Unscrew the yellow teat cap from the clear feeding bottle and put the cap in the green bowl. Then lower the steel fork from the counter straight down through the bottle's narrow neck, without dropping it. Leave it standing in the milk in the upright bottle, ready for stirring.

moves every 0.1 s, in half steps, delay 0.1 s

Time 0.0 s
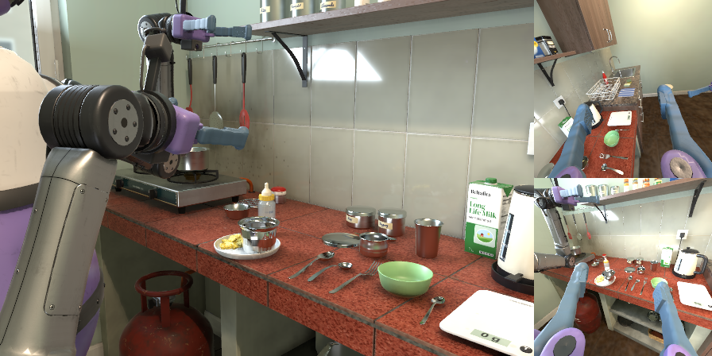C511 R478511410536507593587533464100e440578325 L481469490582507443443496418100e426542543

hold
L500506504500498500500
L499514513500496500500
L499530529501490502500
L500548546501484502500
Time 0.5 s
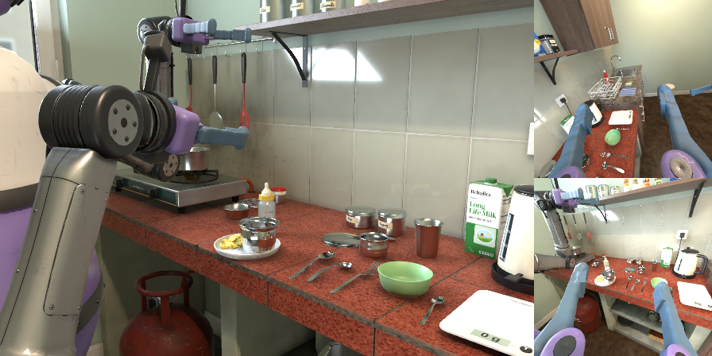C511 R478511410535507593587533464100e440578325 L481472492583507445445496416100e426544542

L502562560501478502500
L501572569502474504497
L501578574502474504500
L501578574502474504500
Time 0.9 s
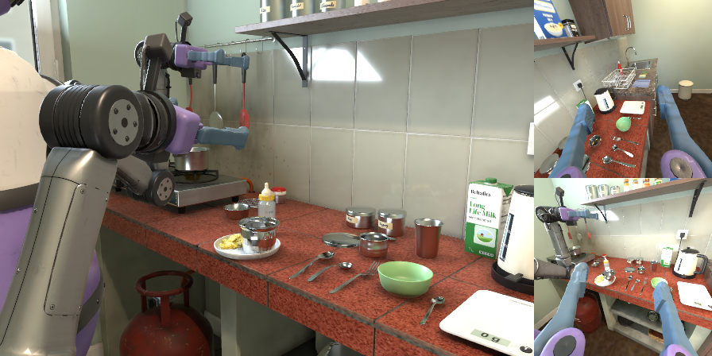C511 R478511410535507593587533464100e440578325 L481486506591509460460496408097e424559534

L500578576500472504500
L500578576502472504500
L499580574502472504500
L499578574502472504497
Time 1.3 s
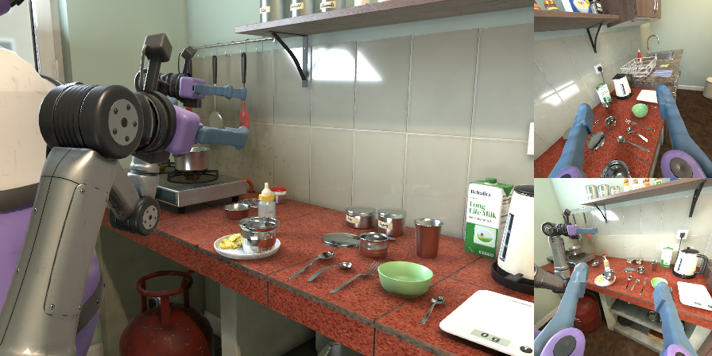C511 R478511410535507593587533464100e440578325 L482504523597511480480496402097e417574521

L499578574502474504500
L500578576500474504500
L500578576500472504500
L497578575502472504500e485526445
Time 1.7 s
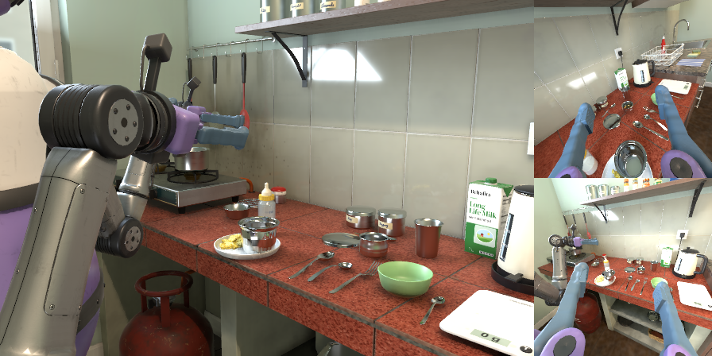C511 R478511410535507593587533464100e440578325 L482521540599513500500496400094e409583507

L497578573502472504500e492522447
L499578574502472504497e493516453
L497578575502472504500e497512458
L497578575500472504500
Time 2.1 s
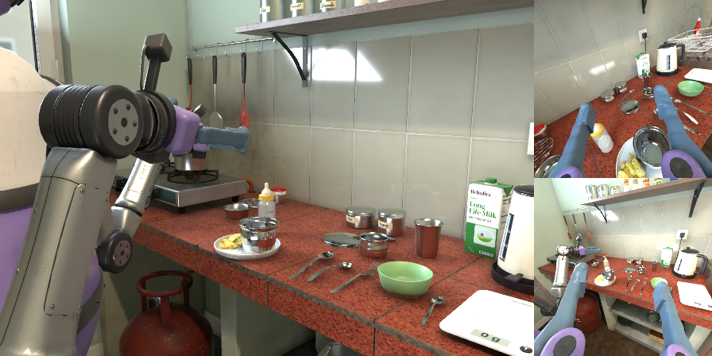C511 R478511410535507593587533464100e440578325 L482539557597516521521497402091e406588496

L498578572501472502500
L500578570501474502500
L503578562501474502500
L508578553501474502500e527504467
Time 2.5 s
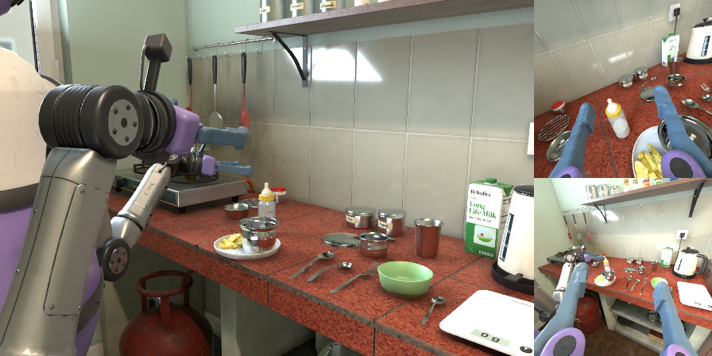C511 R478511410535507593587533464100e440578325 L481557573590518539540498408091e407590489

L512574538501476502500
L515566524501480502500
L514550513501486502500
L509530507500490500500
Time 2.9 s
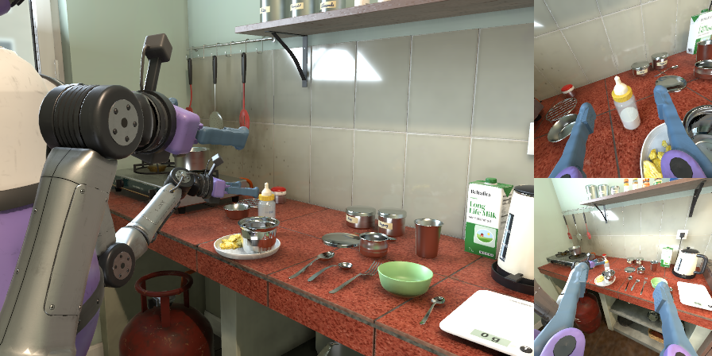C511 R478511410536507593587533464100e440578325 L484573581582519553554500416091e411591482

L505516502
L503506501
hold
hold
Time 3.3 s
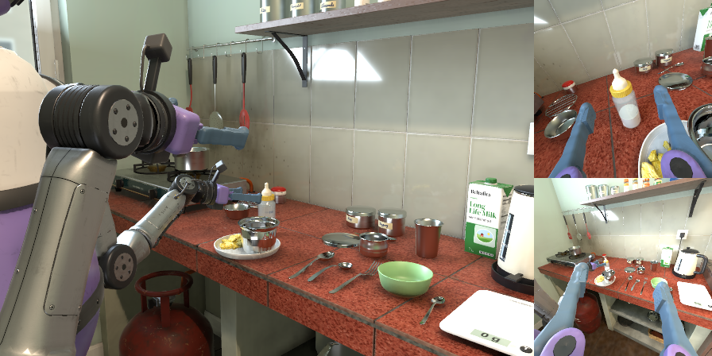C511 R478511410535507593587533464100e440578325 L485576581581519556557500418091e413591479

hold
L501500502500500500497
L507508506
L516516513500500500496
L527530523
L539542531500500500495
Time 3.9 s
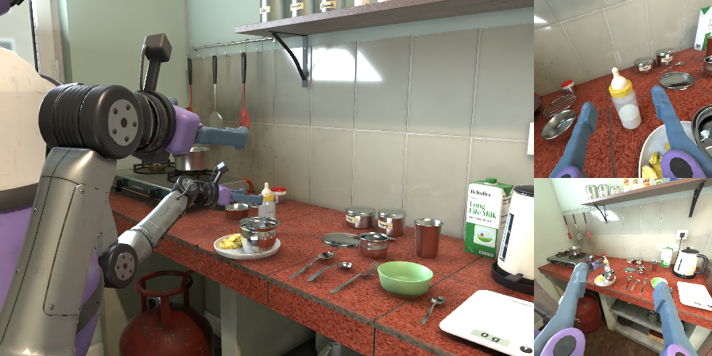C511 R478511410535507593587533464100e440578325 L487578583581519556557500418085e414591480

L545548533
L543546534500500500492
L537536530
L529526522501498502496e524490520
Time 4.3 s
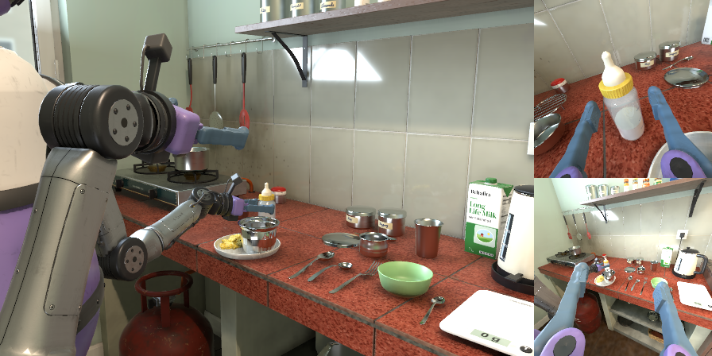C511 R478511410535507593587533464100e440578325 L496588590581519556557500418072e417589487

L521514513e520494511
L512506508500500500500e510496509
hold
hold
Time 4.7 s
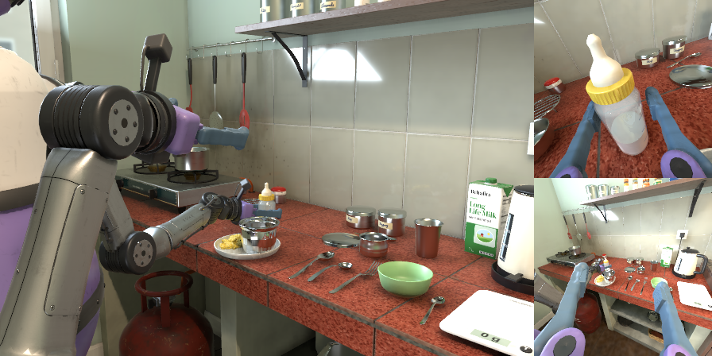C511 R478511410536507593587533464100e440578325 L501592593581519556557500418068e421587491

L500500500
L500500500498500501460
L500500500500500500460
L500500500500500500460
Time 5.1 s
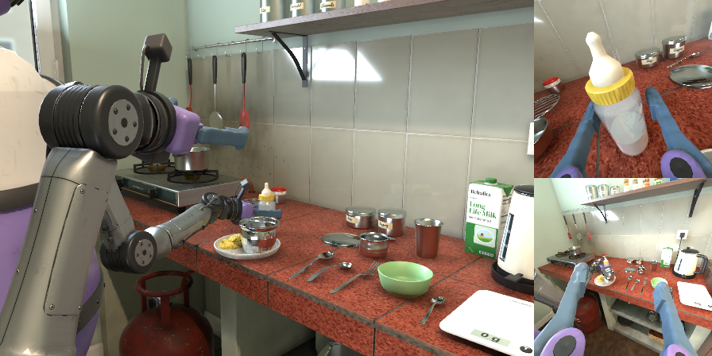C511 R478511410535507593587533464100e440578325 L501592594581519556557500418062e421587491

L500502500500500500460
L500502500500500500490
L500502500500500500490
L500502500500500500490
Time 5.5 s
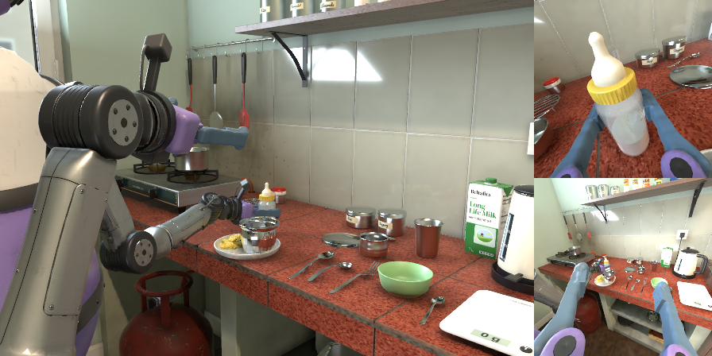C511 R478511410535507593587533464100e440578325 L501592594581519556557500418049e421587491

hold
hold
hold
hold
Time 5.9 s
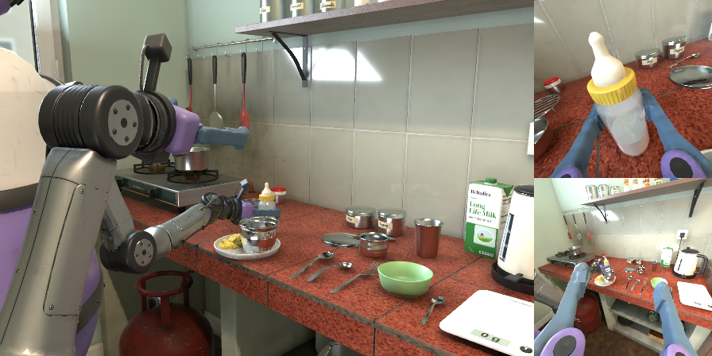C511 R478511409535507593587533464100e440578325 L501592594581519556557500418049e421587491

R503502501500502504500 L500494500
R503504503499502509500 L500482500
R506504504497504514500 L500462500
R509506505494508522497 L501448497
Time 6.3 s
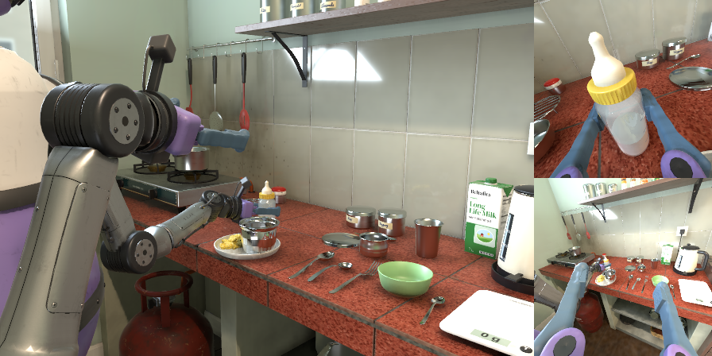C511 R478512410536509593585537463100e440578326 L501589594581519556557500418049e421587491

R511510506494510531500 L503438488500504500500
R514514507492512536500 L507434475500510500500
R513514510491514539500 L512436456500516500500e505500496
R513514510491514541497 L515444439500520500500
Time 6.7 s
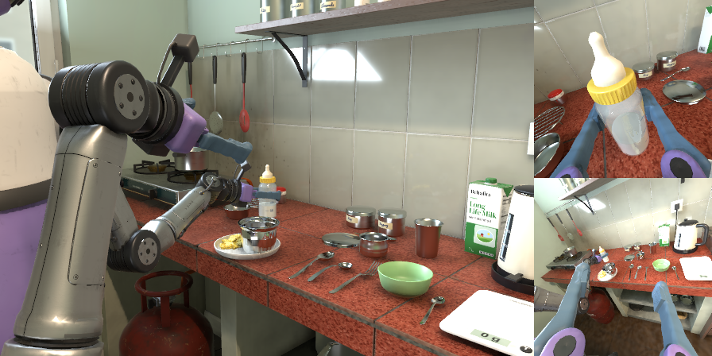C511 R481515411540523589571554454097e446575330 L502575589583519552553500415049e423587491

R515516509491514541500 L519456422500526500500
R515516509491514541500 L522464410502532499500
R513514510491514539500 L524470403501536497500e479506492
R512514508491514539497e530470520 L523472401499536498500e483506492
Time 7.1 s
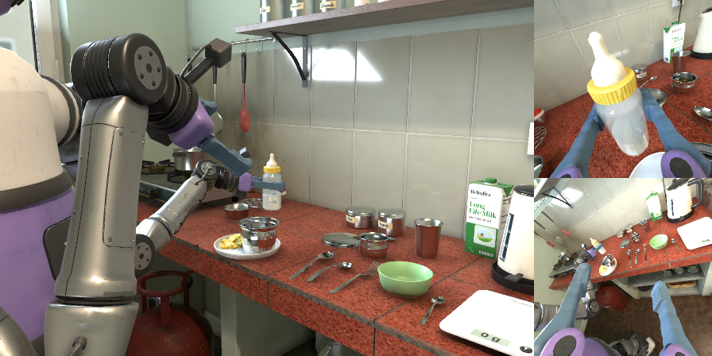C511 R484518414539541583545570444094e454570337 L506566571592519534535500406049e421588489

R512514508491514541500e537462495 L522476399500536500500e482506494
R513514510491514541500e541454478 L520480395500538500500e483504496
R515514509492518538500e539450474 L518486394500538500500e484504494
R514514507492520536497e535450474 L516492395500538500500e485504491
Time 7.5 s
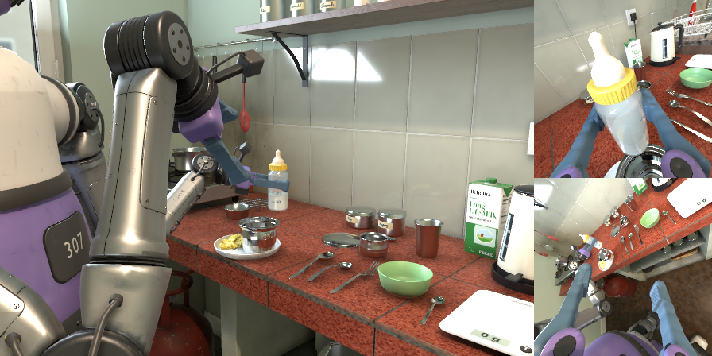C511 R487521416533557575515576436091e462561337 L510561549598519508508500400049e417589486

R514514507490522533500e534446477 L515498393499538498500e486504488
R514514507489526531500e533444481 L513502392499538498500e488504488
R514514507488530529500e530440485 L511502393500538500500e491504489
R514514507488530527497e530438489 L513502392500538500500e494502492
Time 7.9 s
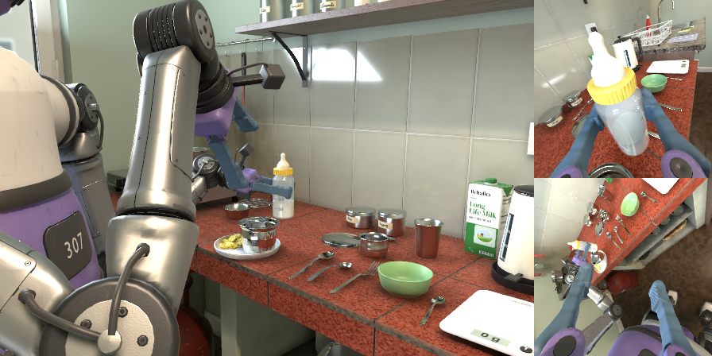C511 R490524418530570565484570431088e469550332 L513561525596519481480500402049e414590483

R514512507488530527500e527436493 L513502392500536500500e498502490
R514512507488532529500e524434496 L510502391500536500500e500502489
R514514507488532527500e522434499 L506504393500538500500e502500490
R512514508488530527497e519436503 L503506394500538500500e504500489
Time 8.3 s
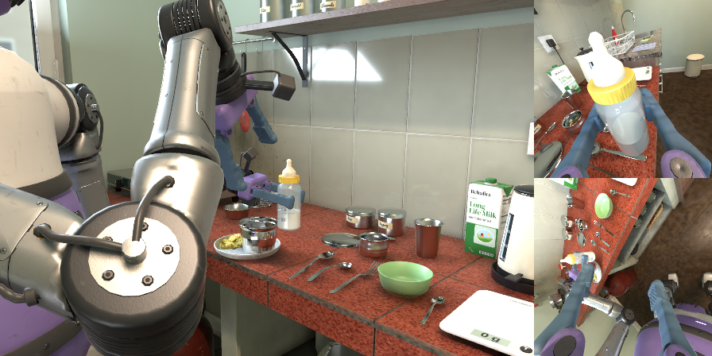C511 R494527419527582550453557433085e475535330 L515561501587519455454500411049e413591481

R512512508488530527500e516436506 L501508395500536500500e505500487
R512512508488530527500e512448517 L498508394499536498500e504500485
R512512508488532527500e509452520 L495510393500536500500e506500484
R514514507487532525496e507458525 L493512397500536500500e507500486
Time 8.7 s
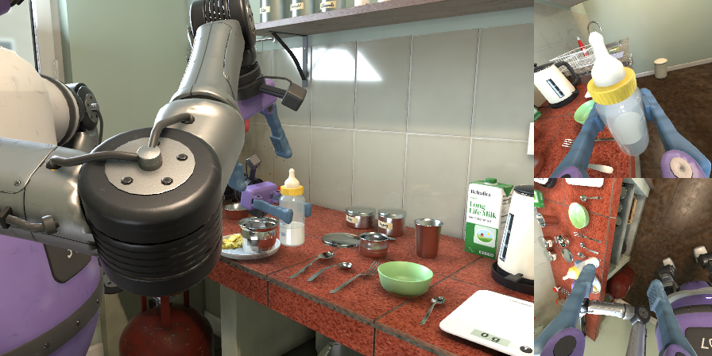C511 R496531421519591536427538443082e479522332 L514563477572519433432500427049e414591478

R517514510485532522500e505464533 L491512397498536501500e509500485
R519516514485534520497e503460533 L492512395500534500500e514500483
R522518515484536518500e501464539 L493510397500534500500e518498481
R523518514482536514500e499468544 L491510397500534500500e521496482
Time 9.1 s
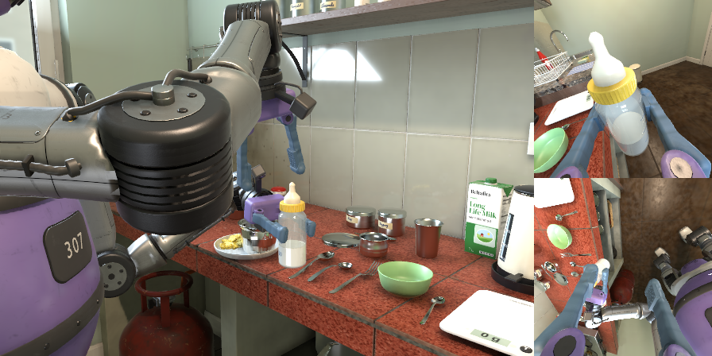C511 R501534423510597521409518461075e480513338 L512566453551519416415500448049e416591474

R524520516481534512500e498464546 L492512399500534500500e523494482
R522520517483534512496e496460545 L492512405500532500500e527494482
R521516513484530509500e494470542 L492508421500528500500e525494483
R517510508488524507500e493478535 L495506437500522500500
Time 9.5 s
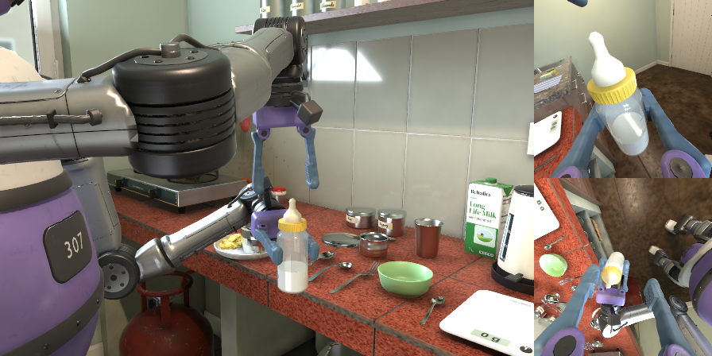C511 R506539427503600506401504486071e480505349 L510569432529519406404500471049e421590469

R509506507493516505500e495480524 L497504458500514500500
R506506504496508502500e497486512 L498502475500508500500
R503502503498504501500
R501500502 L499500498
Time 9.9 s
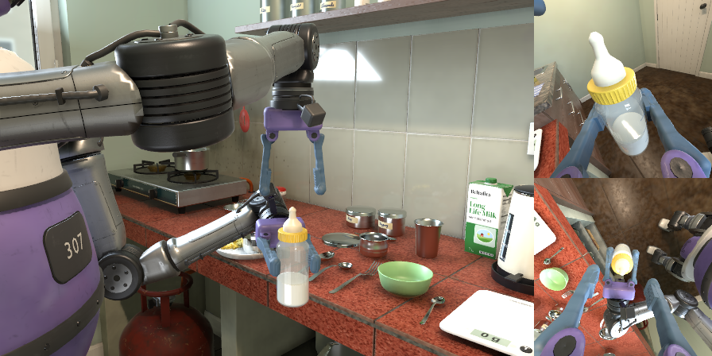C511 R508540428500600500400500496071e479501355 L509570423519519404402500480049e425589467

hold
hold
R500508500500498500500
R500520500500498500496
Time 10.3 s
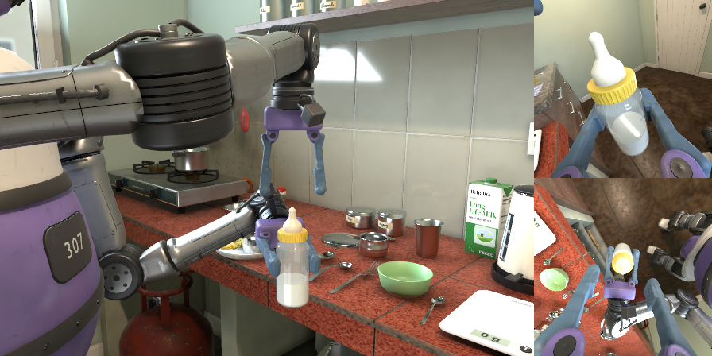C511 R508540428500600500400500496071e479500355 L509570423519519404402500480049e425589467

R500534500500498500500
R500546500500496500494
R500552500500496500500
R498554501500496500496
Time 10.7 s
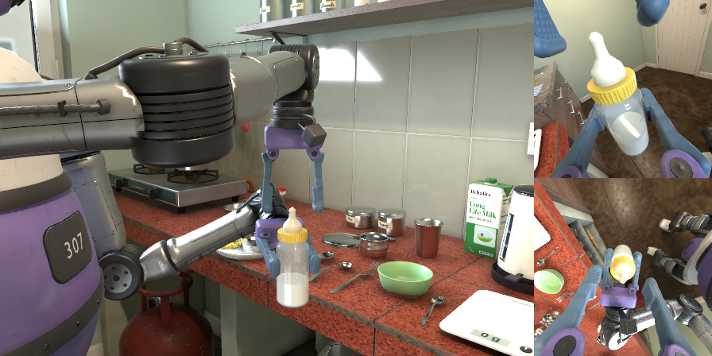C511 R508549428500600500400500494065e479504355 L509570423519519404402500480049e425589467

R498546501
R500536500500498500500
R500524500
R500512500
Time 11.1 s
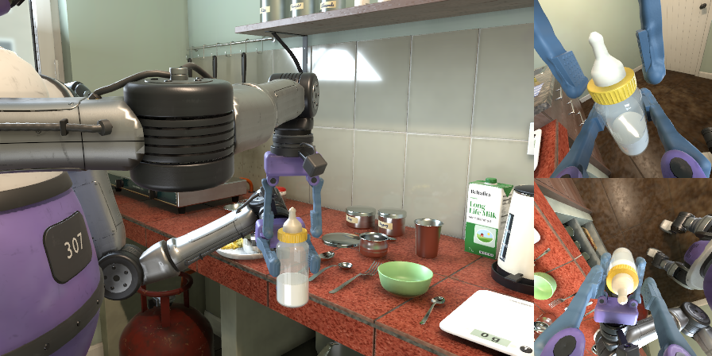C511 R508558428500600500400500492061e479510354 L509570423519519404402500480049e425589467

R500504500
hold
R500500500500500500460
R500500500500500500460
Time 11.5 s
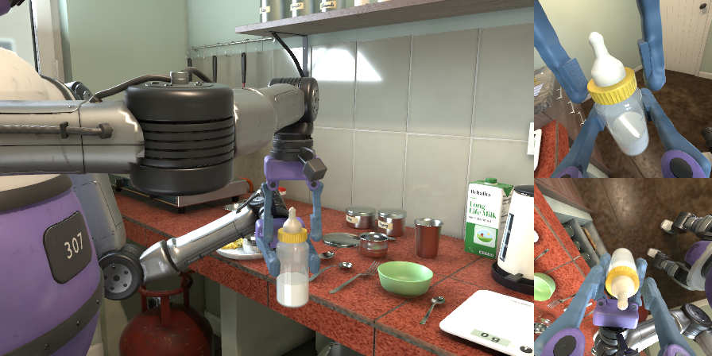C511 R508559428500600500400500492061e479510354 L509570423519519404402500480049e425589467

R500500500500500500460
R500500500500500500460
R498500501500500500490
R498500501500500500490
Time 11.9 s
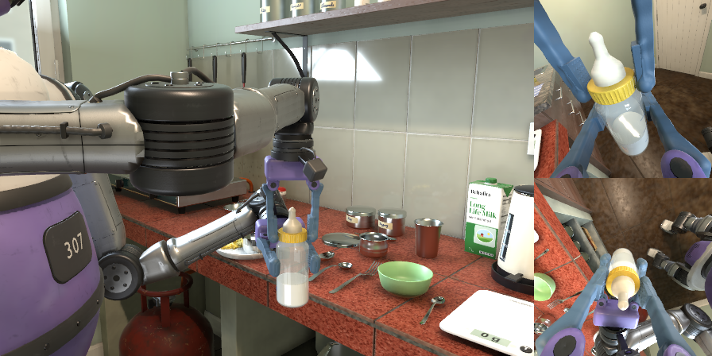C511 R508559428500600500400500492045e479510354 L509570423519519404402500480049e425589467

R498500501500500500490
hold
hold
hold
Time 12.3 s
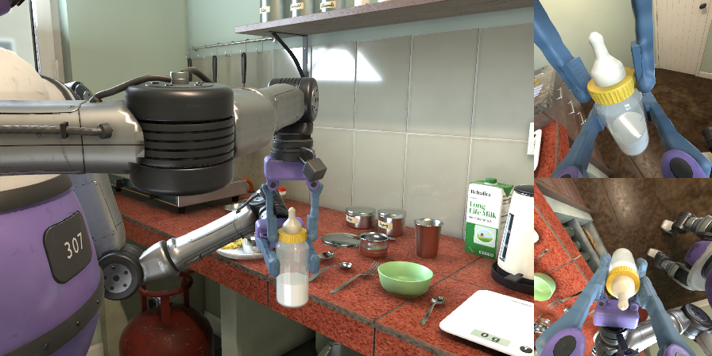C511 R508559428500600500400500492045e479510354 L509570423519519404402500480049e425589467

hold
R500500500500478500500
R500500500500452500500
R497500499500422500500
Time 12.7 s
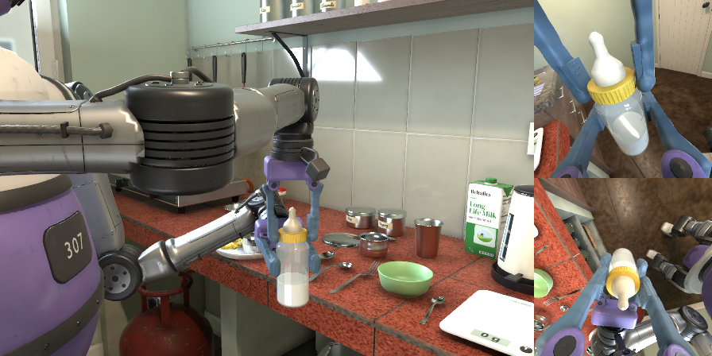C511 R508559428500600500402500482045e479510354 L509570423521519404402500478049e424589466

R497498499500400500500
R500498500500392500500
R500500500500394500500
R500500500500396500500
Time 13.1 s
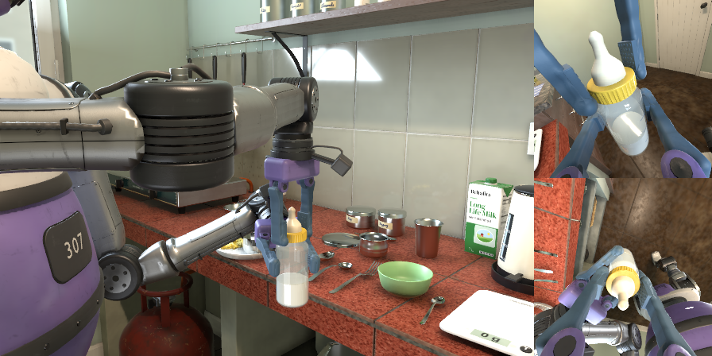C511 R508559428500600500439500420045e479510354 L509570423520519404402500480049e424589466

R498498501502396499500
R498498501503396501500
R498498501501396502500
R498498501501396502500
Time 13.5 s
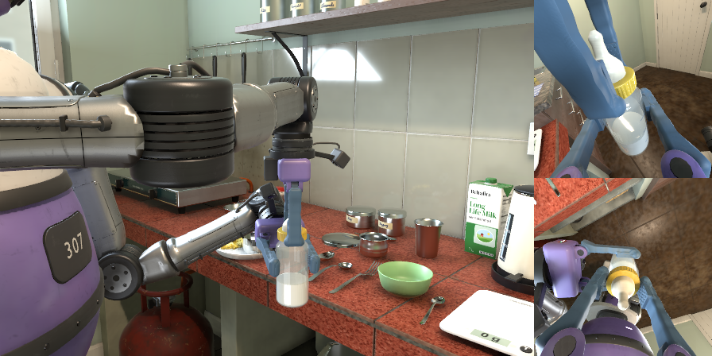C511 R508559428500600500515499401045e479509354 L509570423520519404402500480049e425589467

R498498501501396502500
R497498499501396502500
R497498499501394502500
R500498500501394502500
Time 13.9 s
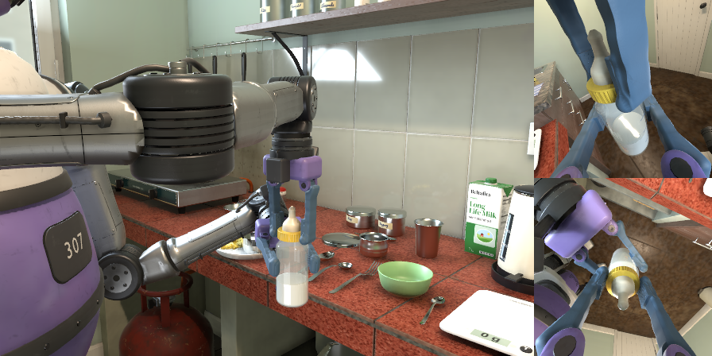C511 R508559428501600499581499442045e479508354 L509570423519519404402500480049e425589467

R500498500501396502500
R497498499501396502500
R497498499501396502500
R499498498499396503500
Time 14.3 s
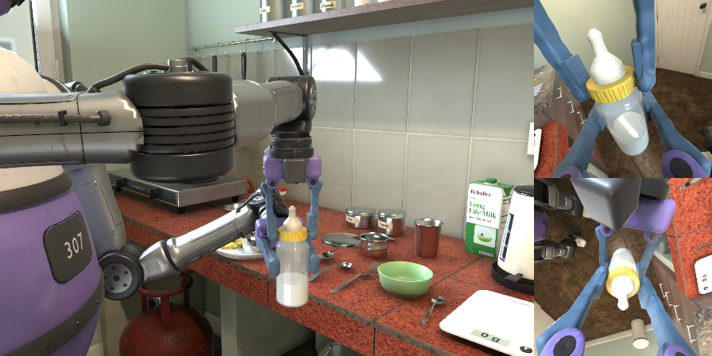C511 R508559428501600500598499519045e479508353 L509570423519519404402500480049e425589467

R500498500499396503500
R500498500499396503500
R499498498499396503500
R499498498499396503500
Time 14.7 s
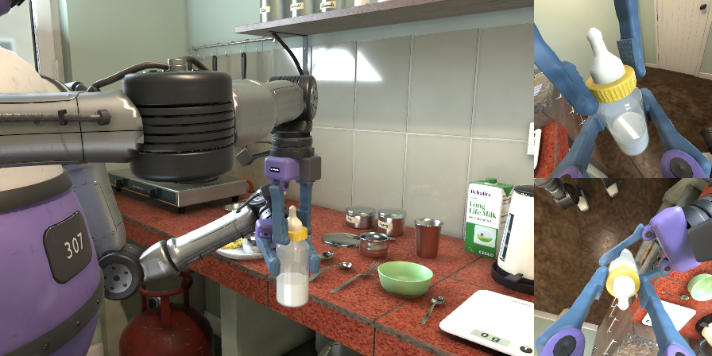C511 R508559428501600500555499584045e479508353 L509570423519519404402499480049e425589466

R499498498498396501500
R499498498498396501500
R500498500498396501500
R500498500500396500500
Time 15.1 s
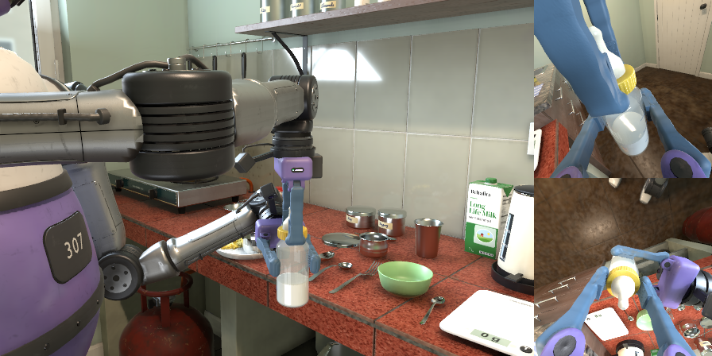C511 R508558428500600500478500598045e479508353 L509570423520519404402500480049e425589466

R498498501500400500500
R500498500500418500500
R500498500500442500500
R500494500500470500500
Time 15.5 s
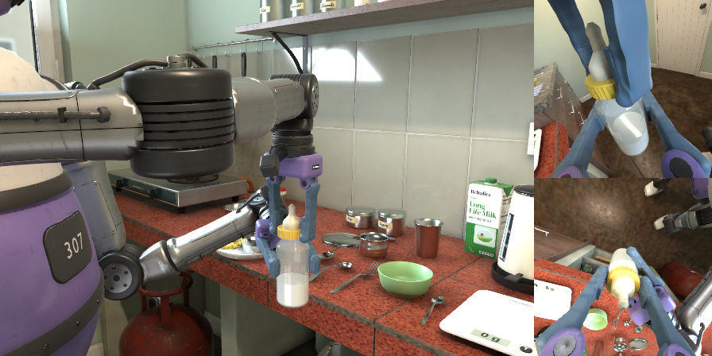C511 R508558428500600500421500562045e479507354 L509570423519519404402500480049e425589467

R500490500
R500492500500498500500
hold
hold
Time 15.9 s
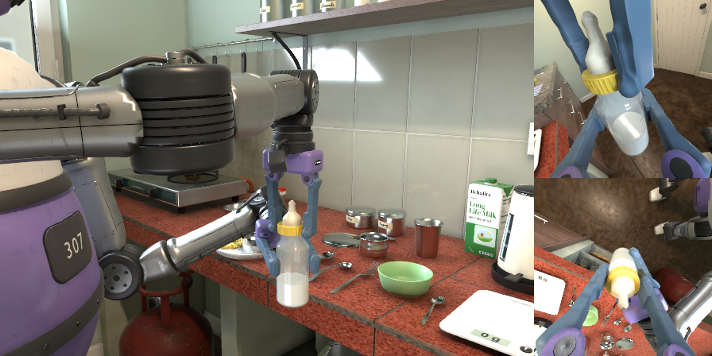C511 R508556428500600500416500555045e479506354 L509570423519519404402500480049e425589467

R500494500500506500500
R498484501500512500500
R498472501503520501500 L501498502
R498462501503530503500 L501498506500498500500
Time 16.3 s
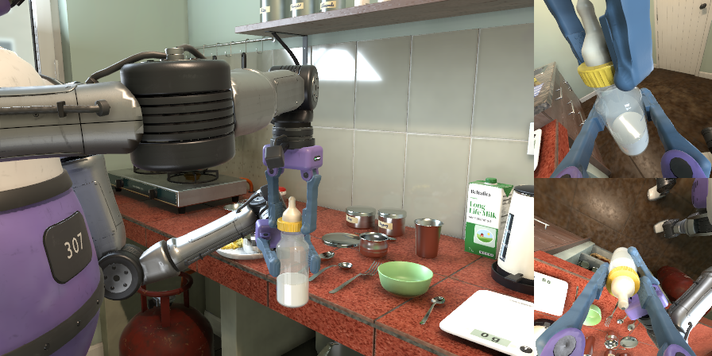C511 R508554428500600500420500560045e479505354 L509570423519519404402500480049e425589467

R498460501502540506500 L501498522500494500500
R497464503501548508500 L502496540500488500500
R494476507501554508500 L506492560500480500500
R494488507501556508500 L507490577500474500500e476506515
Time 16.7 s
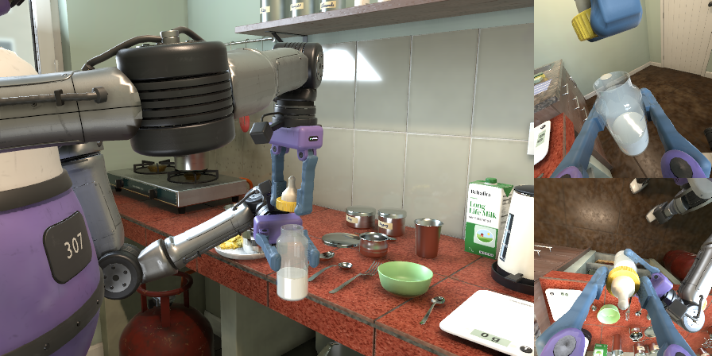C511 R507546429496600503444495583045e479502354 L510569430526519405404500473049e423589468

R492498508499554509500 L507490593500468500500e474506516
R492504508500554511500 L509488603500466500500e476504519
R492506508500556511500 L509488607500464500500e478504520
R494506507500556511500 L508488605500464500500e482502519
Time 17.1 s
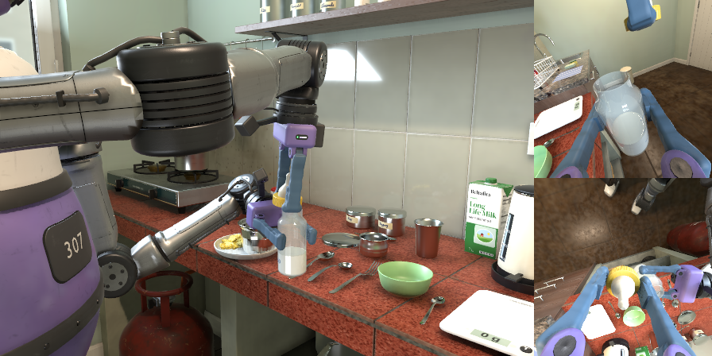C511 R506546431490599506484492598045e479502355 L512566451548519415413500451049e418590473

R492506508499554509500 L508488605500464500500e486502517
R492506508499554509500 L509486607500464500500e490500517
R493506509500556511500e501516497 L507488608500464500500e494500516
R493506509500556511500 L507490608500464500500e494500516
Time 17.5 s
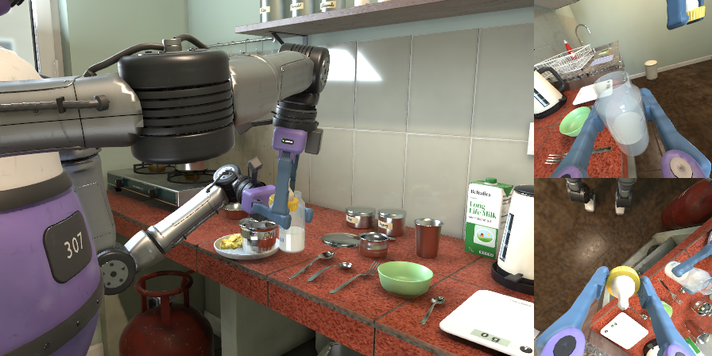C511 R504547432487598511527493596045e479504354 L514563475570519431430500429049e415591477

R494506507498556512500 L505490607500464500500e496498515
R494506507500556511500 L500492607500464500500e495498513
R492506508500554511500 L494494607500464500500e494500511
R492506508500554511500 L493496610500462500500e496500511
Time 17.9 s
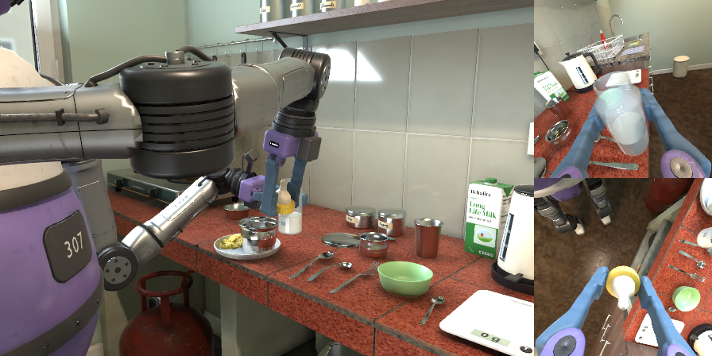C511 R503548434484597517566497575045e479506352 L515562499586519453452500412049e414590481

R493506509498556512500 L492496608500462500500e498500510
R493510509497554512500 L490498609500462500500e501498508
R492512508497554514500 L488498610500462500500e506498508
R492516508496554517500 L488498610500462500500e509498511
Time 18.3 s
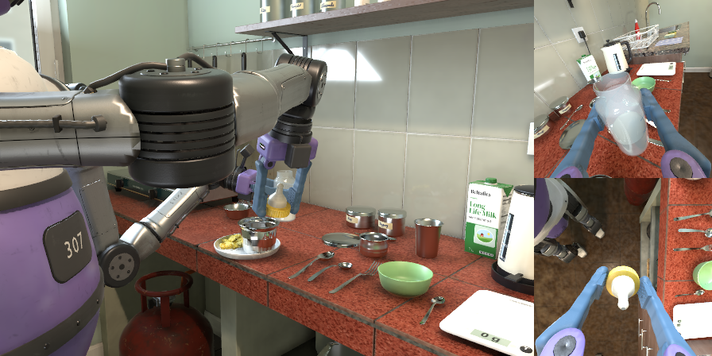C511 R501550436484596523591505542045e480508351 L513561524596519479478500402049e413590483

R492518508494552518500 L487500608500462500500e512496512
R491520510495552519500 L487504606500464500500e514496512
R490520511495552519500 L486508604500464500500e515496509
R491520510493552520500 L482512601501464502500e517496508
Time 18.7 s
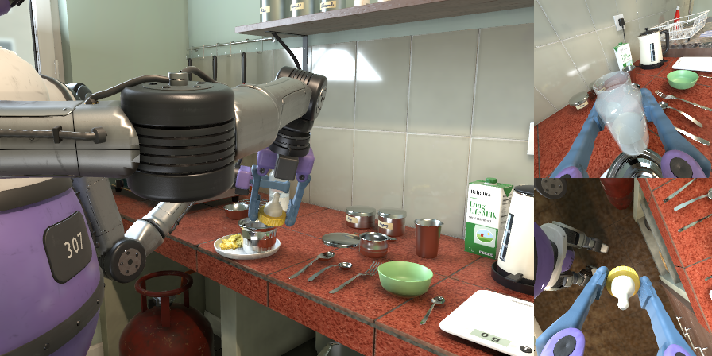C511 R499554438480594527598520502045e480511350 L510561548598519506506500400049e416589487

R493520509493552520500 L481520597501464502500e516494506
R491522510494552522500 L480526596500466500500e517494504
R491520510496552521500 L479528594500466500500
R491520508495552519500 L481528593500466500500
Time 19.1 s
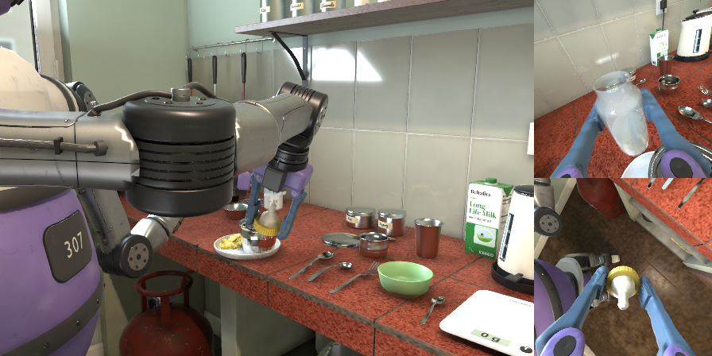C511 R497559441477592531586535463045e480514350 L506566570593519531532500405049e419588489

R491520508495550519500 L482532586500470500500
R493520509495548519500 L482536575501472502500
R493516509494542518500 L486542558501478502500e518496501
R496512506495532513500 L490546543500484500500
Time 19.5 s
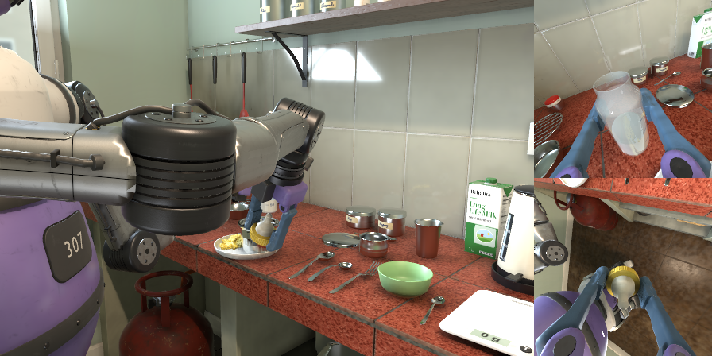C511 R496563443476590537560544433045e480517348 L502573589584519551552500415049e423587491

R497508503497522508500 L495544524500490500500
R498506501500514504500 L499540509
R498502501 L501528502
L500518500
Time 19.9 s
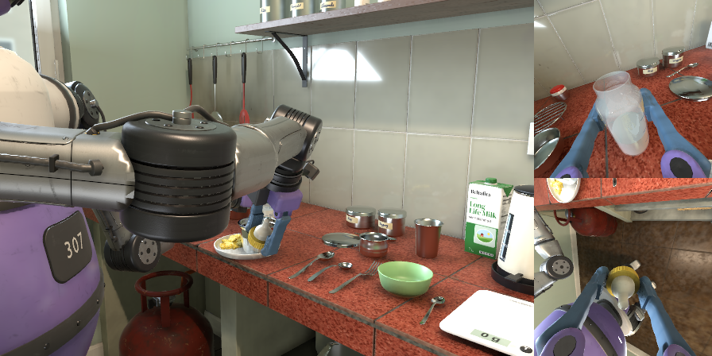C511 R495565444477589539546546424045e479518347 L501583594581519556557500418049e423587491

R500500500500500500500
R500500500
hold
hold
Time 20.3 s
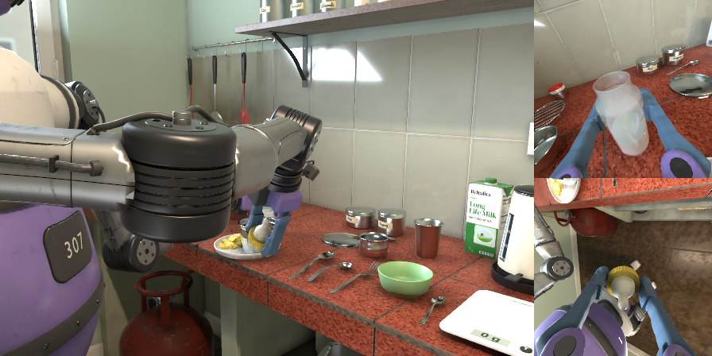C511 R495565444477589539546546424045e479519347 L501584594581519556557500418049e422587491

L500506500
L500512500
L500520500
L500526500
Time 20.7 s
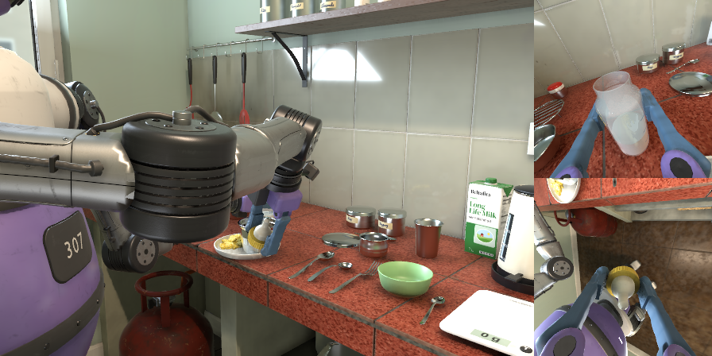C511 R495565444477589539546546424045e479519347 L501586594581519556557500418049e422587491

L500524500
L499518498
L499512498
L500508500500500500531
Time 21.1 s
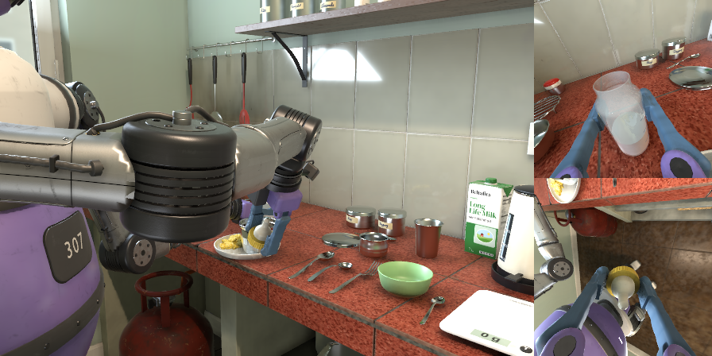C511 R495565444477589539546546424045e479519347 L501591593581519556557500418049e420587492

hold
hold
hold
hold
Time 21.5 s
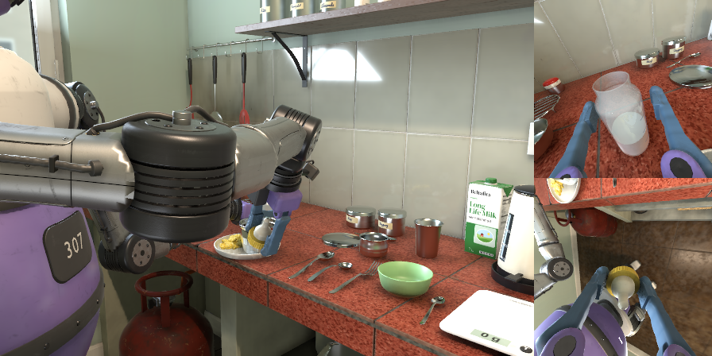C511 R495565444477589539546546424045e479519347 L501592594581519556557500418080e420587492

hold
hold
hold
L496490495
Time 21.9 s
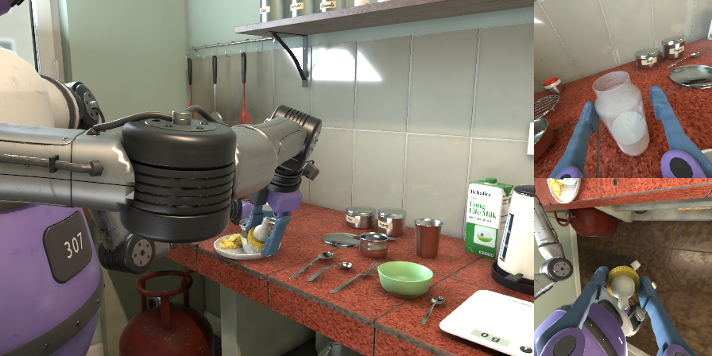C511 R495565444477589539546546424045e479519347 L501592594581519556557500418080e420587492

L490478491
L478460485e505504481
L472442480
L468430470
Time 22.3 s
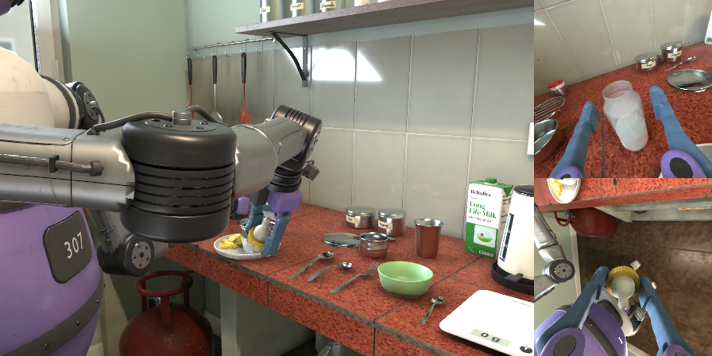C511 R495565444476589539546546424045e479519347 L498585591581519556557500418080e420588489

L466428460499504503500
L473438446499512503500
L482452434502520504500
L493468418502528506500e460508489
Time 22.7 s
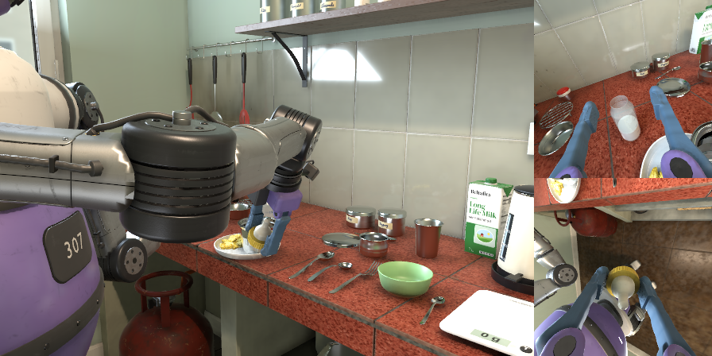C511 R495565444476589539546546424045e479519347 L491570581583521551552501415080e417590485

L501480406501534508500e458506488
L505488400501536508500e455506491
L504488398501538508500e456504495
L506488397501538508500e461502500
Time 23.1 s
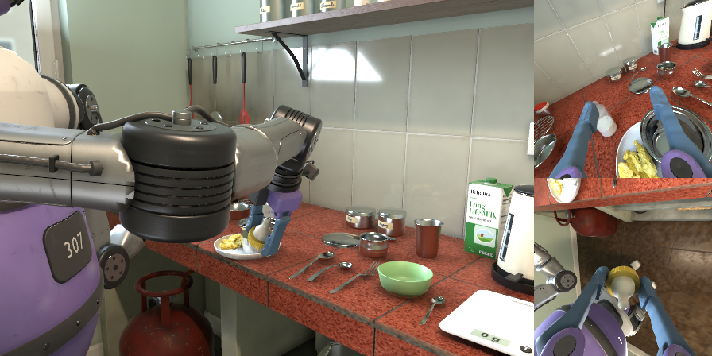C511 R495565444476589539546546424045e479519347 L490566560592525530530505405080e408591482

L504488398501538508500e466500502
L504490398501540508500e471500504
L504490398501540508500e475498507
L503490396501538508500e478498509
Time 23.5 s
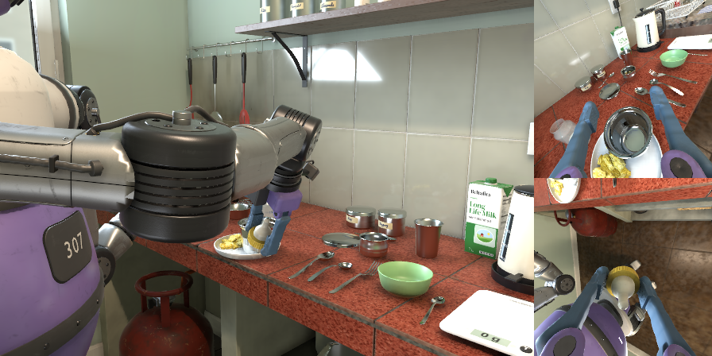C511 R495565444477589539546546424045e479519347 L490563538595531504502507400080e400591481

L501490397501538508500e482498510
L501494397502538510500e488498512
L502496399502538510497e490498513
L500498400501538508500e494498511
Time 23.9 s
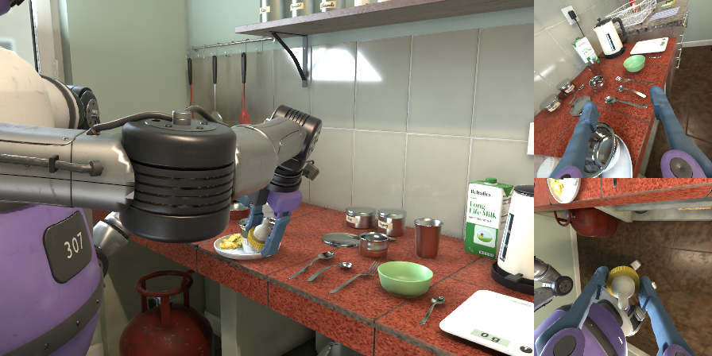C511 R495565444477589539546546424045e479519347 L490562515590538480475508404080e396591483

L500500398499538509500e500498511
L500502398499538509500e505498511
L500502400501538508500e512498512
L499500400501538508500e517498514
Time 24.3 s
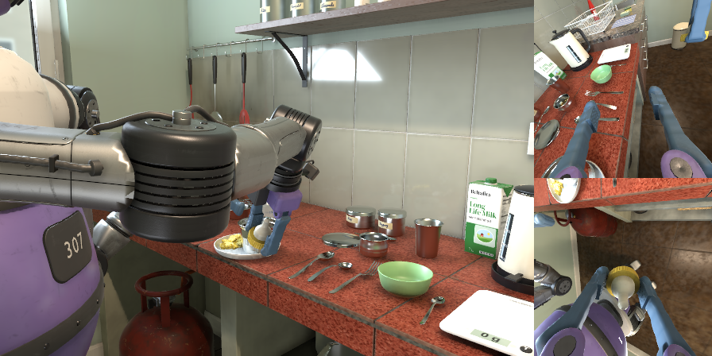C511 R495565444477589539546546424045e479519347 L490562493578544456449507414077e396591484

L498500399501538508500e523498514
L498500399501538508500e531498511
L498500403501536508497
L500500413501534508500e527492532
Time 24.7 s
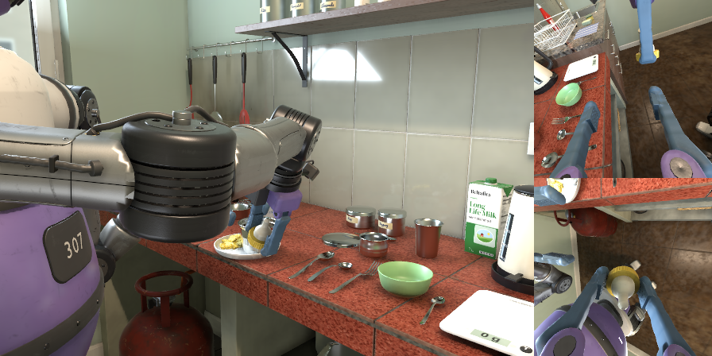C511 R495565444477589539546546424045e479519347 L489562470560550438427504432077e401591487

L499502426501528508500e525490537
L498502449501520506500e521496519
L499500468499514503500
L499498483
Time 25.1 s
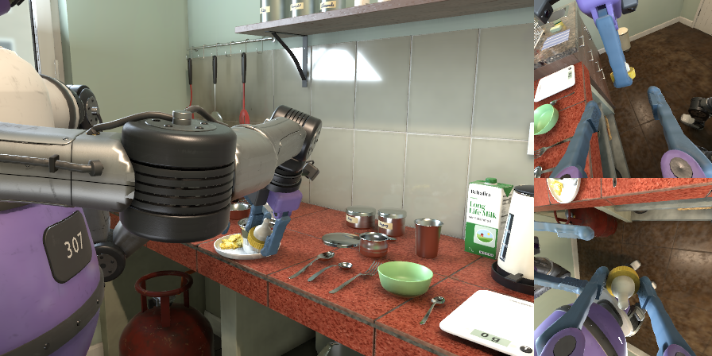C511 R495565444477589539546546424045e479519347 L488562456545553429415500447074e406589492

L500500496
hold
hold
L504500494
L509502485500500500497
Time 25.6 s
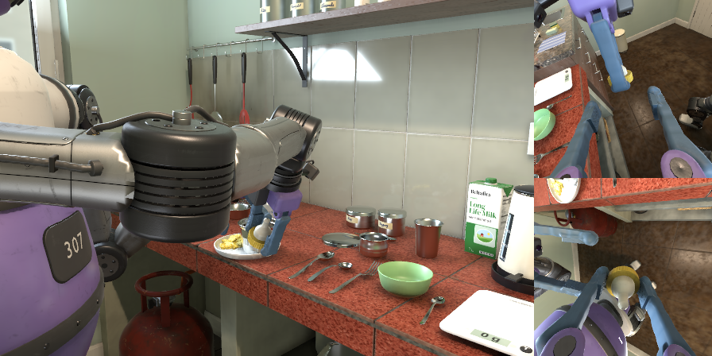C511 R495565444477589539546546424045e479519347 L488562455544553428414500448074e407589492

L517506473
L524508464500500500494
L526508458
L524510459500500500496
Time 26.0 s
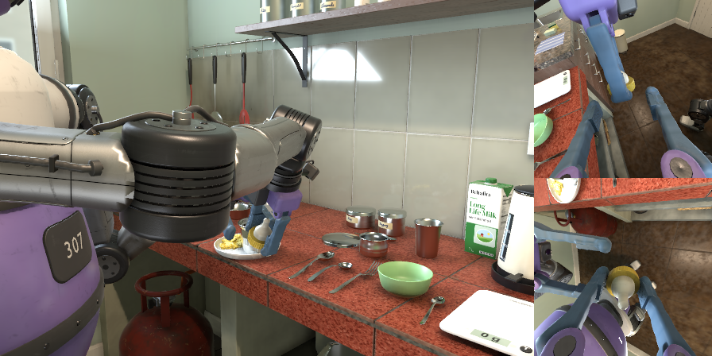C511 R495565444477589539546546424045e479519347 L492563449544553427414500449068e410590490

L521508467
L516504476e511502480
L510502483
L507502491
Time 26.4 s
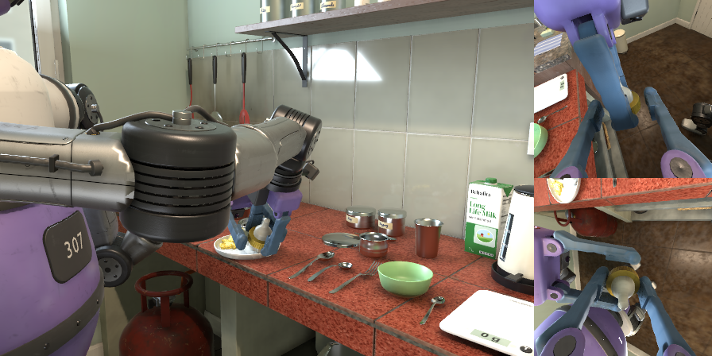C511 R495565444477589539546546424045e479518347 L496565442544553427414500449064e414590485

L503502497
hold
hold
L500500500498500501460
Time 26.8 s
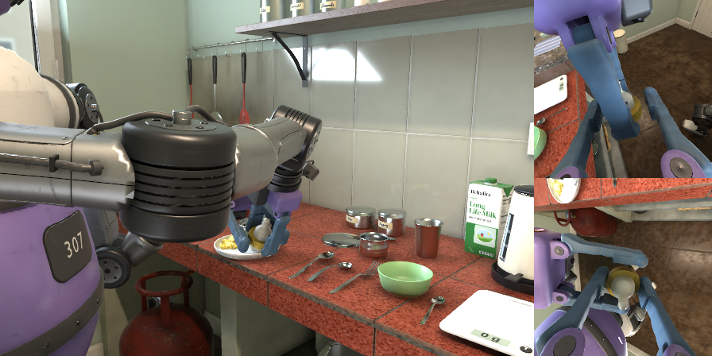C511 R495565444477589539546546424045e479518347 L497565440544553428414500448064e414590485

L500500500498500501460
L500500500500500500460
L500500500500500500460
L500500500500500500490
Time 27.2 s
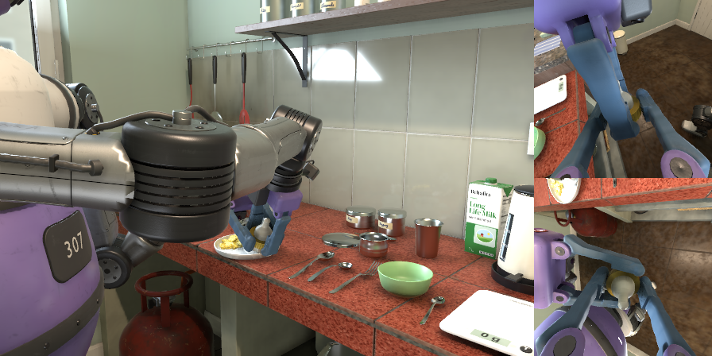C511 R495565444477589539546546424045e479518347 L497565440543553427414500449041e414590484

L501500502500500500490
L501500502502500499490
hold
R499500498 L500500500
R499500498498500501500
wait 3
R500500500498500501520
hold
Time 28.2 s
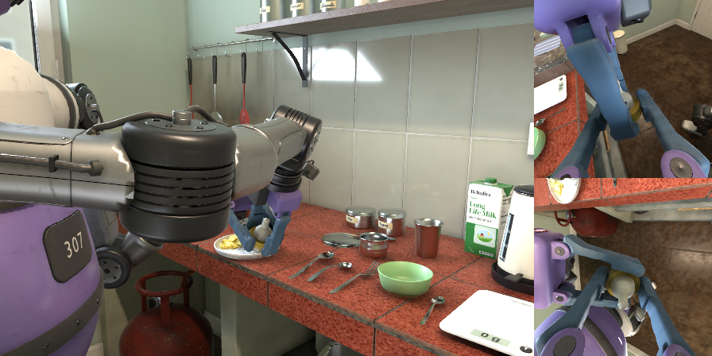C511 R495565444477589539546546424045e479519347 L497565440543553427414500449041e414590485

hold
L500500500500500500500
hold
hold
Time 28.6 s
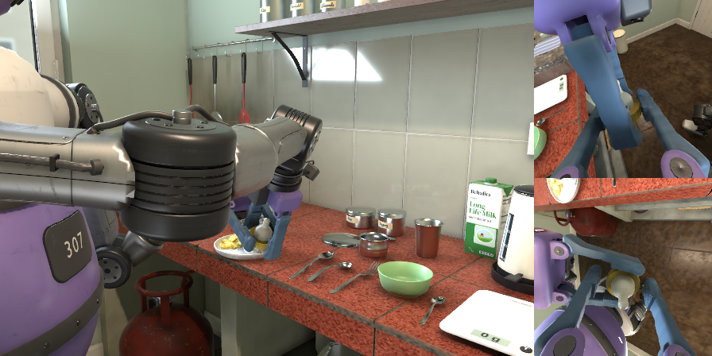C511 R495565444476589539546545424065e479518348 L497565441544553427414500448041e414590485

R501494497
R504486494
R509470485
R512452477
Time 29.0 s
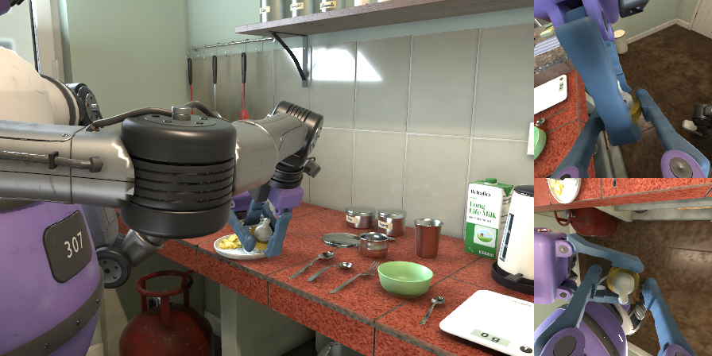C511 R496563443476589539546545424065e480518347 L497565441544553427414500449041e414590485

R516442467501500497500 L505500502500498500500
R520442455502502490500 L515502509500494500500
R519452437506502482505 L529504518501488502500
R515468424509502475500 L549506529502480504500
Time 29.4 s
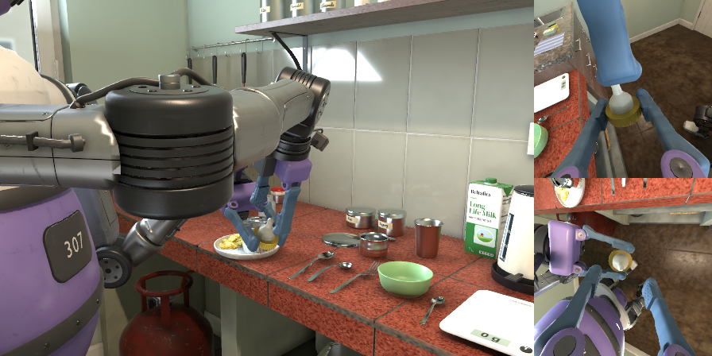C511 R499551434482590540548544424065e480511340 L500566442546553429416499446041e414590485

R513482414510502467510 L568510541502474504500e530496494
R513492408511504460500 L582512550503468503500e537494491
R513500403512504458504 L588512554503464503500e541492493
R511506404510504458500 L588512554502464506500e543490493
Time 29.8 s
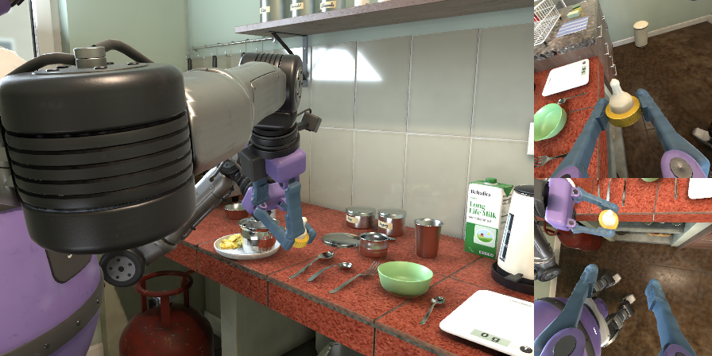C511 R502547414508588547557535426079e476509315 L516568451558556440429498430041e421589484

R511512404509504459500 L586512554502464506500e544488492
R511516404506504458500 L587514556503464503500e544486492
R509520405506506458500 L589514555503464503500e546484491
R510522407506506458500 L588512554504464505500e550480489
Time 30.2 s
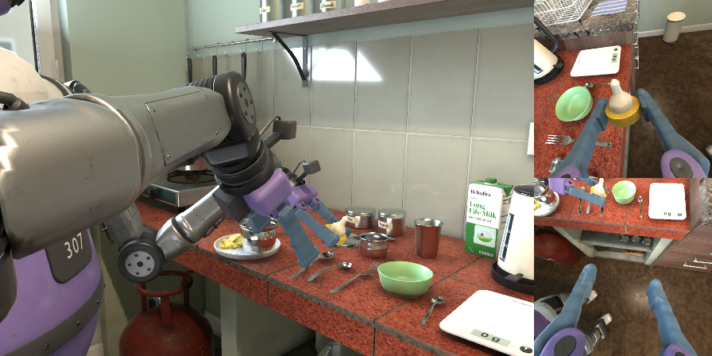C511 R504550392538577552564519425079e462512290 L536571463569559458450497413041e431586482

R510524411505506461500 L586512554504464505500e551474507
R508522423503506466500 L586512554503464503500e547468534
R506516443502504475500 L585514555503464503500e546462552
R504510463502502484500 L582518554502464504500e548456551
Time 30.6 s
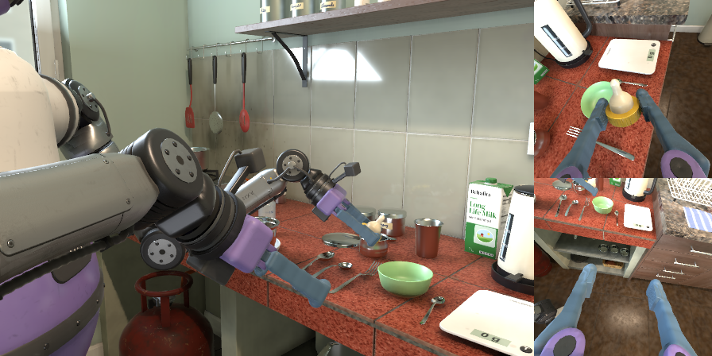C511 R505554374559562552563504423079e443518273 L555574475575563479475497403041e443580485

R504506479501502491500 L575526548502466504500e546456541
R502502490500500496500 L564534538503468503500e540456537
L549542527503470503500e531454548
L533546516502474504500e527452552
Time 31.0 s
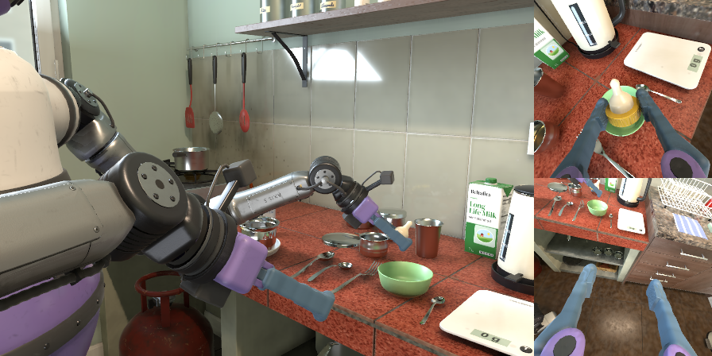C511 R506555370564557552563500423079e436519269 L571580483576565499500499400041e453570494

L519544509501482502500e519462540
L509532507501488502500e512474523
L503518503e507484512
L501504502500498500500e502494506
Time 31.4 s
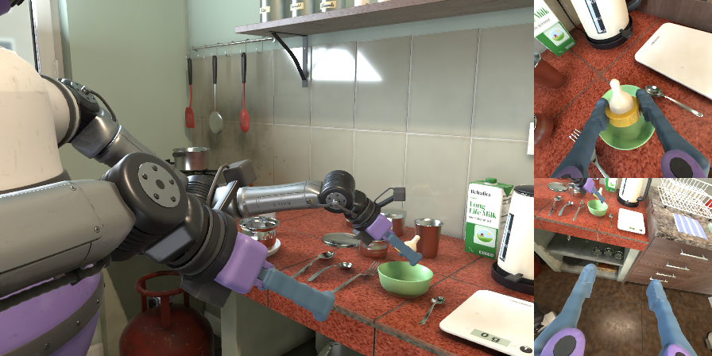C511 R506555370563557552563500423079e436519269 L575588486574566510513500401041e458562502

Le501500502
hold
hold
L502508499
L503516501
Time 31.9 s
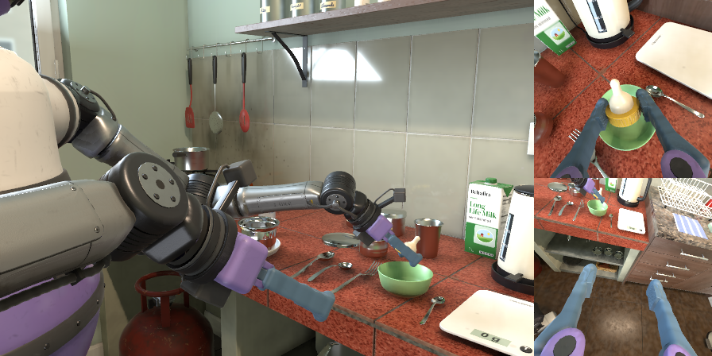C511 R506555370563557552563500423079e436519269 L575589486574566510513500401041e458561503

L504530505e500500500
L505542507e501498502
L505544507500498500500e502498499
L504542505e503500497
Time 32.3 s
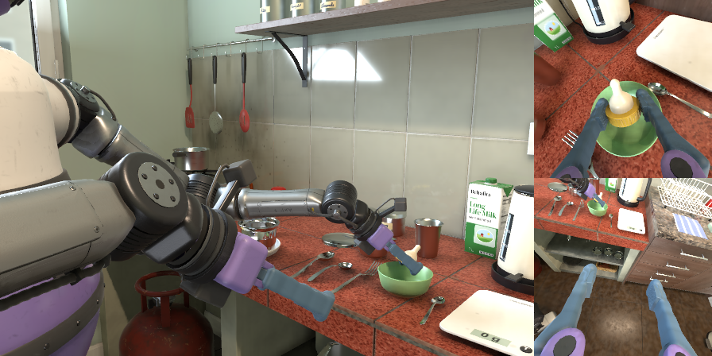C511 R506555370563557552563500423079e436519269 L576595486574566510513500401041e458561503

L503534503e503500497
L501524502e501500497
L500514500e501498497
L499508498500500500516
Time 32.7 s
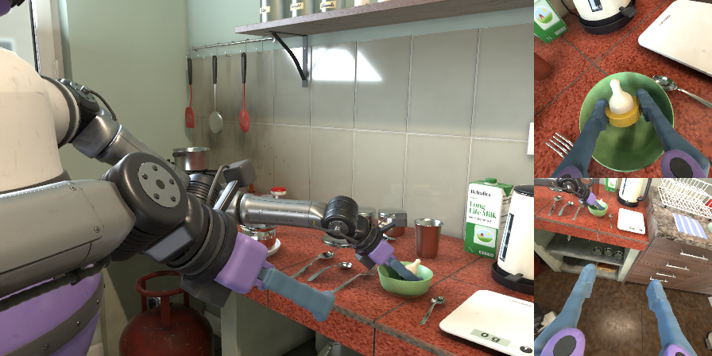C511 R506555370563557552563500423079e436519269 L577603487574566511514500401041e459561502

L500504500
hold
hold
hold
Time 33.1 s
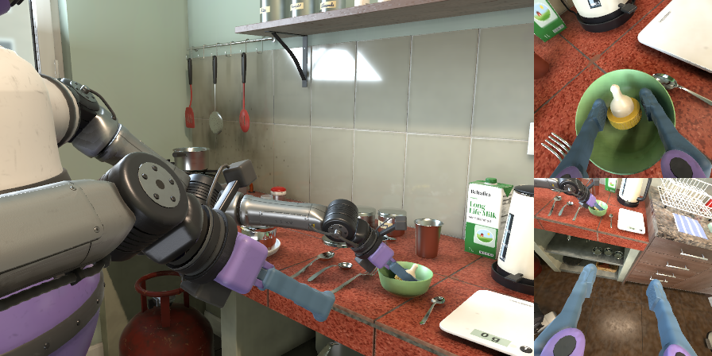C511 R506555370563557552563500423079e436519269 L577604487574566511514500401057e459561501

hold
L497490499
L491478499
L482460499
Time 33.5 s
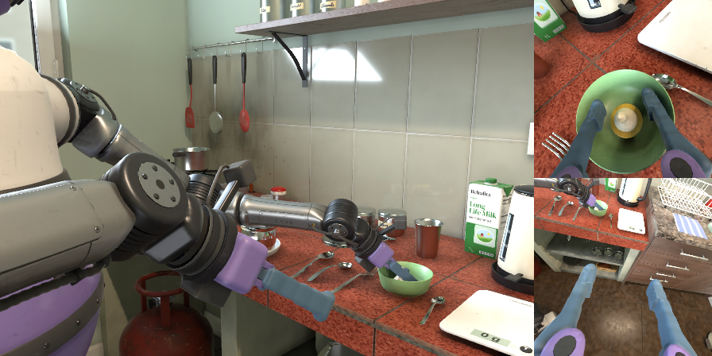C511 R506555370563557552563500423079e436519269 L577603487574566511514500401057e459561502

L477446497500498500497
L470444500500492500500e487490536
L461450501500486500491e490474548
L459468505501478497500e498450557
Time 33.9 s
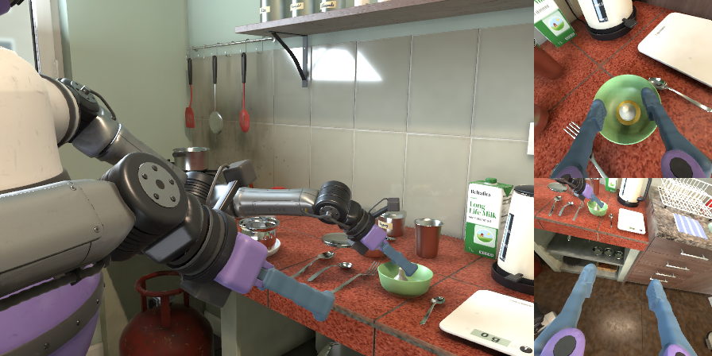C511 R506555370563557552563500423079e436519269 L571592487574566513517500401054e456560508

L454486509501472497494e508434555
L449498513502468499500e513434545
L448504516502464499494e517440530
L451508517501464497500e515456515
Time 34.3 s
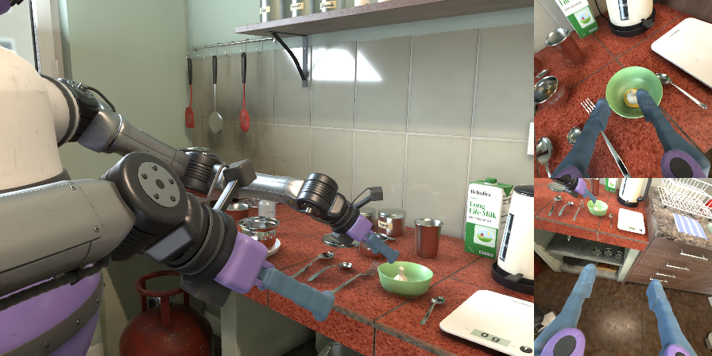C511 R506555370563557552563500423079e436519269 L561588488571564528536500407042e457548520

L452512516501466497496e513470505
L455524513501468497500e514480496
L461534510502472499500e513492490
L468540507502478499500e512500486
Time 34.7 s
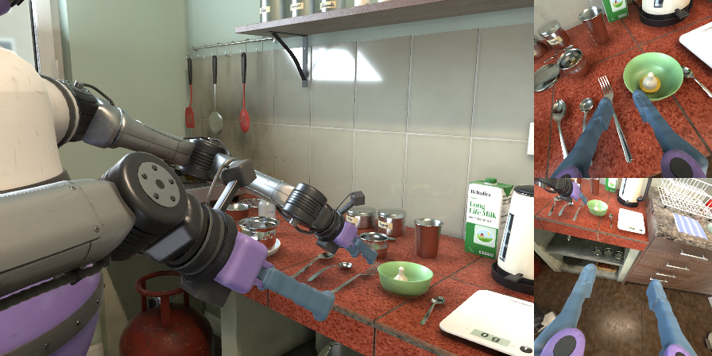C511 R506555370563557552563500423079e436519269 L550591492563562546559500419032e459540522

L475542508502482499500e510504487
L485532504500488500500e508504488
L490520502500492500497e504502494
L494510501
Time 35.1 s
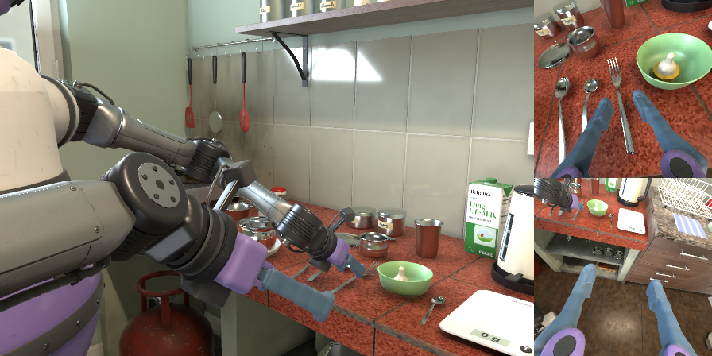C511 R506555370563557552563500423079e436519269 L545599493557561555569500428032e461541519

hold
hold
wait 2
L501504502
L501508502
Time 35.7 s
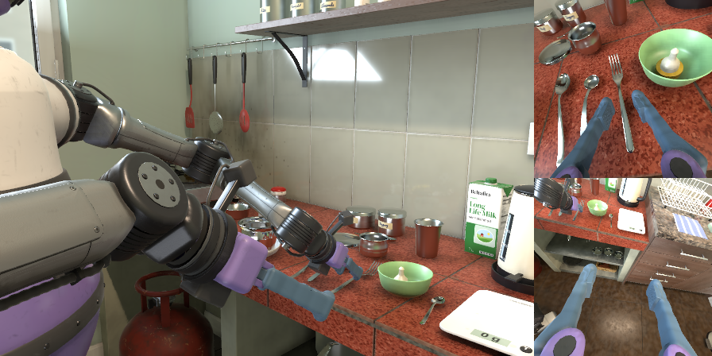C511 R506555370563557552563500423079e436519269 L544600494556561556570500429029e462541519

L500508504
L500508504
L500508504
L500510504
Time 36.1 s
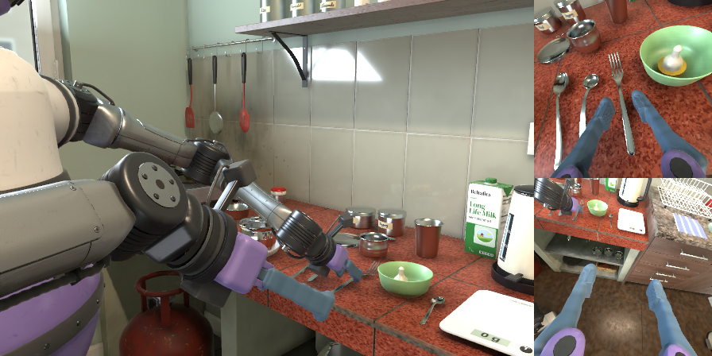C511 R506555370563557552563500423079e436519269 L544602494556561556570500429029e461542519

L499510503e504496498
L498510501
L500508500
L500510500
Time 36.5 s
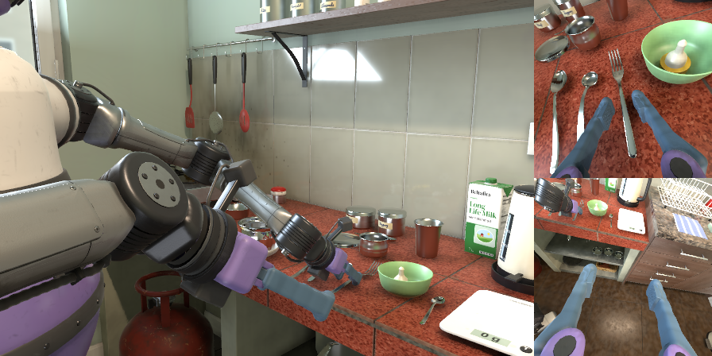C511 R506555370563557552563500423079e436519269 L544604495556561556570500429029e462541518

L500510500
L500510500
L500510500e505498496
L500512500e507498495
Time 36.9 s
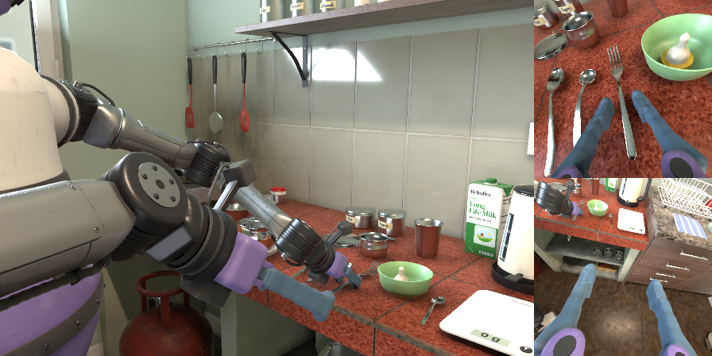C511 R506555370563557552563500423079e436519269 L544606495556561556570500429029e462542518

L500500500e498502501
hold
hold
hold
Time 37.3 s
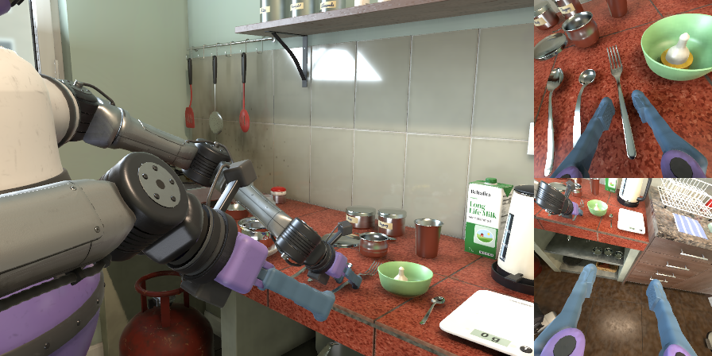C511 R506555370563557552563500423079e436519269 L544606495556561556570500429029e462542518

hold
hold
L500502500e506494498
L500504500500500500490e508488499
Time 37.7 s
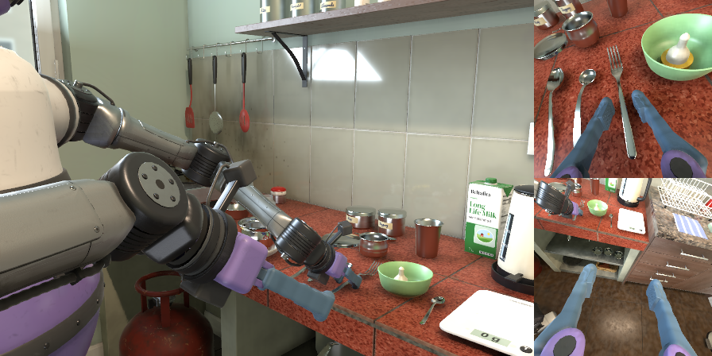C511 R506555370563557552563500423079e436519269 L544606495556561556570500429029e462542518

L500504500500500500490
L500504500500500500490
L503504501500498500480
hold
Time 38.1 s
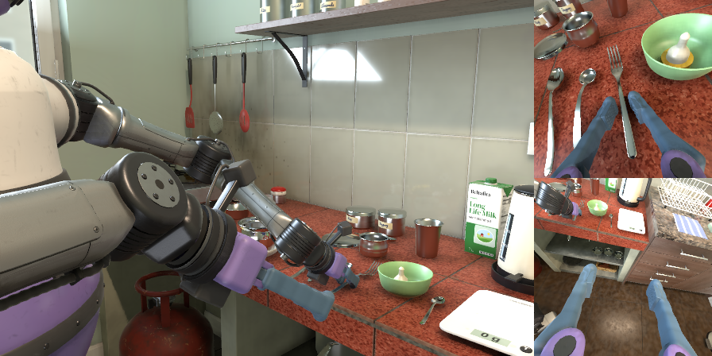C511 R506555370563557552563500423079e436519269 L544606495556561556571500429014e463541518

hold
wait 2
L500496500
L498488501e502484506
L500474504501502502500e507470510
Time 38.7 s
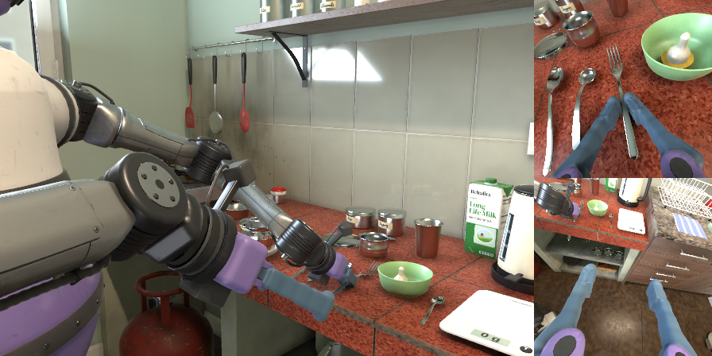C511 R506555370563557552563500423079e436519269 L544606495556561556571500429007e463541517

L499460507502504504500e503466516
L493444514506508508500
L488432523510512513500
L483424531514518518500
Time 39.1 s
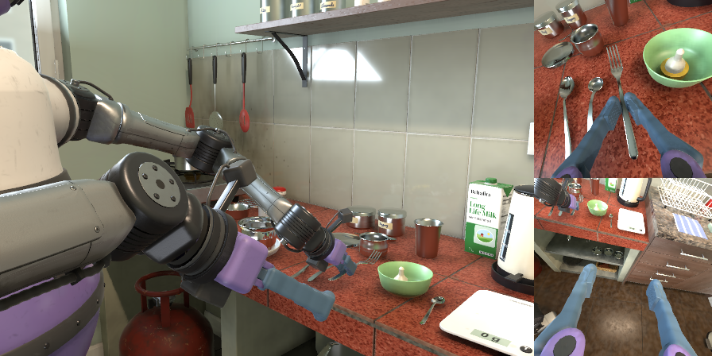C511 R506555370563557552563500423079e436519269 L543598497556562555568504427007e463533521

L475420539519524524500
L466426543523528529500
L459434546527532532500
L453442547528536534500
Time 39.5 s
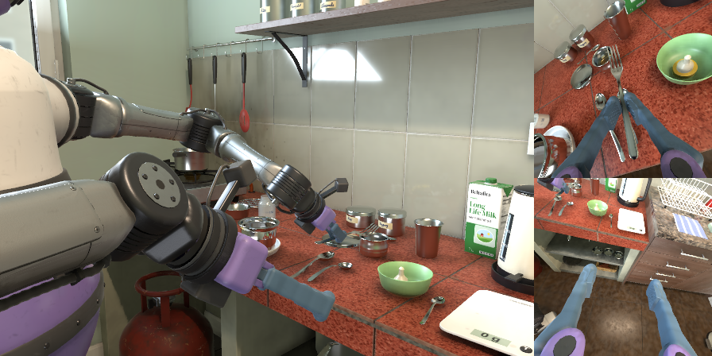C511 R506555370563557552563500423079e436519269 L538581505555564554552525418007e456523532

L447446544527538536500
L444450546527538538500
L442452547529540538500
L441452545529540538500
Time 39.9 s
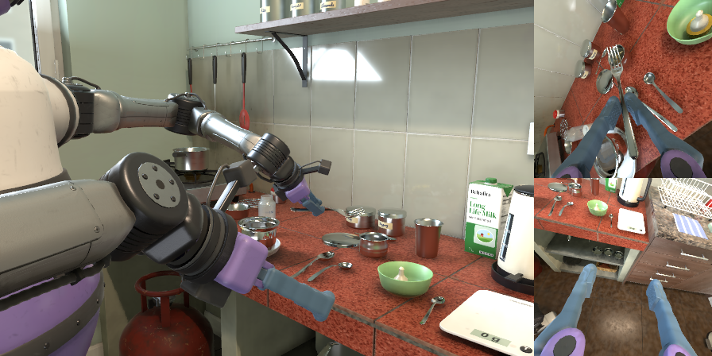C511 R506555370563557552563500423079e436519269 L526568515553567552516553417007e443514543

L441452545529540538500
L444454546529540538500
L447454549529540538500
L453458553529542538500
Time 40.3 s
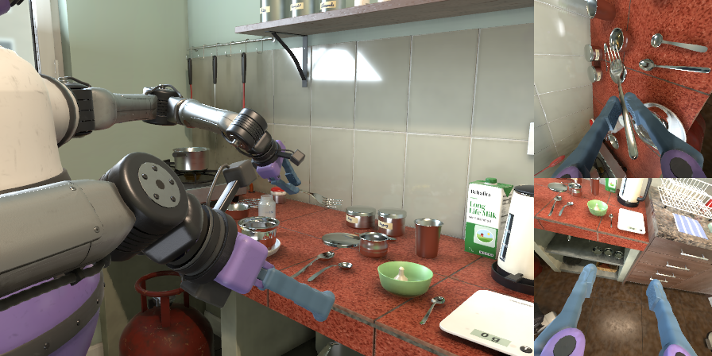C511 R506555370563557552563500423079e436519269 L513558525550570551474569432007e427509550

L462464558527544538500
L473472564527544536500
L482476569527544536500
L488478573527544536500
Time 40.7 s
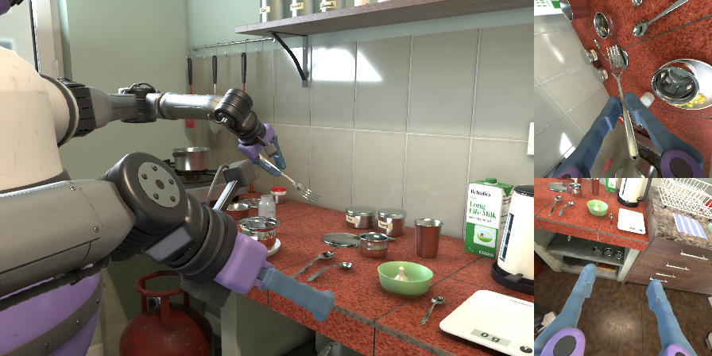C511 R506555370563557552563500423079e436519269 L504549538547573550436567463007e411509553

L489480575524544535500
L490482574524546535500
L491482576526546535500
L491484576524544535500
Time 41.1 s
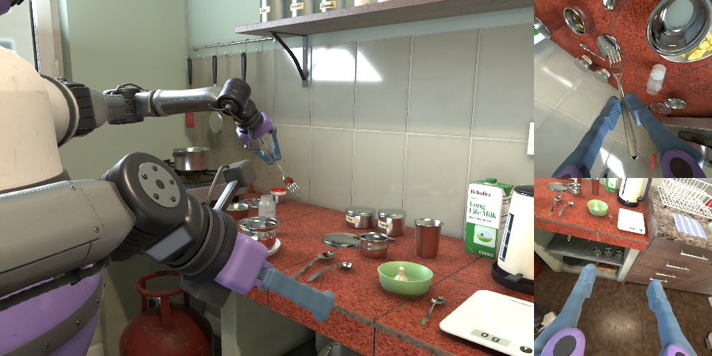C511 R506555370563557552563500423079e436519269 L502545555544576549413550501007e403510554

L490486574524544535500
L491488576522542532500
L489492576518536527500e490506498
L489498576517532523500e493506499
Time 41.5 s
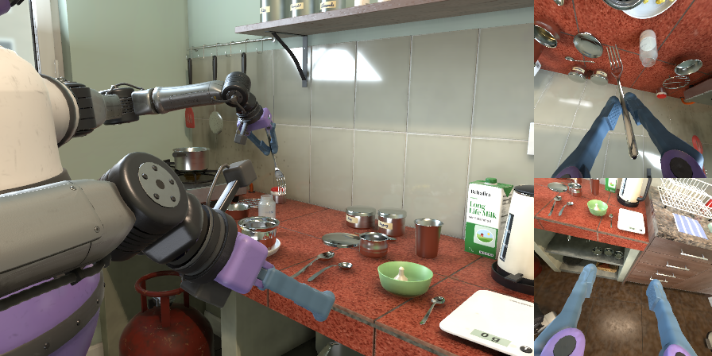C511 R506555370563557552563500423079e436519269 L500542572540578548410523538007e399510554

L491506571515528520500e495502498
L493508560511520515500e499500498
L493506549507514512500e502500499
L495504535505510507500e502502499
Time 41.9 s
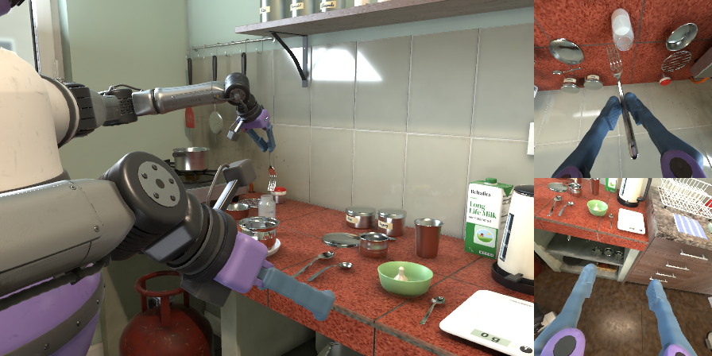C511 R506555370563557552563500423079e436519269 L499543588538579548418505557007e399510554

L498504520503506503500
hold
L500500500501502502500
hold
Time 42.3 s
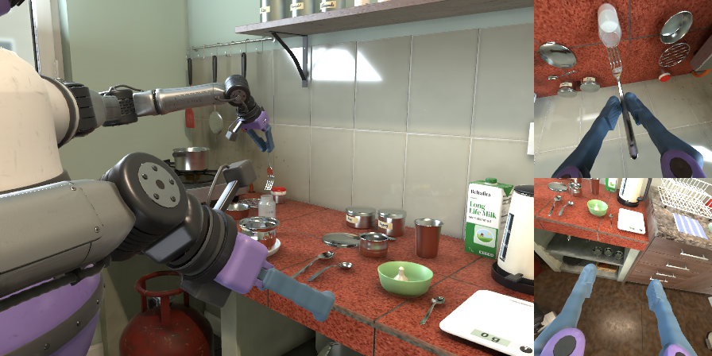C511 R506555370563557552563500423079e436519269 L498544593538579548421500561007e399511554

hold
L497504499
L497510497
L494516496
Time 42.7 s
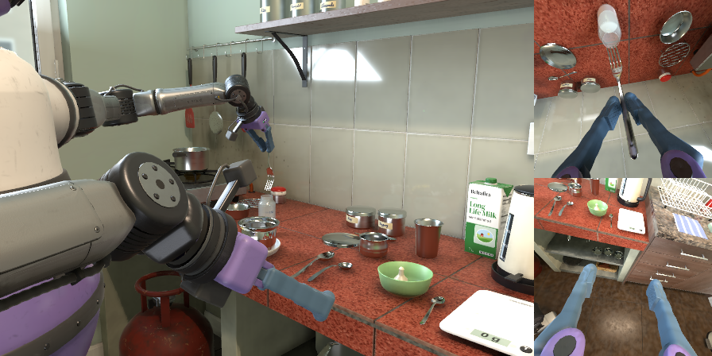C511 R506555370563557552563500423079e436519269 L498544593538579548421500562007e399511554

L494520496
L497524497
L496526495
L495526493
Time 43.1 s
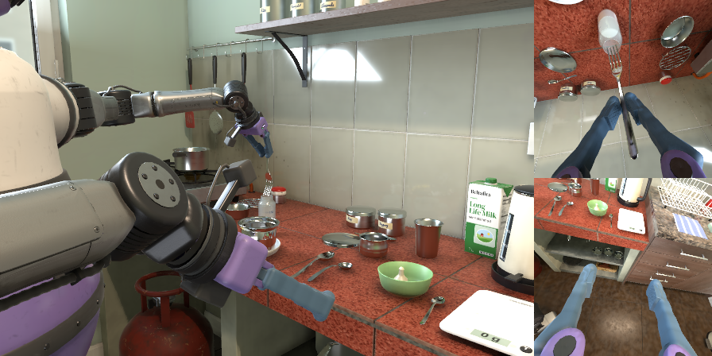C511 R506555370563557552563500423079e436519269 L497548592538579548421500562007e397511554

L495526493
L495528493
L496532495
L497540497
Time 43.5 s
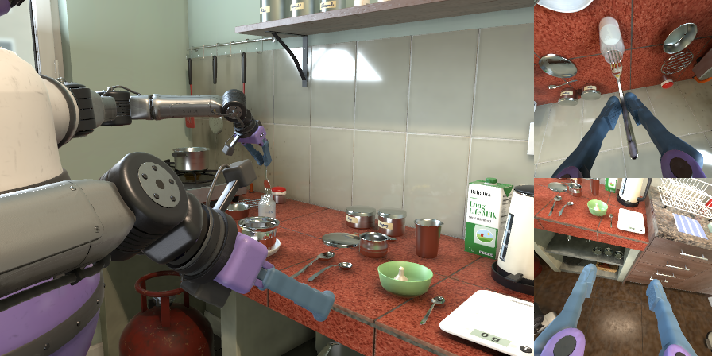C511 R506555370563557552563500423079e436519269 L496554590538579548421500562007e395511554

L499544498
L500548500
L500550500
L502550499
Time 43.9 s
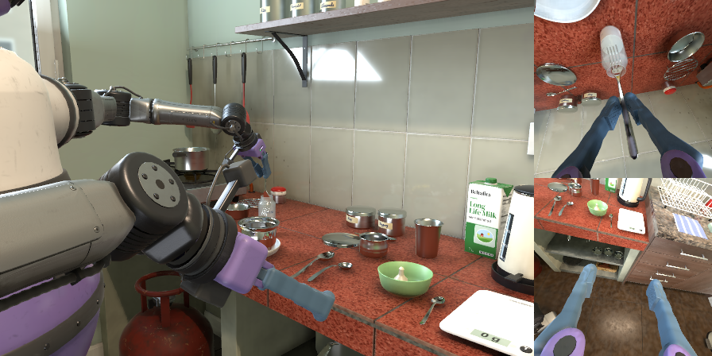C511 R506555370563557552563500423079e436519269 L495564590538579548421500562007e396511554

L503544501
L500534500
L498522501
L498514501
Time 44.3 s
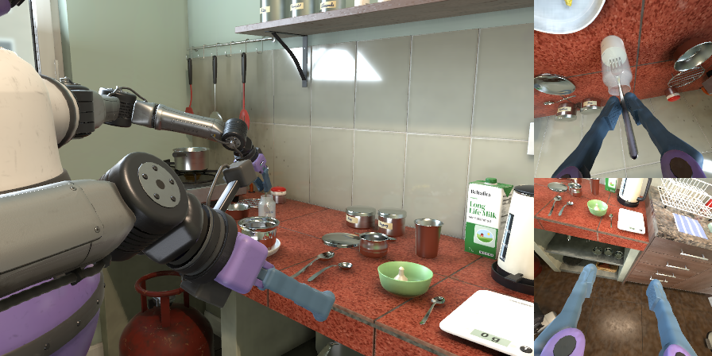C511 R506555370563557552563500423079e436519269 L496574590538579548421500562007e398510554

L500508500
hold
hold
hold
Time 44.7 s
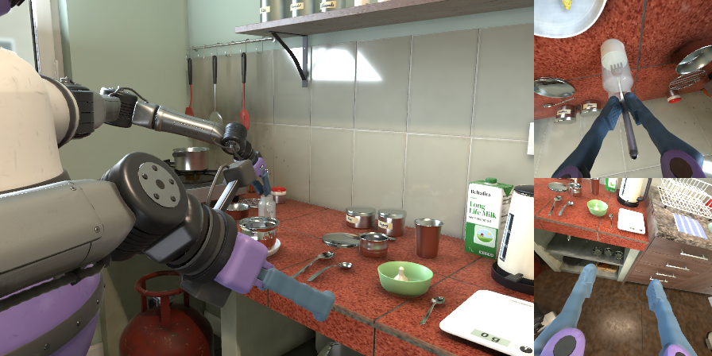C511 R506555370563557552563500423079e436519269 L495576590538579548421500562007e398510554

L500500500500500500519
hold
hold
hold
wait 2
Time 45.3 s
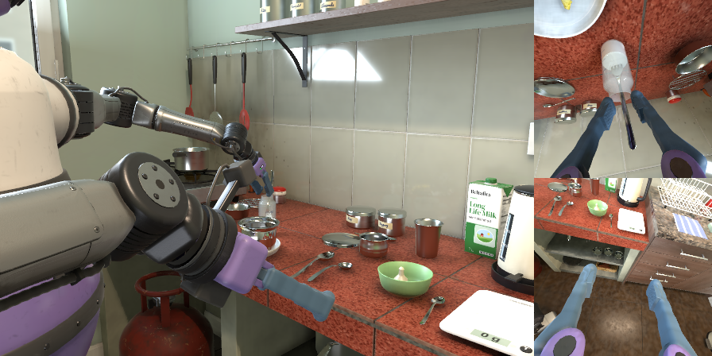C511 R506555370563557552563500423079e436519269 L495576590538579548421500562026e398510554

L499498498500500500506
L498494496
L493488490500500500516
L486480482
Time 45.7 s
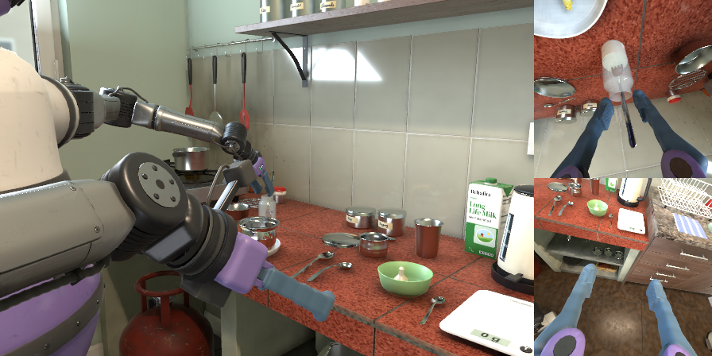C511 R506555370563557552563500423079e436519269 L495576590538579548421500562032e398510554

Re500498500 L477472471500500500515e466508497
L467468458
L457470445500500500513
L450470434
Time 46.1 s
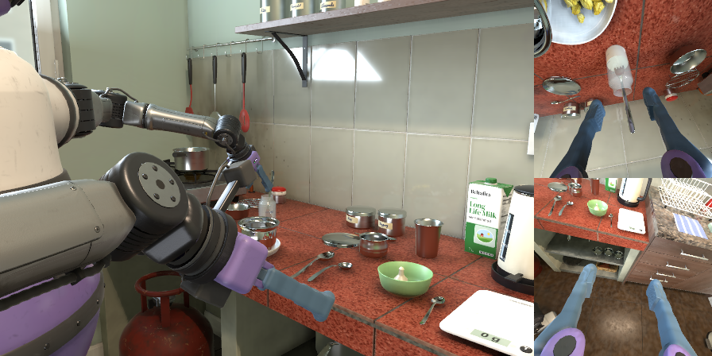C511 R506555370563557552563500423079e436519269 L490570583538579548422500562061e391511553

L447472432500500500512
L447474432e450506485
L455480441498500501504e461510486
L470486461e476502491
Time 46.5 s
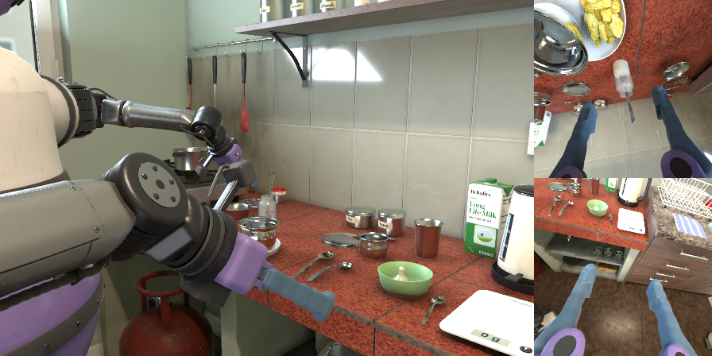C511 R506555370563557552563500423079e436519269 L478563569538579548422500562086e378512550

L482494479e487496495
L492498492e497502497
L499500498e504500500
Le503496501
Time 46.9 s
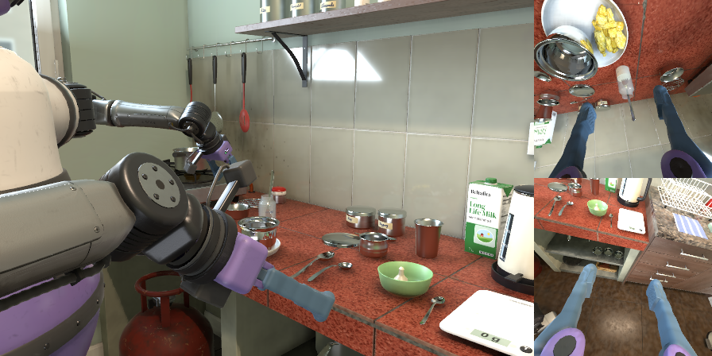C511 R506555370563557552563500423079e436519269 L474561563538579548422500562090e374512549

hold
hold
hold
hold
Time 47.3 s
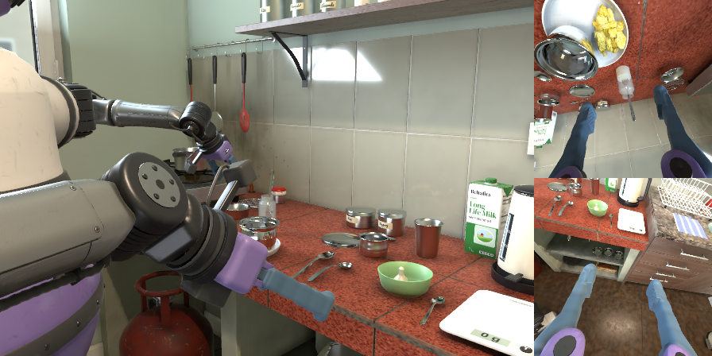C511 R506555370563557552563500423079e436519269 L474561563538579548422500562090e374512549

hold
hold
hold
hold
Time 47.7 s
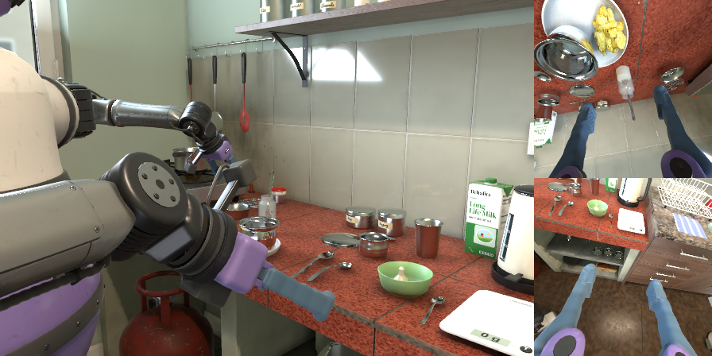C511 R506555370563557552563500423079e436519269 L474561563538579548422500562090e374512549

hold
hold
hold
hold
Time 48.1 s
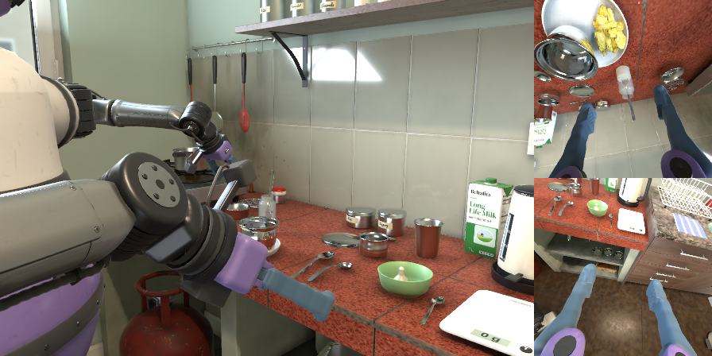C511 R506555370563557552563500423079e436519269 L474561563538579548422500562090e374512549

hold
hold
hold
hold
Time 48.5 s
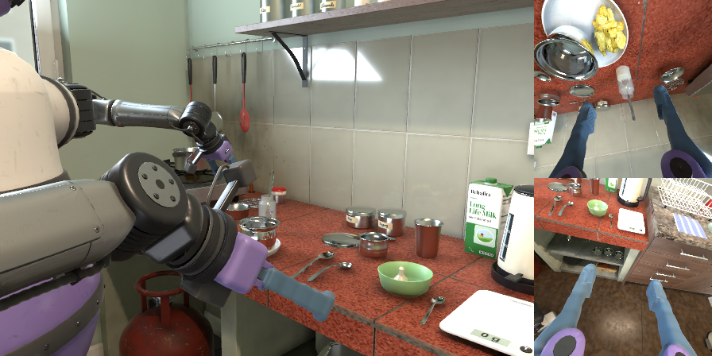C511 R506555370563557552563500423079e436519269 L474561563538579548422500562090e374512549

done
